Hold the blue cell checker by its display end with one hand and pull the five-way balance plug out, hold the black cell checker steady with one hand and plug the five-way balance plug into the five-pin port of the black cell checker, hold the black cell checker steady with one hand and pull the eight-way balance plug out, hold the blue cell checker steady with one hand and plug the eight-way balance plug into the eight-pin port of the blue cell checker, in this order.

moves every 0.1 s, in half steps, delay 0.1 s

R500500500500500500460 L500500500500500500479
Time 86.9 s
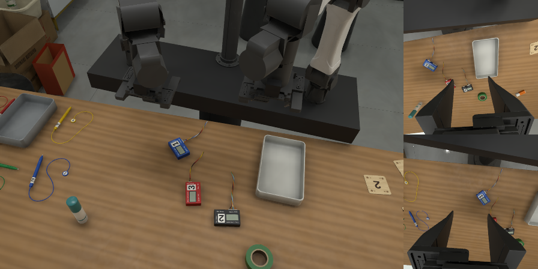C550 R475637397500600499596500473075 L542626383499600500596501472075

R498502500498498500460 L496504499500506502500
R494502501494494499460 L488510501503516503500
R489504505487490499472 L478520501505528505500
R487506505484486500500 L469526501506536507500
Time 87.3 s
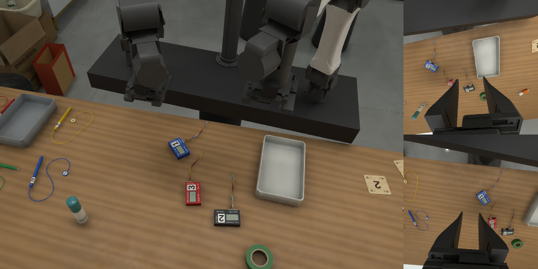C550 R474638398500600496597499476025 L540628383498600502593503463054

R485508506484484500500 L465530500506540509500
R485506506482484500500 L465530500506542509500
R483506506482484500500 L465530500506544509500
R483506506482484500500 L463530500504544509500
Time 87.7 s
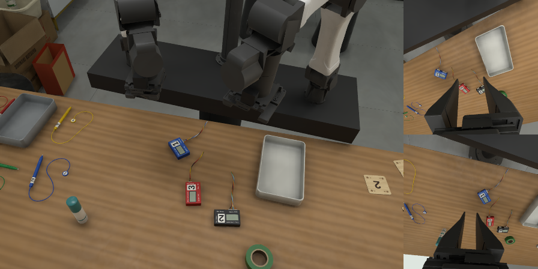C550 R471639399502599485599496486024 L534633383494600507580509440054

R483506506482482500500 L463530498505542511500
R483506506482482500500 L463530500505542511500
R482508504482484500500 L463530500505542511500
R484508504482484500500 L465528500505542511500
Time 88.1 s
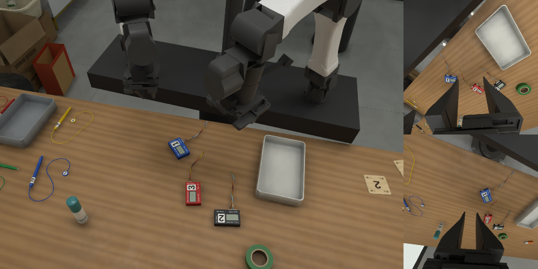C550 R468641400504597474600495497024 L527639383490599512560516421054

R485506506482484500500 L465528500503542514500
R485506506482484500500 L463528500503544514500
R485506506481484498500 L461528501503542514500
R485506506481482498500 L461528501503542514500
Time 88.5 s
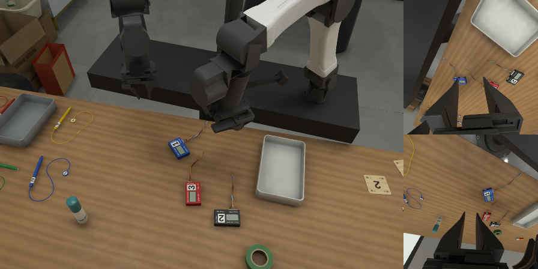C550 R465642402507593464600495507024 L521644383486598517535521409054

R485504506481482498500 L461528501504542516500
R487506505483484498500 L463528500504542516500
R487506505483484498500 L463528500502542516500
R485506506482484500500 L465528500502542516500
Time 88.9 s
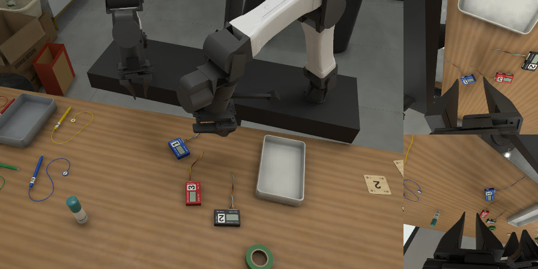C550 R462643403513588455598495518024 L514649383482596523507525403054

R487506505482484500500 L465528500502540516500
R489504505484484500500 L466528502502540516500
R493504504487488499500 L464530502500540518500
R494502501489490498500 L464530502500542518500
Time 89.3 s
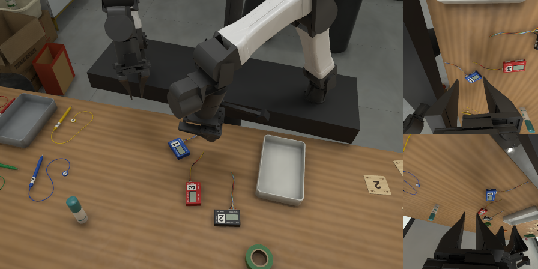C550 R460644404517584448596498528024 L508655383480594529479524405054

L466530502500542518500
R498500499 L466532502502540518500
L466532502503540520500
L464530502501540520500
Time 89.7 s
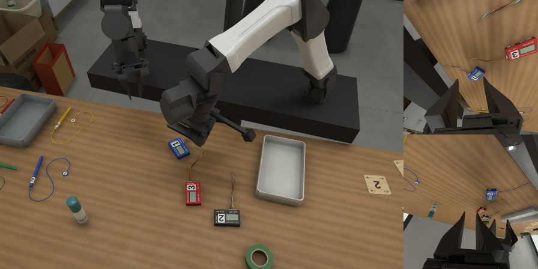C550 R459644404519582446595498530024 L502660384477591535452521415054

L464530502499540521500
L464532502499540523500
L466534504501538522500
L470534505501538522500
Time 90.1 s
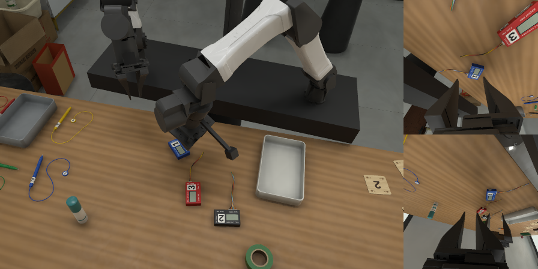C550 R459644404519582446596498530024 L496666384475588541430512430054

L472534504501536520500
L477532505499534521500
L481528506500526516500
L487520507501518512500
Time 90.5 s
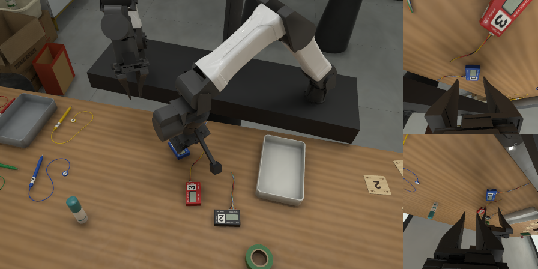C550 R459644404519582446596498530024 L492672385473585546416502446054

L493514506502512508500
L497508503501506504500
L497504503
hold
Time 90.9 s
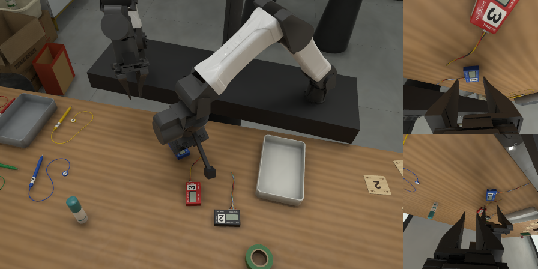C550 R459644404519582446596498530024 L491673385473584547413500450054

L499502502500500500496
L495512505500500502500
L492526510502500501500
L491534512505500503500
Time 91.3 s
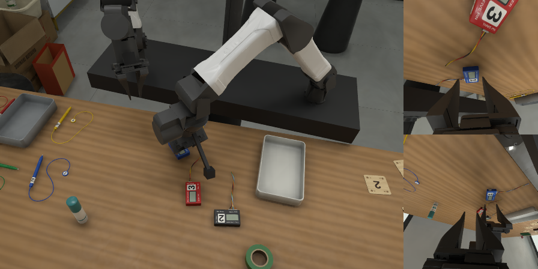C550 R459644404519582446596498530024 L490675386472584547413499450050

L491534512
L492526510
L494518508502500501500
L497512507
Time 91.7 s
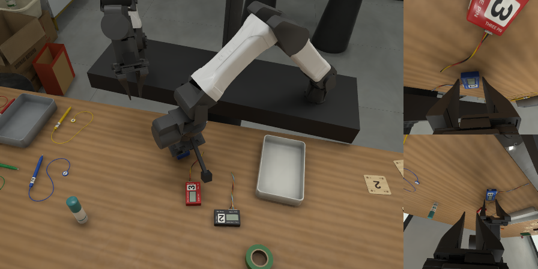C550 R459644404519582446596498530024 L489680387471583548413499451050

hold
hold
L499502502502500501478
hold
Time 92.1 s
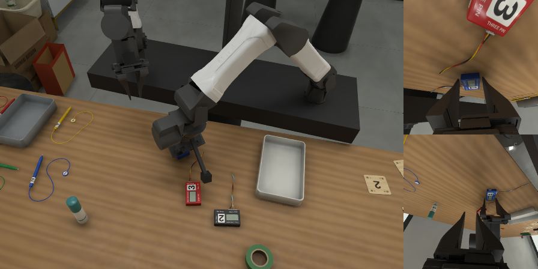C550 R459644404519582446596498530024 L489681388471582549413499451039

hold
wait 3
R505504497 L499500502506492499500
R509508496 L499500504513482495500
R513514493 L497496507519474492500
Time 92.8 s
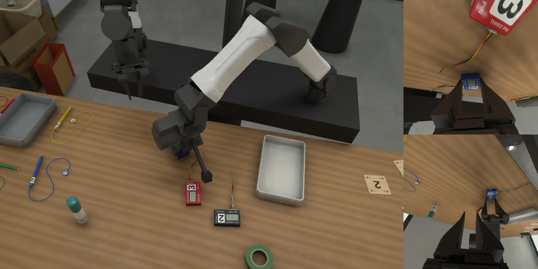C550 R460645404519582446595498530024 L489680388470581550416502446039

R514518491 L497494507522470491500
R516520490 L498492509524466490500
R517518492 L496490509524466490500
R517518492 L496490509526466490500
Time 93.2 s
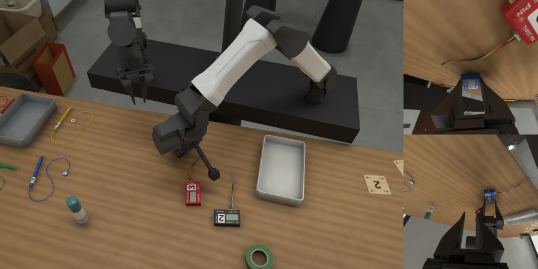C550 R463648403519582446595498531024 L488679389464576554429515431039

R516518490 L496492507526466490500
R516518490 L493492506526464490500
R516518490 L491492506524466490500
R516518490 L492494508524466490500
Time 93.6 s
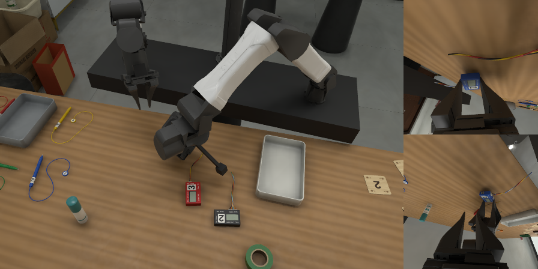C550 R466652401519582446595498531024 L488677390456570557447531421039

R516518490500500500500 L492494508524466490500
R516518490 L489494507526466490500
R514520491 L487492505525466492500
R514520489 L487492505525466492500
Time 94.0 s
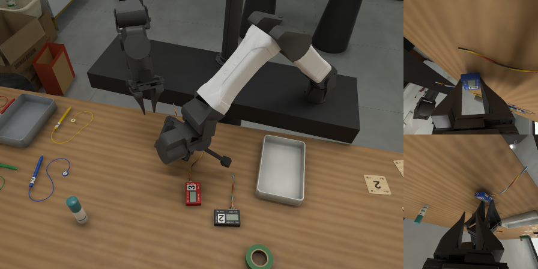C550 R469655400520582447595498531024 L486677391448564557468547418039

R512522489 L489494505524466490500
R512522489 L489496505524466490500
R510522489 L489496505525466492500
R507522488 L489498505525466492500
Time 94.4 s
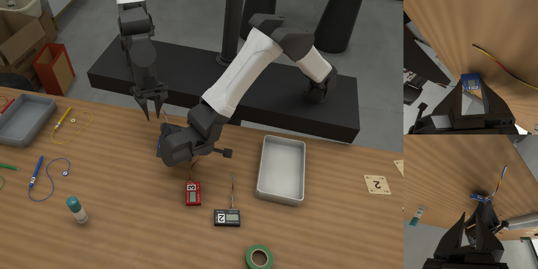C550 R471659398520582447595498531024 L484677392440559554490561421039

R506522488 L491500504524466490500
R506522490 L492502502524466490500
R506524492 L494504501524468490500
R504522493 L496504501521472491500
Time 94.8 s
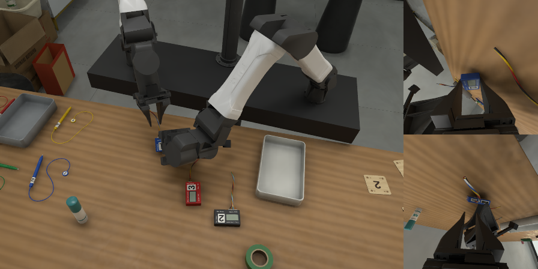C550 R473664397520582447595498531024 L482677392432554549510573433039

R503520493500500498500 L498508499514476491500
R501516494 L506516499506484488500
R501512496 L512524497499490486500
R501506498 L515524494
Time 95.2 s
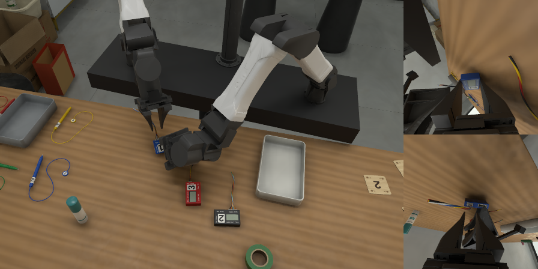C550 R473667396520582447595497531024 L482677393429553546518578440039

hold
L514522497
hold
R500502498
R498512499500502498500
R496524499500506498500 L512522497
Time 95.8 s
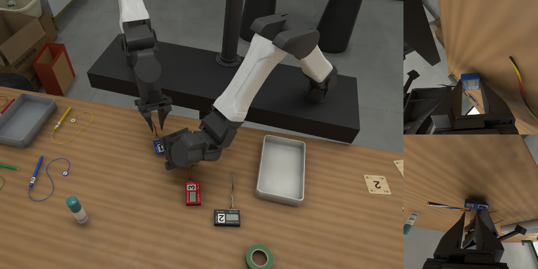C550 R472668396520582447595497531024 L482678392429553546519578440039

R496528499500506498500
R497524497500506498500
R499516496 L513522495
R499512496
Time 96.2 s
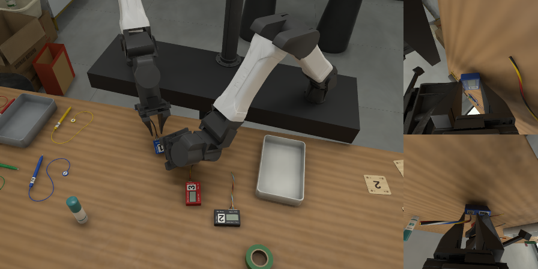C550 R472672396519582446596496528024 L482678392429553546519578440039

R499506496
hold
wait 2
R501504494
R503508493
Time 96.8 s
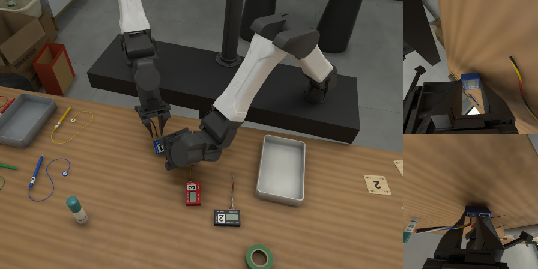C550 R472673395519582446596496528024 L482678393429553546519578440039

R504510491
R502508491
R503504493
hold
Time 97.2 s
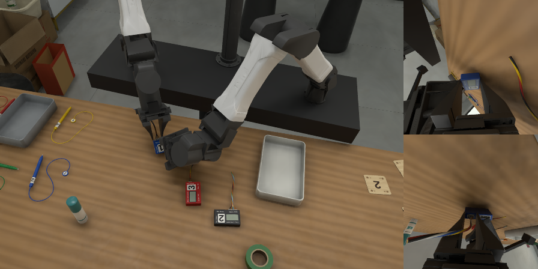C550 R473675395519582446596496528024 L482678393429553546519578440039

R501500494498502500484
hold
hold
hold
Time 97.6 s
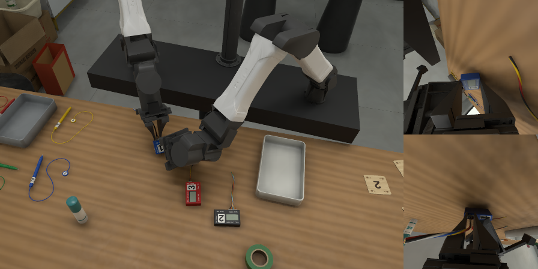C550 R473675395519582447596496528014 L482678392429553546519578440039

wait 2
R499502504501500498500 L519538485492492481500
R497504513505498497500 L527552475486486475500
R497506521511494493500 L533566466480482468500
R497510530517492492500 L541580454474478461500
R495512538518496498500 L551590445469476456500
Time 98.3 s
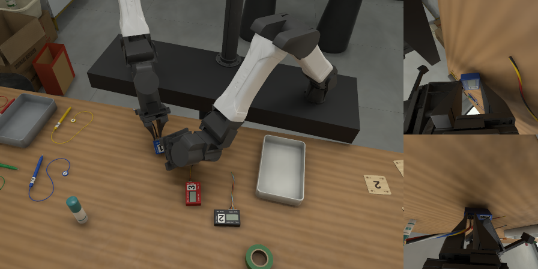C550 R472675395523582448595492530014 L482678392429554545520577440039

R492512543517500504500 L557600437466474450500
R490504543514502507500 L560604433463472447500
R489494542512504507500 L562606432461472445500
R490486537510504506500 L561604435
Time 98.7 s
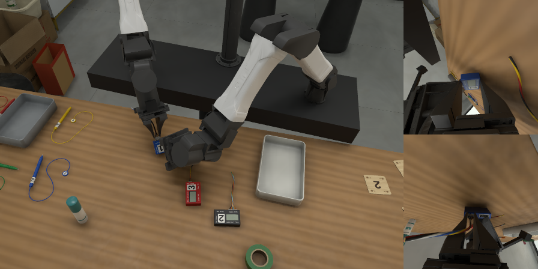C550 R472673397522583449595493529014 L483679390428554544522577440039

R492476520501504504500 L555600444464476449500
R494474510494504501500 L542582459472482459500
R495474505494504501500 L529560477479488470500
R497480503496502501500 L519540494487494478500
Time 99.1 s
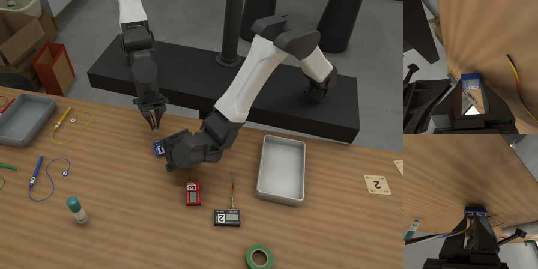C550 R471668400520582447596495527014 L482678391428553544521578440039

R499488502 L510522508495500487500
R500494502498502500500 L511520504495500489500
R500496500 L513522503
hold
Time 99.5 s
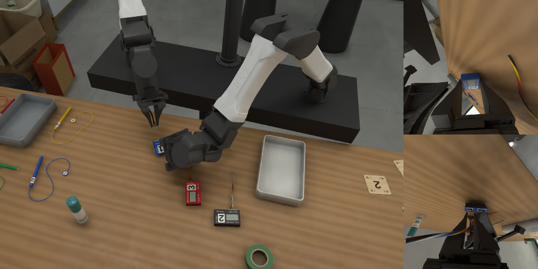C550 R471667400519582446596495527014 L482677392428553546519578440039

hold
R494496501 L508512500492504494500
R491494504 L506502501490512500500
R489492507500500502500 L508500498482522504500
R485490508 L507500496479528507500
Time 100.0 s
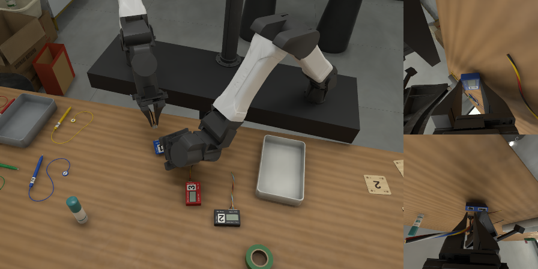C550 R470666400519581445596495526014 L482677392430553548515576436039

R483490508 L507500496476532510500
R483488508 L508500498476532510500
R485488508 L510500498476532510500
R484490510 L510500498478532509500
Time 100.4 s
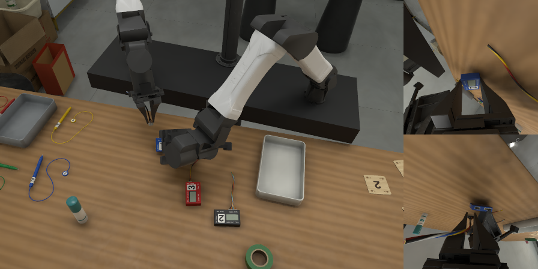C550 R467664401518582445596496526014 L483677392437557553496565424039

R485490508 L510500498478534509500
R485492508 L510500498476534510500
R489494507500498500500 L511502495476534510500
R493494506 L511504495476532510500
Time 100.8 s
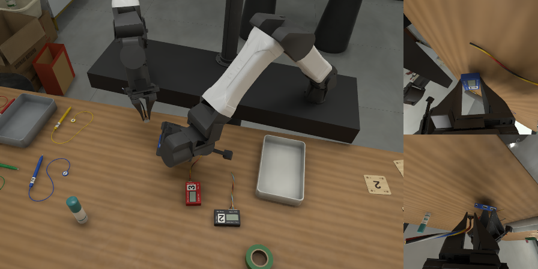C550 R464662402518582445596496526014 L485676391445562556475552418039

L509506496478532509500
L507506496478534509500
L507506494476534510500
L507506494476534510500
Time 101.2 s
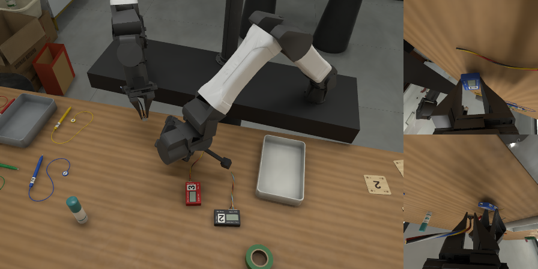C550 R464661402518581445596496527014 L487677390453567557455538419039

L509508494476534510500
L507506494478534511500
L507508494476534512500
L505508495476532510500
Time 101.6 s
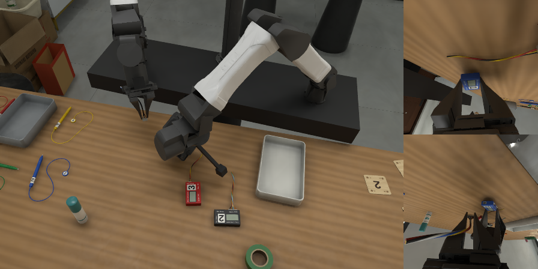C550 R464661402518581445596496527014 L488678389461573556436522427039

L503508495476532510500
L503508493476532510500
L503508493478532509500
L503508493479528507500
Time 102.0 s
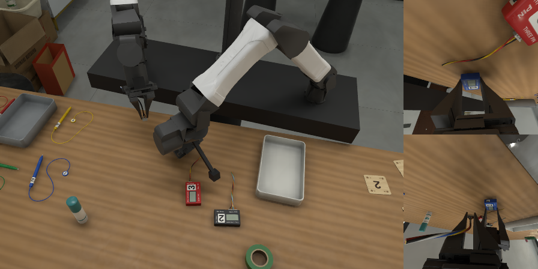C550 R464661402518581445596496527014 L489680389466578553421507439039

L502508491483522506500
L500506492486514503515
L501506494490508502500
hold
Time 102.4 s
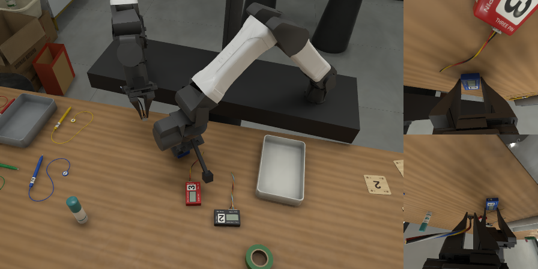C550 R464661402518581445596496527014 L489681388470582549414499449054

hold
hold
hold
R502498500 L505480487498492500500
R507492494500496500500 L513464476498482500500
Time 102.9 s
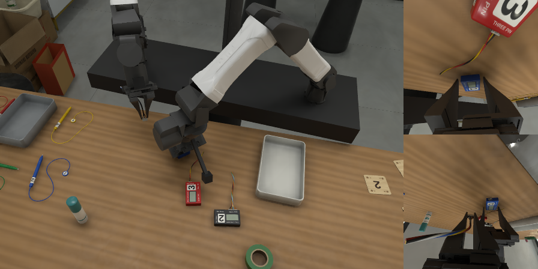C550 R464661402518581445596496527014 L489681388470582549414499449054

R516490482500494500500 L523456460498470499500
R523492466500492500500 L534460443498462499500
R533494449500490498500 L540466433498460499500
R540494435498486499500 L543472430500460498500
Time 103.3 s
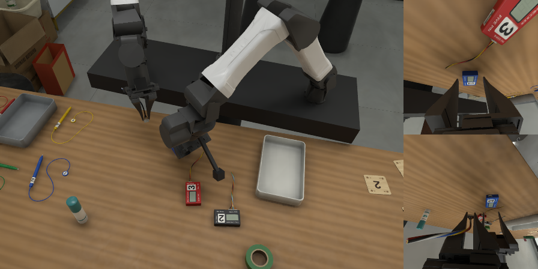C550 R467660398520581445595496530014 L494674380462582542425499433054

R545496430496484499500 L546478426500460498500
R549500427496484499500 L548480423500458498500
R551504427496486499500 L548484423498458499500
R551506427496486499500 L548486423498458500500
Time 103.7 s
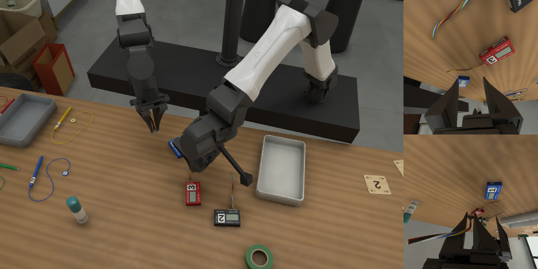C550 R475660385526580446592496538014 L503670366453583530445500416054

R550506431496484499500 L548490423500458500500
R550506431496484499500 L548492423500458498500
R550504431496484499500 L547498421500458498500
R551502429495486497500 L545502420498460499500
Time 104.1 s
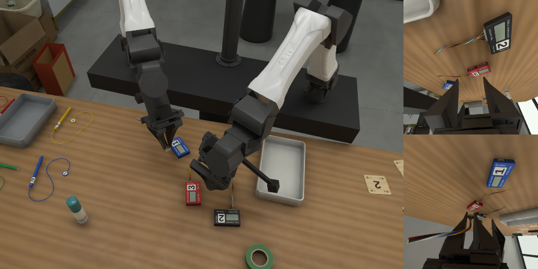C550 R484661372531579446589497546014 L512668352448583517470500405054

R549502435496486499500 L539510427498464499500
R543504445498488499500 L533518437500466498500
R532504460500490500500 L521522456500474500500
R521502475500492500500 L508522473500482500500
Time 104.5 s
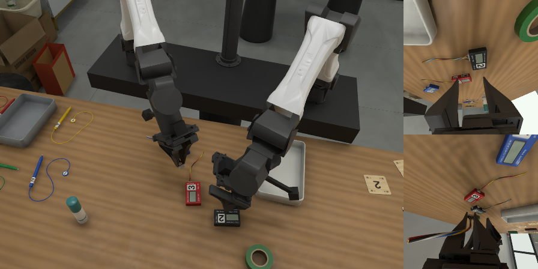C550 R493661360536576446585497553014 L519670340446584504492500400054

R511502487 L501516487
hold
R504502501 L501504498
R503502503
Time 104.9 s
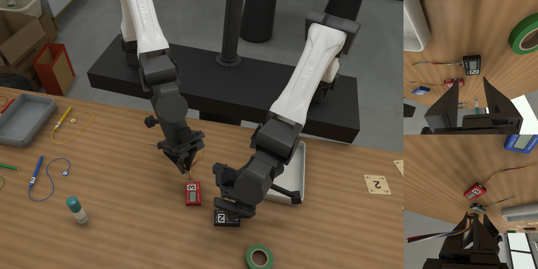C550 R495661357537576447584498555014 L519672338445584501498500400054

L500504498
L497514495500500500500
L492524494500502500500
L488528493499504502500
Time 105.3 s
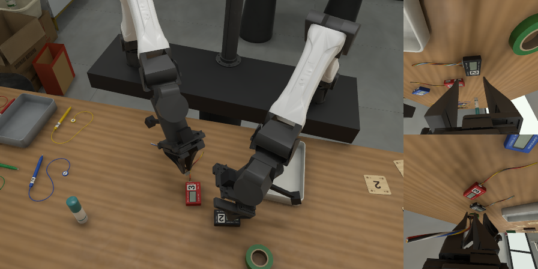C550 R495661357537576447584498555014 L519674337445584502497500400054

L490524492
L490516494
L493512497500502502500
hold
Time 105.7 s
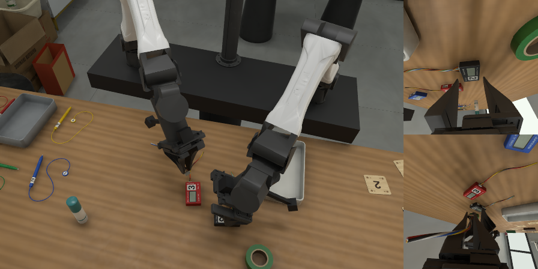C550 R495661357537576447584498555014 L518678336445583502496500400054

hold
hold
L493504497500502500496
L491508498
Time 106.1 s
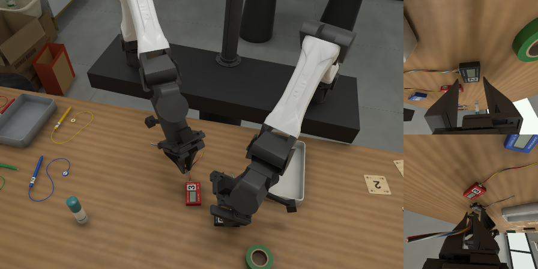C550 R495661357537576447584498555014 L518678336445583502496500400053

L494510499500502502500
L496510501
L494508501
hold
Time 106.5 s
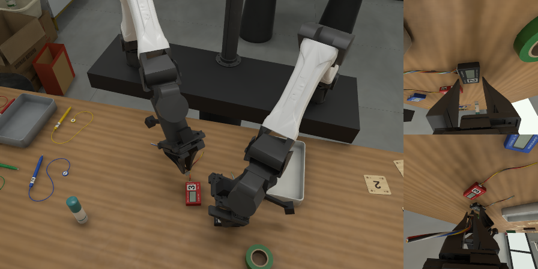C550 R495661357537576447584498555014 L516680336444583503495500400050

L498504500
L498504500500502500478
hold
hold
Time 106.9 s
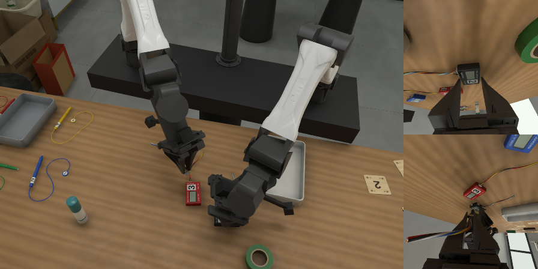C550 R495661357537576447584498555014 L516680336445583503495500400039

hold
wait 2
L500502500500500500511
hold
hold
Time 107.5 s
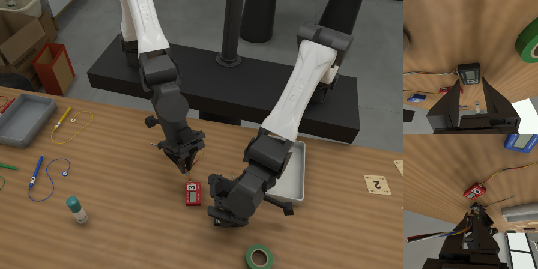C550 R495661357537576447584498555014 L516680336445583503495500400050

hold
L502502500
L508502500502498500500
L509500502504496499478
hold
L502500501
hold
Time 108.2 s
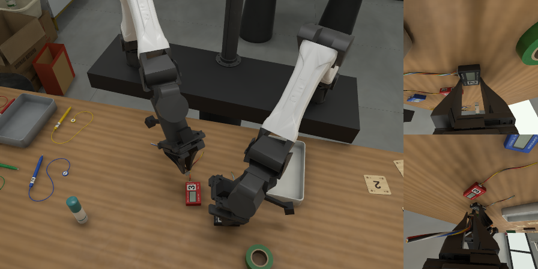C550 R495661357537576447584498555014 L517681336445583503496501400039

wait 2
R503504495 L500492500509494502500
R506504488 L498486500517488504500
R508502482 L494482499526480506500
R509498477 L490482502531476509500
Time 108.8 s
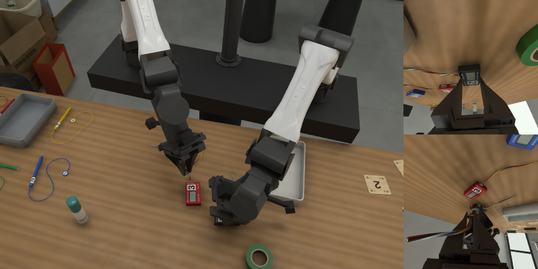C550 R496661355537576447584498555014 L517678336443582506503510401039

R509494475502500500500 L488484501533476511500
R509492475 L486486501535476510500
R509494475 L484488500535474508500
R509498475 L482490502535474508500
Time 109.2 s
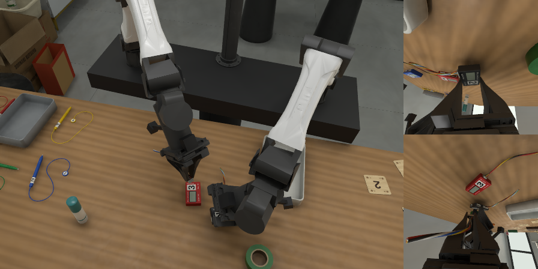C550 R497659350537576447584498555014 L515676335436576513517531406039

R511502475 L480494501535474510500
R511508475504500499500 L482496500535476510500
R509514477 L484498500535476510500
R510520481 L484502500535476510500
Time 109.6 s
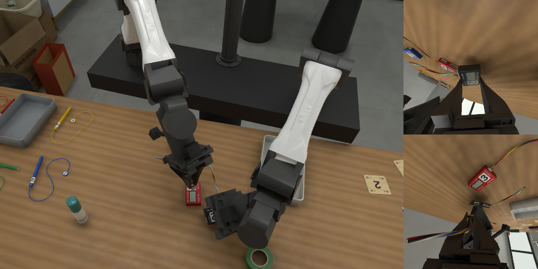C550 R499660345537577447584497555014 L511675335429569518529551419039

R509524486 L485506499535474510500
R507526488 L487508497533476511500
R507524488 L491508496529478510500
R507520488 L495510495522482507500
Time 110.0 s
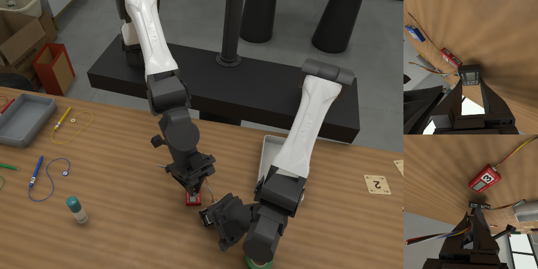C550 R500665342537577448584497555014 L509676335423560520537568437039

R506514490 L501514496513490501500
R504512493 L507520496505496495500
L508518498
hold
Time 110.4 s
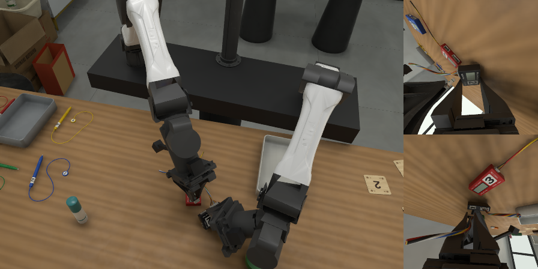C550 R501667341537577448584497555014 L509678334421558520539572442039

hold
R509512496501502496500 L506516499499498494500
R515522492
R516526490501502494500
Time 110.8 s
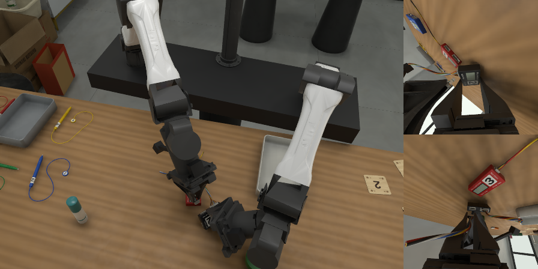C550 R502669341537577449584495554014 L509677334421558520538573443039

R516522488
R514514491
R510508491499500496500
hold
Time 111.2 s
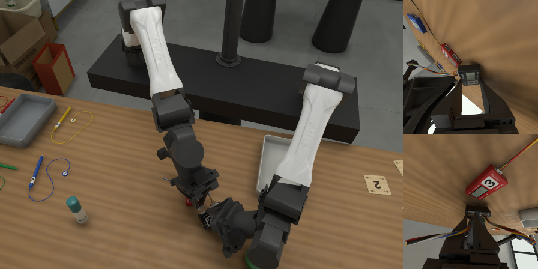C550 R503672339538577449584494554014 L509677334421558520538573443039

hold
hold
R507504496
R509508494
R508506492
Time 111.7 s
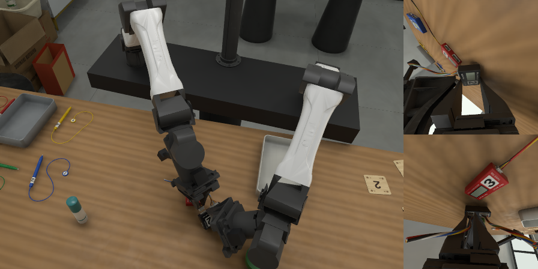C550 R504673339539576449584494554014 L509677334421558520538573443039

R506504492
hold
hold
R504504499
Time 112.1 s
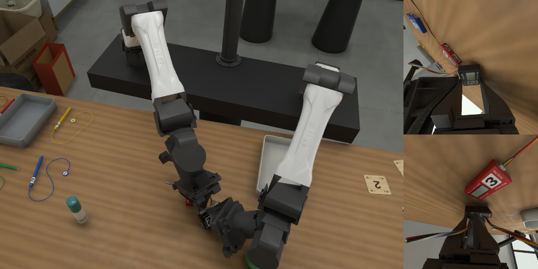C550 R505673338539576448584494554014 L509677334421558520538573443039

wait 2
R497516515509500502500
R495528530515498503500
R497526530515498503500
R496526528 L508516500
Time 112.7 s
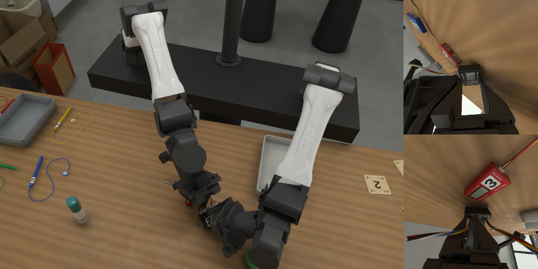C550 R505674339539577449584493554014 L509677334421558520539573443039

R500528525513498501500 L506514507501500494500
R504530518508498500500 L504512516505502495500
R510526506505502497500 L503510522509502496500
R515522494503504493500 L500506529514504497500
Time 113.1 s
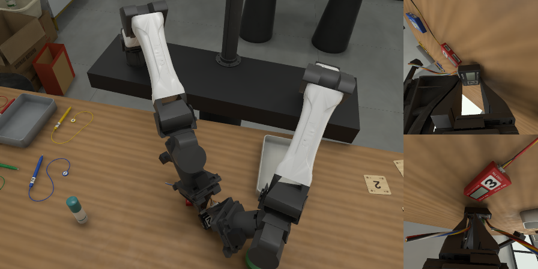C550 R505675339539577449584493554014 L509677335421558520539573443039

R521514483493496496500 L499504533514504499500
R523508474484488500500 L496502538516504500500
R523506474485494495500 L495502542518506500500
R525506474489502488500 L494502545521506501500
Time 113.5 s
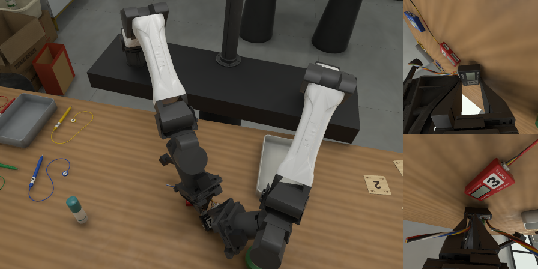C550 R506675337540576448583495556014 L509678334421558520539573444039

R523504476 L494500545
R522502479488498493500
R515500484491498496500 L497504531514506499500
R506496492495498497500 L504510518505504497500
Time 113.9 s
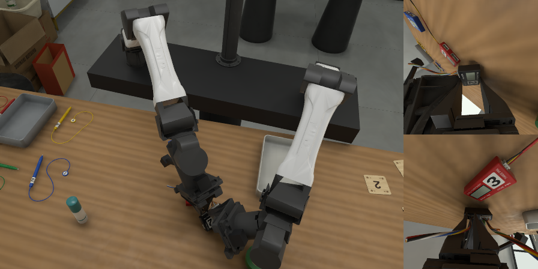C550 R506675337540576448584494554014 L509678334421558520539573444039

R498494500500500500500 L512522499496500491500
R492494508504502501500 L520532487491498486500
R492496510 L521536485490498484500
hold
hold
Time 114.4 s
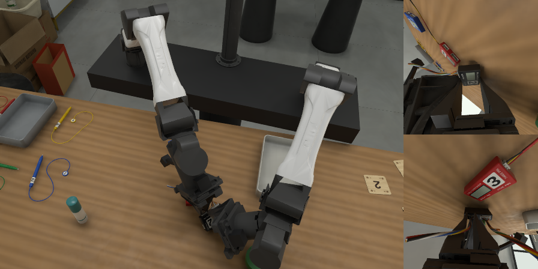C550 R505674337539576448584494554014 L510678333421559518540572443039

hold
R501500506502498500500 L510524498496500491500
R505500503498498499510 L505516503499502494500
R501498506500498498505 L507514503
R498498509504500499500 L508516500499500494500
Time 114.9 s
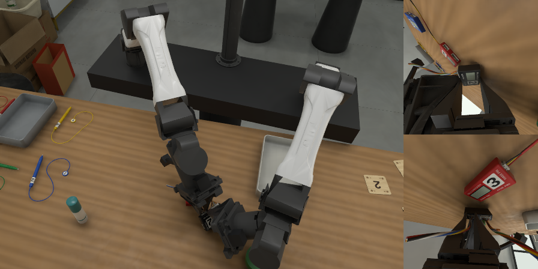C550 R505675337539575447584495554024 L509678334421558519539572443039

hold
hold
R500494502
hold
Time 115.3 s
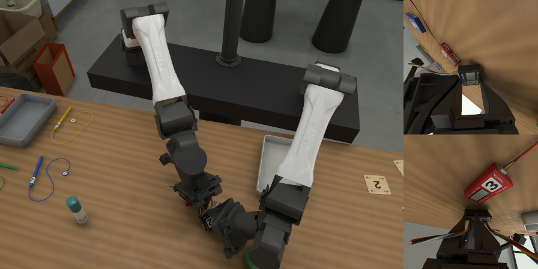C550 R505675338539576448584494554019 L509677334421558519539572443039

hold
hold
R500494502500498500500
R501490504
R501488504500496500500
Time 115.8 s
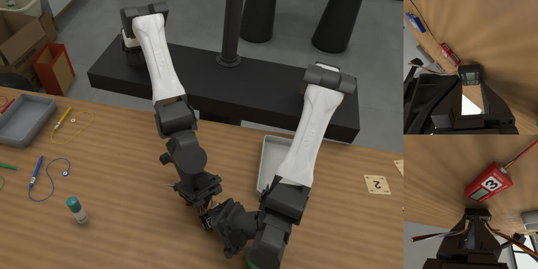C550 R505674338539576448584494554019 L509677334421558519539572443039

R500490502
hold
R500494502
hold
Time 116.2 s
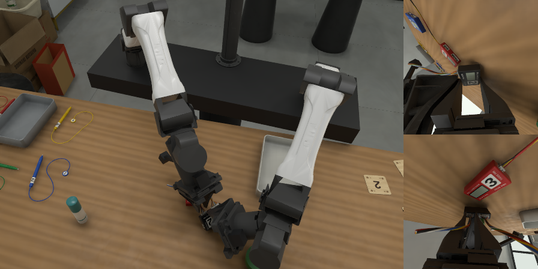C550 R505673338539576449583494555019 L509677334421558519539572443039

R500496502
hold
hold
R500496502500498500492
hold
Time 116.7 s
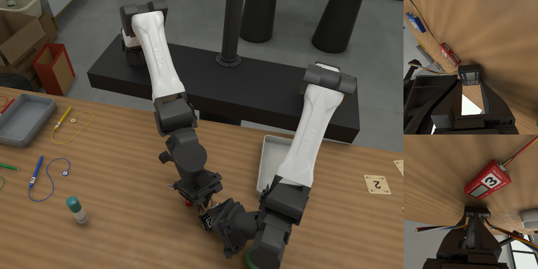C550 R505673338539576449583494555011 L509677334421558519539572443039

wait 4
R502500501
R504506501500500502500
R506510499 L507516504
R509510494498500500500 L504514509503500493500
R512508491498500499500 L504512516505502495500
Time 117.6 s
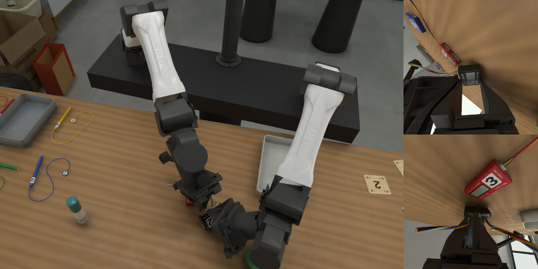C550 R505674338539576448583495555011 L509677334421558519539573443039

R518508488495498495500 L500510525509504496500
R521508485490498494497 L497506531514504497500
R523510482490496494500 L497502540518504498500
R526508480488496493500 L494500545518506500500
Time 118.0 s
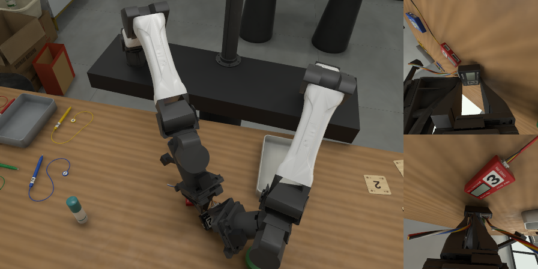C550 R506674337539576447583496555010 L509677334421558520539573444039

R528508477488496493503 L492500547521506501500
hold
R528506477488496491500
R523504482490496492500 L495502538516504500500
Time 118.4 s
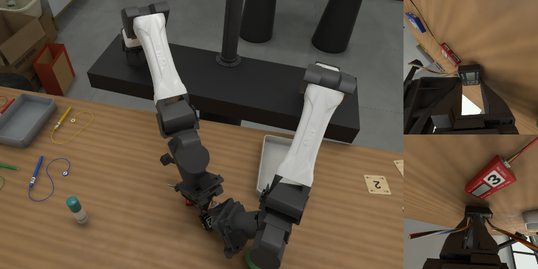C550 R506674337538576448583496555013 L509678335421558520539573444039

R514502491495498495500 L499508523510502498500
R508500498497498497497 L503512514505502495500
R503500503501500498500 L506514507503502493500
R501502506502500500500 L505516503501500494500
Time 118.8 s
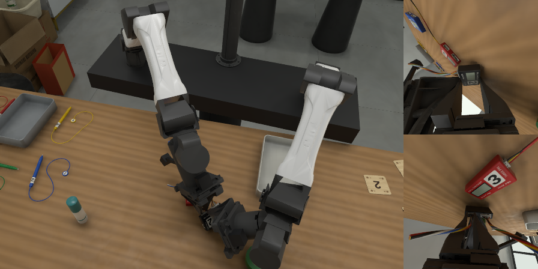C550 R506674337538576447584496555013 L509678334421558520539572443039

R501502506 L505516505
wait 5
R504504501 L505518503498500492500
R506506501500498498508 L506518501
R503504503502500500500
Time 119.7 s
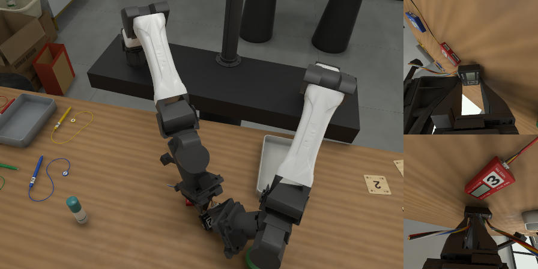C550 R506674337538576448584496555011 L509677334421558519539573443039

R499500506502500500518
R501494506502500500500
R504486507
R508476508502500500500
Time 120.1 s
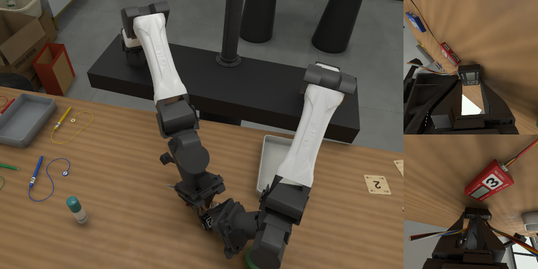C550 R505674338538577448584496555029 L509678334421558519539573443039

R512470509
R517474512
R521480518
R523488521
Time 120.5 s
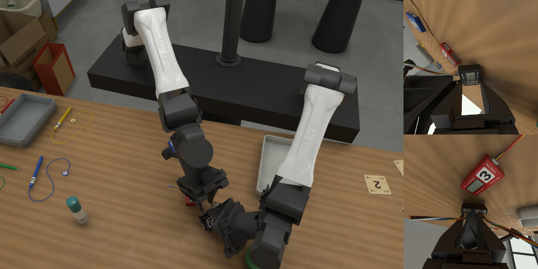C550 R508670340538577449584496555029 L509677334421558519539573443039

R524498525
R524506523
R524516525
R524520523
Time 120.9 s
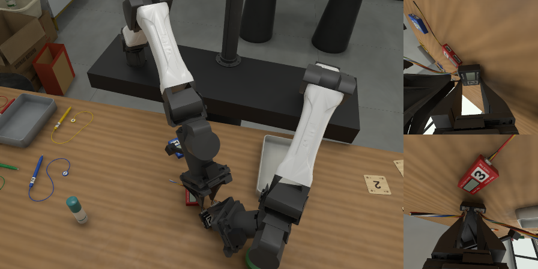C550 R508670341534577446585500553029 L509677335421558521538573443039

R525520521
R527520518
R526522516
hold
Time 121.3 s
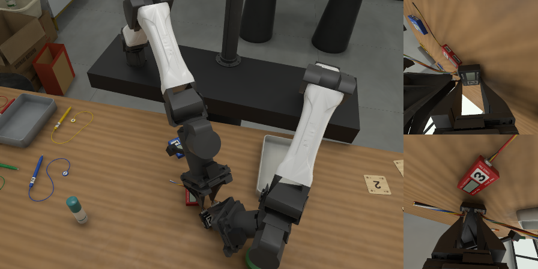C550 R509671341533576445585501553028 L510678335421558521538573443039

hold
hold
R519504512
R514492507510496489500
R518488508
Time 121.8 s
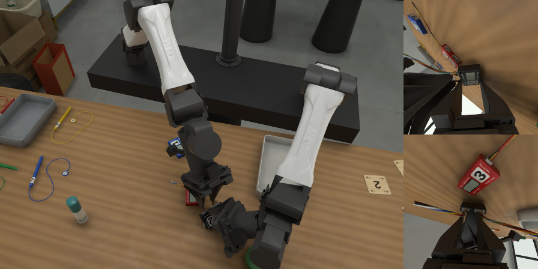C550 R509670341534577446585500553029 L510678334421557520538573443039

R525488511
R532492515
R535494517 L504518493494498493500
R535496519
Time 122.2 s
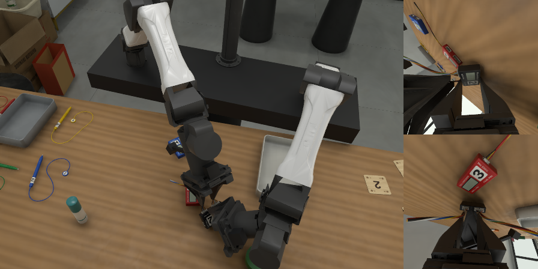C550 R509669341533578447585500552029 L510677335421557521538573444039

R536500520
R532508521
R530516524
R528520524
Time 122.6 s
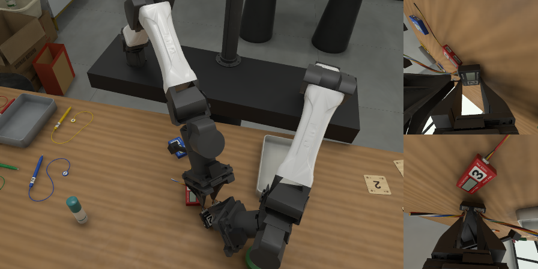C550 R509670342532577445586502552029 L510677335421557521538573443039

R529522526
R531522526
R530522524
hold
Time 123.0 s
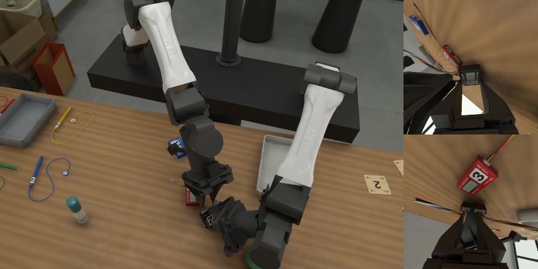C550 R509671341532576444586502551028 L510677335421557521538573443039

hold
R530520524
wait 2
R518510514
R507500504
R504494501
R504488499507496494500
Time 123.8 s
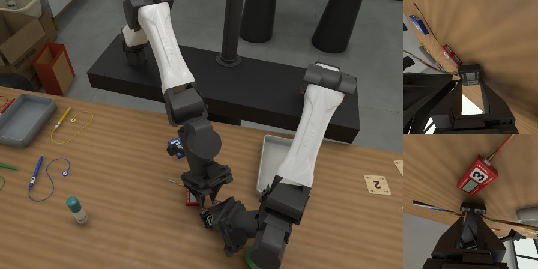C550 R508670341535577446585498553029 L510677335421557521538573443039

R506486499
R510486500
R516490507
R521494512
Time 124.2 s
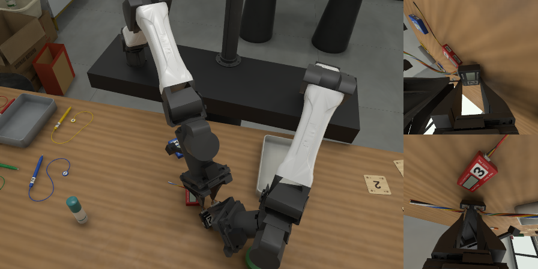C550 R509668340536577448585497553029 L509677335421557521538573443039

R524498515
R523500517
R516504515
R511506512500500498500
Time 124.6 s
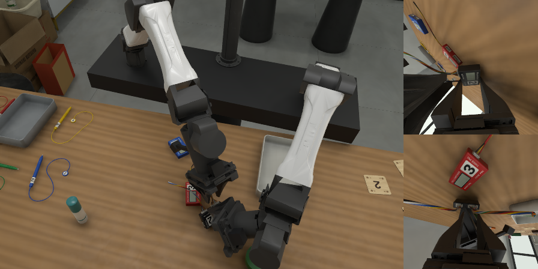C550 R512668343537578449584496554029 L509677335421557521538573443039

R504512509
R499516506
R499518502
R498514500
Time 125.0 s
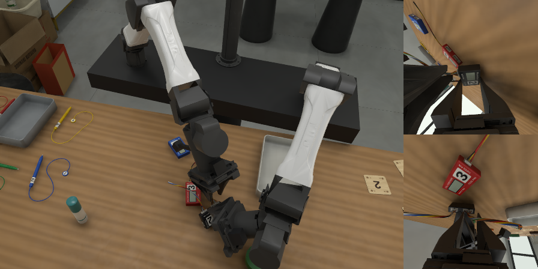C550 R513671345537578449584495554029 L509677335421557521538573444039

R500512498
R501510498
hold
R501504498
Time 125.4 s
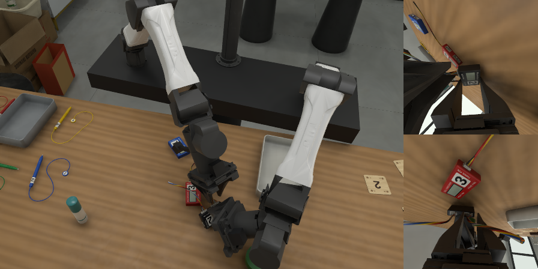C550 R513673345537577449584495554029 L509677335421557521538573444039

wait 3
R498502499
R495500497
R495500497502498500500
R495500497
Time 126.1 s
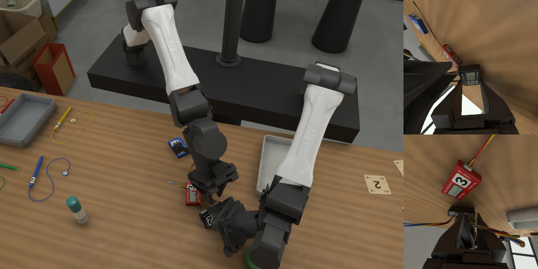C550 R512673345537577449584495554029 L509677335420557521538573444039

hold
hold
R500504500
hold
hold
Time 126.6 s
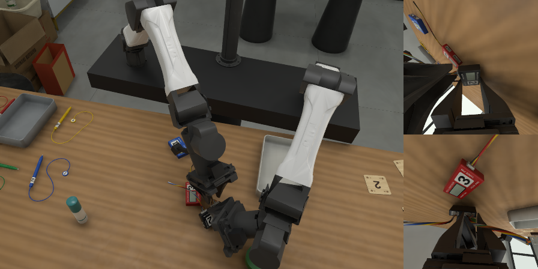C550 R512673344537577449584495554029 L509677335420557521538573444039

hold
R502506500500498502500
R505510495499498502500
R504510493499500502500
R503508493
R503506495498500500500
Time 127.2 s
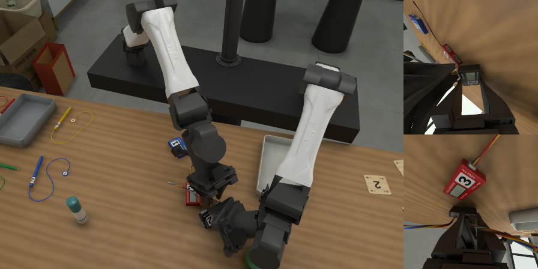C550 R512674343537578449584496554029 L509677335420557521538573444039

R503504497498500500485
hold
R501502498498500500500
hold
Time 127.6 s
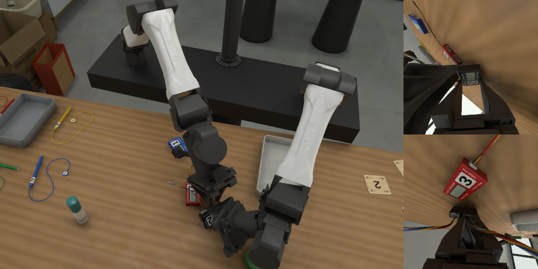C550 R512675343536577448584497554021 L509677335420557520538573443039

hold
R501504498498500500490
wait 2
R497500503499504504500 L514530480489498486500
R492500508500508508500 L523544468479496480500
R484500512499512515500 L531554456472494476500
R479500515500514518500 L538566442465494471500
R476500520506510515500 L546574432459494466500
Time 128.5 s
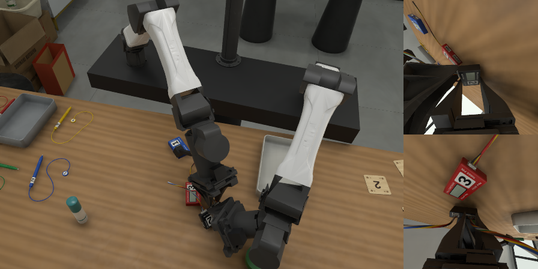C550 R512674343531577444586502551021 L510678334421558519539572443039

R475498524512502507500 L552580422452494462500
R478492530513496503500 L554584416450494460500
R481486531513496501500 L558586413447494459500
R483480533511496502500 L556584415
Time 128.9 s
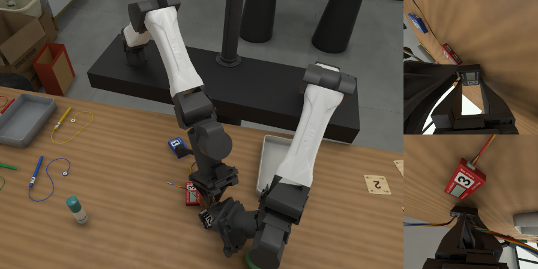C550 R511673343531577444587502550021 L510679333421558519540572444039

R488482529508494498500 L551578427452496462500
R491486523505492497500 L536564453464500469500
R494484518503494495500 L523548474476502477500
R497488513501496498500 L511530493486504485500
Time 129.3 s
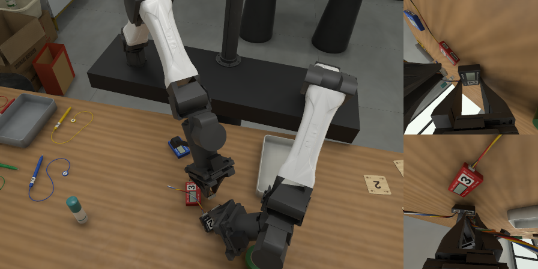C550 R509669347534577447585499553021 L511678332421558517541572443039

R498492509 L502516510498504492500
R499496504500498498500 L504514509499504494500
L506516507498502492500
hold
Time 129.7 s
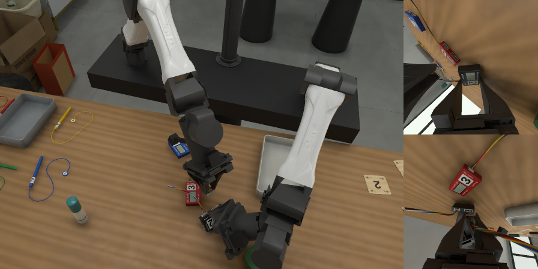C550 R509668348536577448584498554021 L510677333420557519539572443039

hold
R489484515500500500500 L502504508495506495500
R475474533502504500500 L498492509489512496500
R461474552502508500500 L502488508480516492500
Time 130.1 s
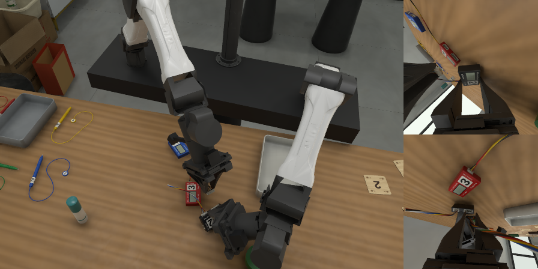C550 R508667350535578448585497553021 L509677334421558520537572441039

R450478567504510499500 L509486502471520490500
R445480572504510499500 L513488501467522491500
R441482571504512499500 L515492503467524491500
R443486571504512499500 L515496505467524491500
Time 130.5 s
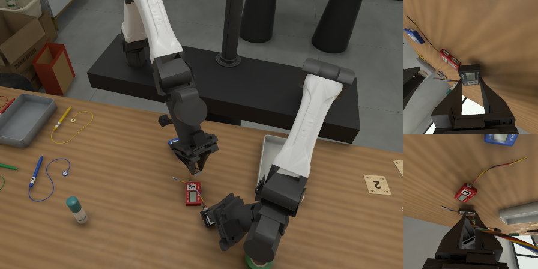C550 R498663362532579448587496548021 L511675335427565519532558425039

R443488571504512501500 L517500504469524491500
R443490571502512501500 L517502502469524491500
R440490569502512500500 L517502502467524491500
R441492571504512499500 L517504502467526491500
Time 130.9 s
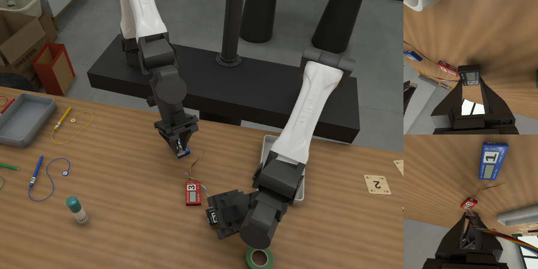C550 R487661376528581448591495542021 L514676336434573516522540411039

R441492571504512499500 L516506500467526491500
R440494576504512501500 L516510498467524491500
R438494578506512501500 L514512499467524491500
R440494578506512499500 L510514500470522493500
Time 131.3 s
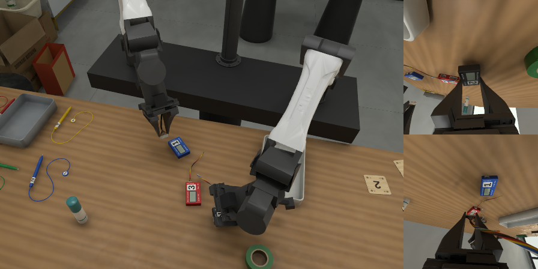C550 R476659389524582448594495535021 L517678336440580510509520402039

R440496578506512499500 L506514499472520494500
R449496571504510501500 L501512498479514497500
R457494563504508501500 L500506498485510497515
R468494547504506499500 L500504498491506498500
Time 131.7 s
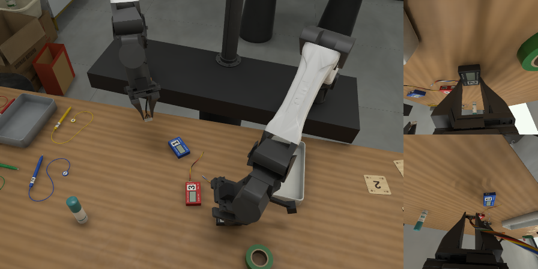C550 R465658403520583449596494527021 L518680336444583505498504400039

R477496534
R488498519502502500500
R496500509
R499502504
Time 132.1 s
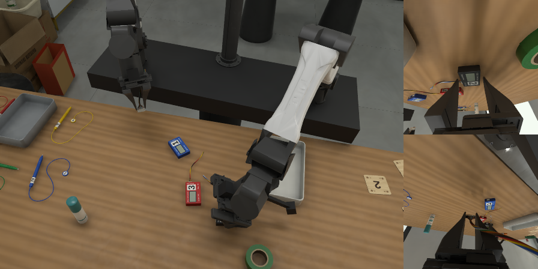C550 R461657408519584449597493524021 L518681337445583504497503400054

hold
hold
hold
L492480510498510500500
L485462526496520501500
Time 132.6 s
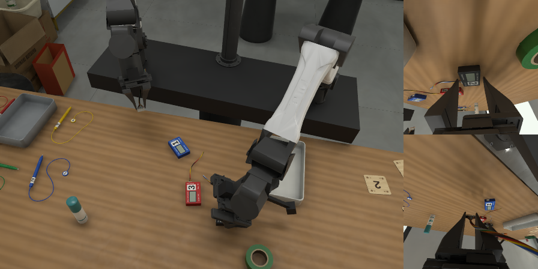C550 R461657408519584449597493524021 L518680337445583505495502400054

L472456550498532500500
L462460566498538500500
L453468581498540500500
L452474583499540502500
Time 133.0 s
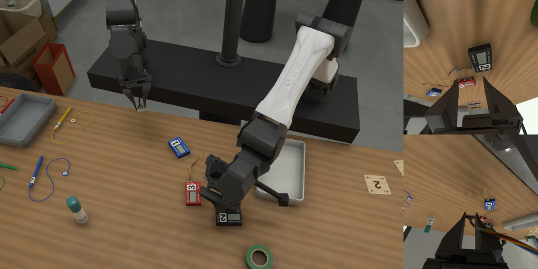C550 R461657408519584449597493524021 L511673348447584515473501404054

L452482585500540502500
L452484587500542500500
L453488589500542500500
L452488587500540502500
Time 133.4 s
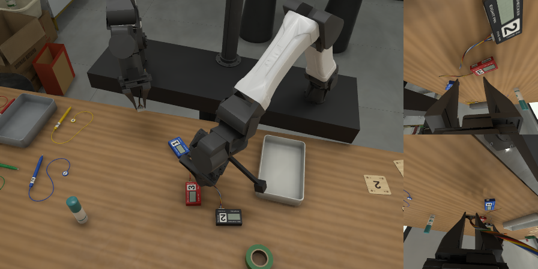C550 R461657408519584449597493524021 L502671364453584528449500414054

L452492587500540502500
L452494585499542502500
L453498583499542502500
L455504582500540500500
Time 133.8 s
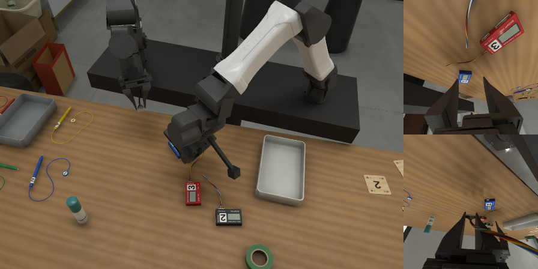C550 R461657408519584449597493524021 L493669379461583539428499430054

L460512575500536500500
L466520565500532500500
L476522547502526500500
L484522528502518500500
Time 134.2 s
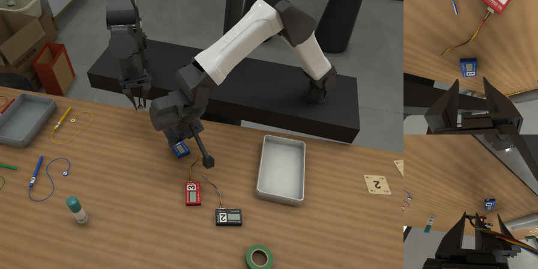C550 R461657408519584449597493524021 L487672391470584546415499447054

L491514514
hold
hold
L496516509502500501496
L493530516
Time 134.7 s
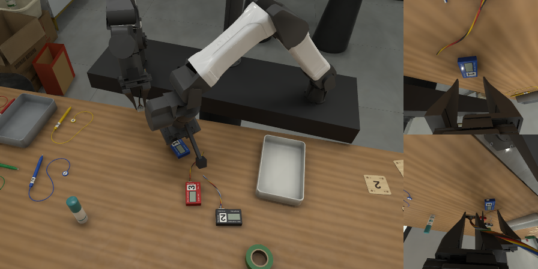C550 R461657408519584449597493524021 L486674393472584547413499450054

L492536518504498501500
L491530516504498501500
L494522512
L496516509502498501500
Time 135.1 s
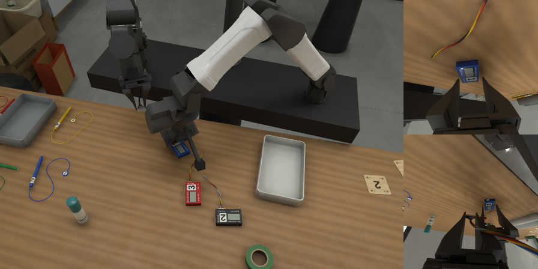C550 R461657408519584449597493524021 L484680395471583548414499449050

hold
hold
hold
L499502502502500500478
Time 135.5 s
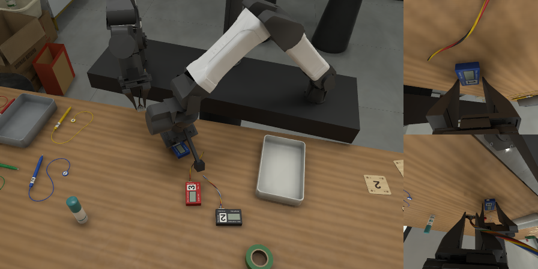C550 R461657408519584449597493524021 L484681396470582548414499449050

hold
hold
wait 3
R504502501 L499498502508492498500
R510504498 L497494503513484495500
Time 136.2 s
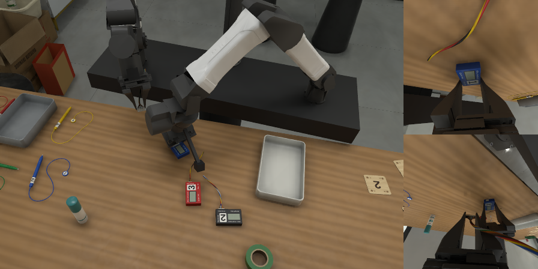C550 R461657408519584449597493524021 L484681396470582548414499448040

R516506496 L493490504519476494500
R521506493 L492488502522470491500
R525504492 L492488500524466490500
R525502492 L490488500526466490500
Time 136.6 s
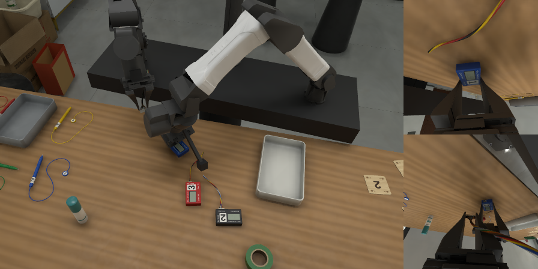C550 R464658408519584450597493525021 L483679396465578552424509436040

R525500492 L489488498526466490500
R525498492 L487488497526466490500
R525498492 L487490497524468490500
R524498490 L485492497525468492500
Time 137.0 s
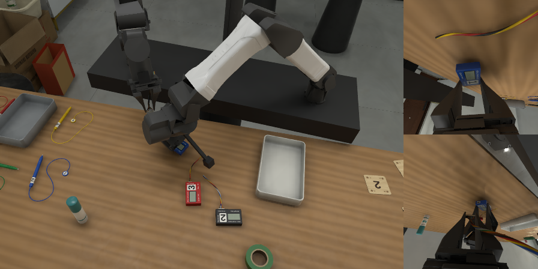C550 R469659407519585450597493525021 L481677395459572556441526424040

R524500490 L485494495525466492500
R524500490 L484494493525466492500
R524502490 L486496493526468490500
R524502490 L487498495526468490500
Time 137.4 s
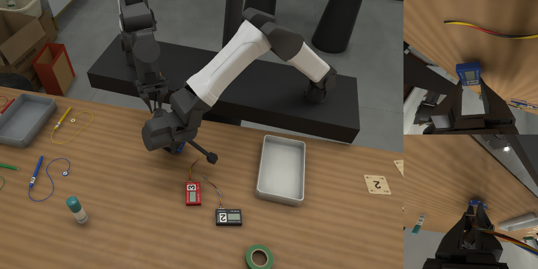C550 R473659406519585450597493525021 L478676394450566557460541418040

R524506488 L486500493524466490500
R522508489 L488502493525466492500
R518512490 L490504494525468492500
R516514488 L490504494527468492500
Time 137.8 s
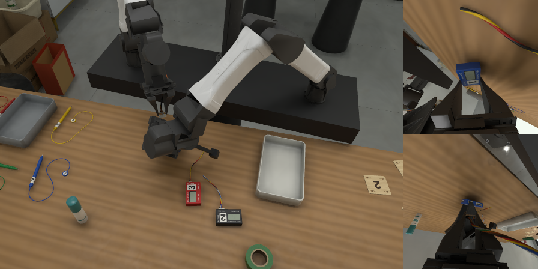C550 R477660404519585450597493525021 L476676393442560555481555419040

R514516489 L490504492527468492500
R511518487 L492506492526468490500
R509520488 L494506493524468490500
R508524490 L496508493524468490500
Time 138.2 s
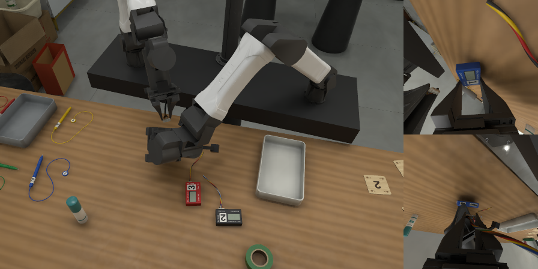C550 R480664403519584450597493525021 L474677391434555551501568427040

R506522492 L498510492521472491500
R504520493 L500512492515478492500
R503514495 L504518493504486493500
R501510496 L508524492496494493500
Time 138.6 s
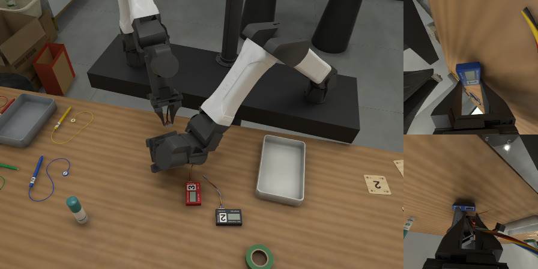C550 R481668401519584450597493525021 L474677390428552547516577439040

L508526492
L509524494492498492500
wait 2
R498506492500500500500
R495514489500498502500 L509524494
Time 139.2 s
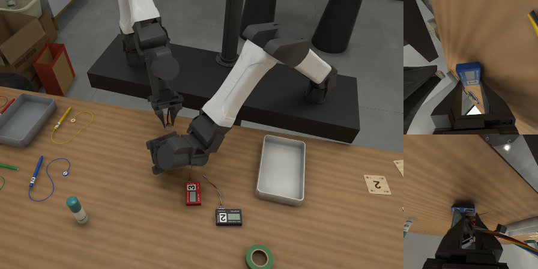C550 R481668401519584450597493525021 L474678390428552546517578440040

R497516486499496504500
R499512486
R499508488499496502500
R500506490
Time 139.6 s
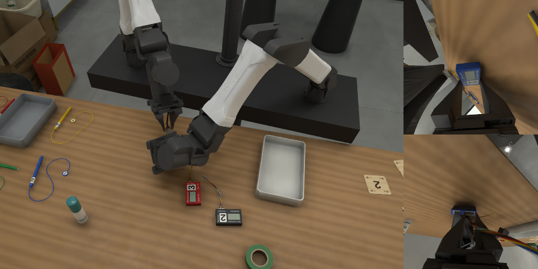C550 R480671399518585451596495526021 L474678390428552546517578440040

hold
hold
hold
R504502493500504498500
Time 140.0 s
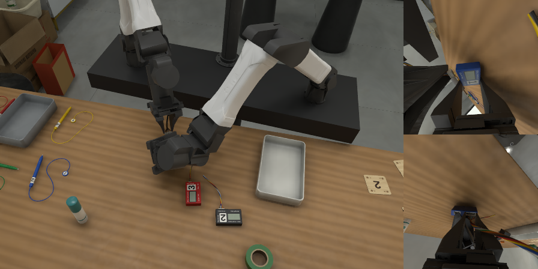C550 R480672399518585451596495527021 L474678390428552546517578440040

R506506490501506496500
R506506490501506496500
R504502493500504498500
R503500495
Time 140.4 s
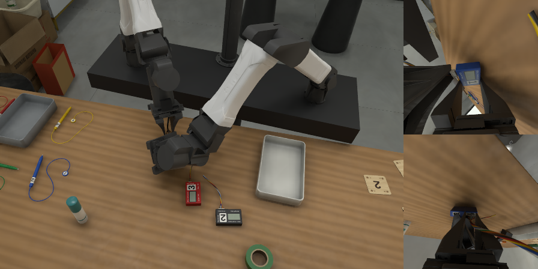C550 R481673398518585451597494524021 L474678390428552546517578440040

R501500496
R501502494
hold
hold
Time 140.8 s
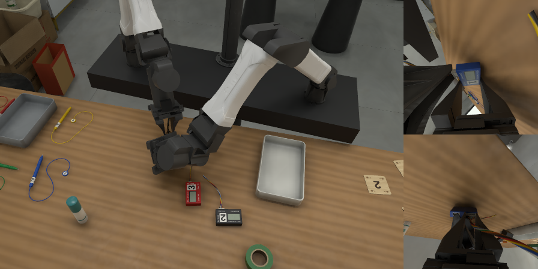C550 R481674398518586451597494524021 L474678390428552546517578439040

L511524493
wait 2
R501504506502498501500
R499506513505496503500
R499504504500496502500 L510522500498498490500
R503502493496496501500 L510520508500500490500
R508498480490494502500 L511518514502500491500
R511492469484494502500 L512516518506500490500
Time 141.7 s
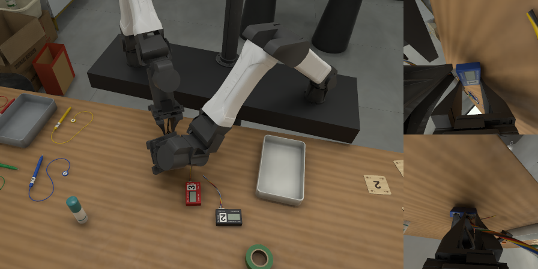C550 R481674398518585451596495526021 L474678390428551547516578440040

R515486458482502494500 L513516522507502488500
R516482447480510486500 L514516524507502488500
R522478444476506487500 L514514525509502488500
R523476441473498492500 L515514527
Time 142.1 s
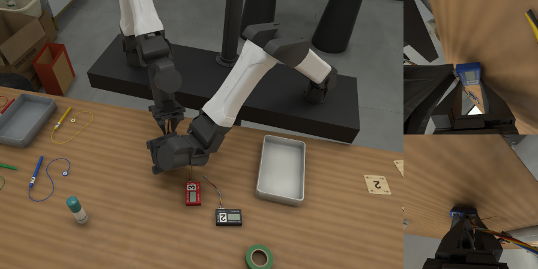C550 R481674397517585451597496526021 L474678390428551547516578439040

R523474441 L515514529511502487500
R521474442475502489500 L515514527
R517478457481504490500 L514516517506500488500
R513484474488502493500 L513522505499498488500
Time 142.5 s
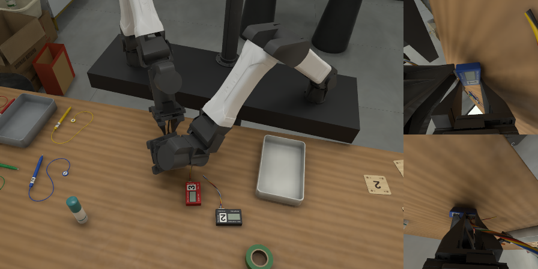C550 R481674397517585451596496526021 L473678390428551547515578439040

R504492493495502497500 L514532489493494487500
R499496506502500500500 L513540476487492487500
R498498509504500499500 L513540476485492487500
L513540478
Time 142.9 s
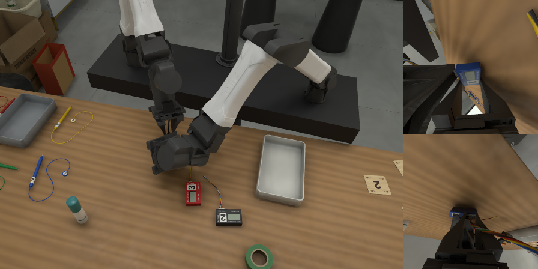C550 R481674397517586452596496526021 L474678389428552546517578439040

R499500506
hold
R501498504 L512538483
R506492492495500497500 L512528499493498487500
R512486479488500494500 L514520515502502489500
R516482463481504490500 L515516519506502488500
R519478448477506489500 L516516525509502488500
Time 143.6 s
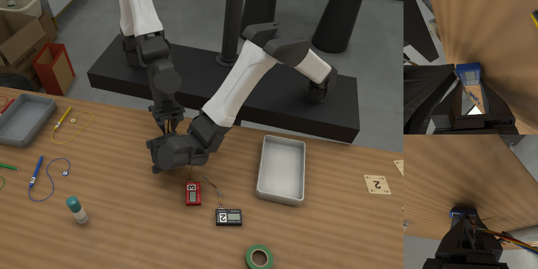C550 R481674397517586451596495526021 L474678390428551547516578440040

R522474437471500490500 L517514529511502487500
R525472431468496493500 L517512531513502487500
R526470424465500490500 L518512533515504486500
R523466423466506485500 L518510535
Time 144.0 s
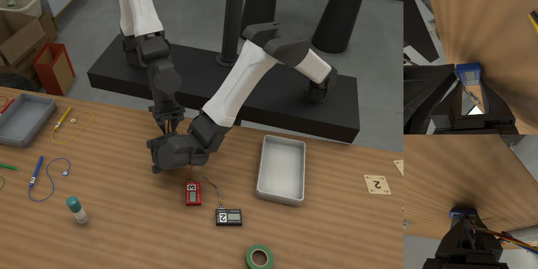C550 R481675397517585451596496527021 L473678391428550548515578440040

R525464422
R526466426466502487500 L518510533
R520474446473500492500 L517514521509500488500
R513484468485500495500 L513518505501496487500
R504492489494500499500 L514530489493494487500
R496498507502500501500 L515540474484492485500
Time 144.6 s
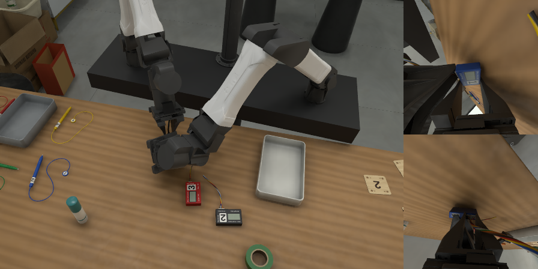C550 R481675397517586451596496526021 L474678390428551547516578439040

R494500510502500501500 L513540474484492485500
L513540476
R496502507
hold
R497500505 L512538481
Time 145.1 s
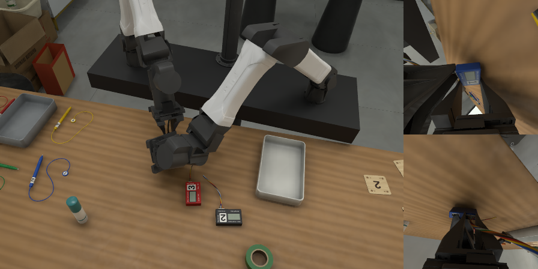C550 R481675397517586451596496526021 L474678390428552546516578439040

R501494494498500500500 L511532487489494488500
R505490485491500498510 L509524494494496491500
R502490489493500497509 L509524494
R498494500498500500500
R499488504
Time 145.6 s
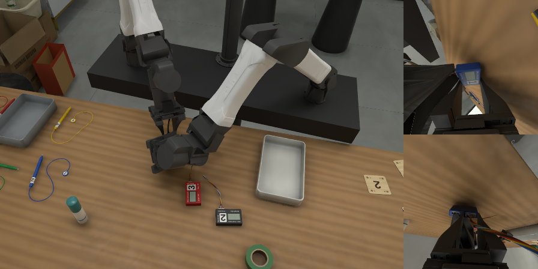C550 R481674397518585450596495526030 L473678390428551547516578439040

R497480503 L509522494494498491500
R496466499500500500500 L505512497491504496500
R494456499 L504502499488510501500
R485448506500500498500 L504498501482518504500
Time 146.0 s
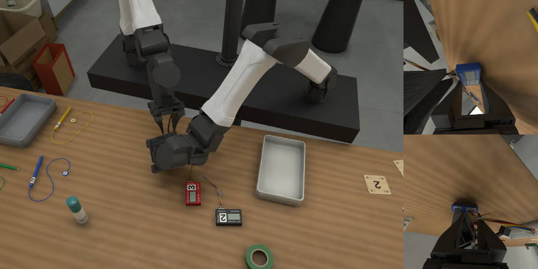C550 R481668397518585450596495526030 L474677390429551548513577437040

R472444513 L505496503477526507500
R459450520501502498500 L506496507475530508500
R453460525 L506496507475530508500
R447470529 L508496508476530510500
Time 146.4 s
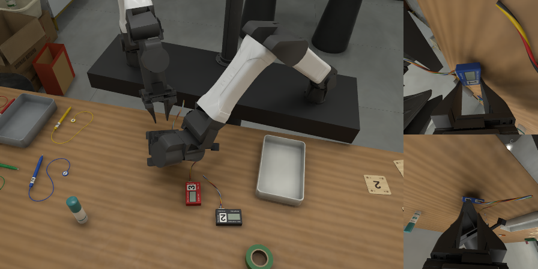C550 R474659400518584450597494525030 L474676392435555552497567426040

R446476531500500498500 L508496508476530510500
R450478530 L510496508476532510500
R457478526 L510496508476532510500
R468482522 L510496508476532512500
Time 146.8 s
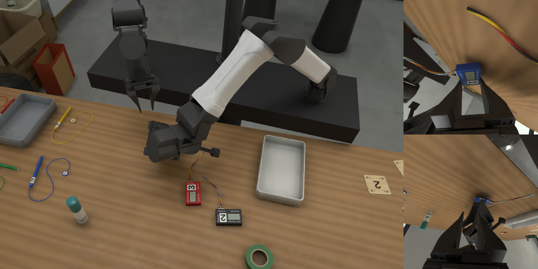C550 R464654404518584449597494524030 L476676393443560556477554419040

R479486517 L512498507478532509500
L512500506476532510500
L512500506476532512500
L512502506476530512500
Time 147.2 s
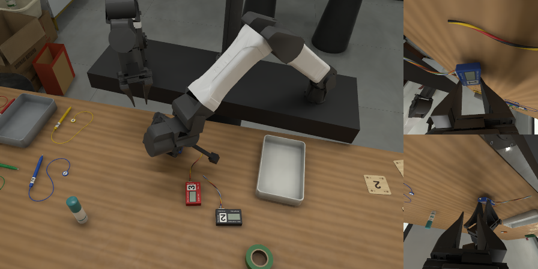C550 R461652406518584449597494524030 L479676395450565558457539419040

L512504506476532510500
L513506505478532509500
L513506505478532509500
L512506506476532510500
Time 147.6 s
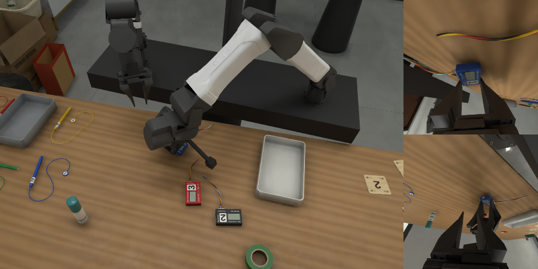C550 R461652406518584449597494524030 L481678396458570557439524425040

L511510504476532510500
L511512502476532510500
L510514500476532510500
L510514498476530510500
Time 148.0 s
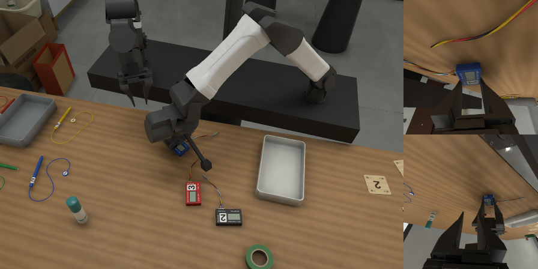C550 R461652406518584449597494524030 L483679397464576554424510436039

L510514498478526509500
L505512497483520506500
L503510495487514505515
L501508494
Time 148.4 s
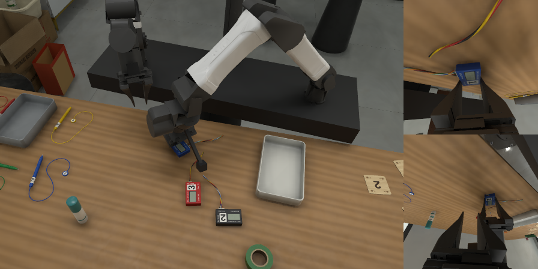C550 R461652406518584449597494524030 L484681397468580551416501446053

L499504494494504501500
L497500497
hold
hold
L501470494
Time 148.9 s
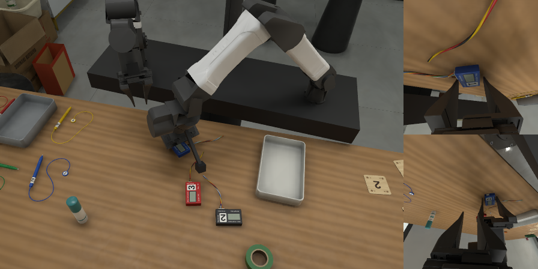C550 R461652406518584449597494524030 L484681396468581550415499448054

L506438488
L513416478
L522416470
L520430473
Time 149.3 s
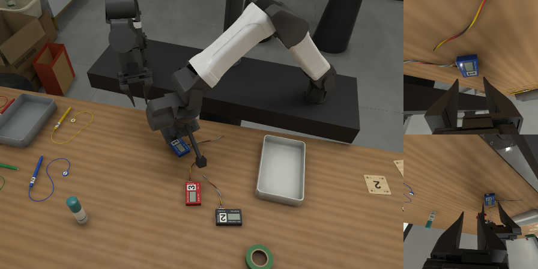C550 R461652406518584449597494524030 L486671394468581550415499448054

L516450482
L508472490
L503486495
hold
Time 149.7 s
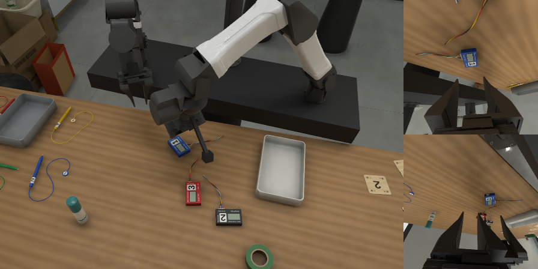C550 R461652406518584449597494524030 L488663391469581550415499448054

hold
hold
hold
hold
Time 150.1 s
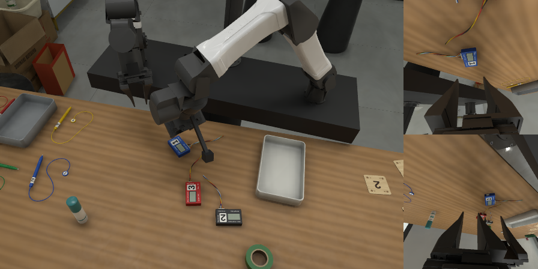C550 R461652406518584449597494524030 L488663391469581550415499448054

hold
hold
hold
hold
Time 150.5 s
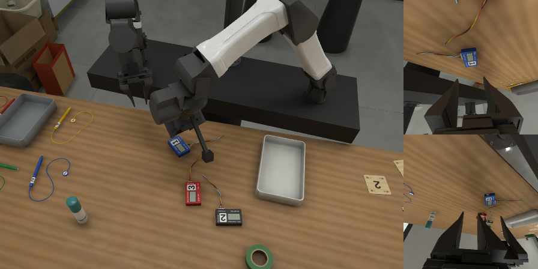C550 R461652406518584449597494524030 L488663391469581550415499448054

done
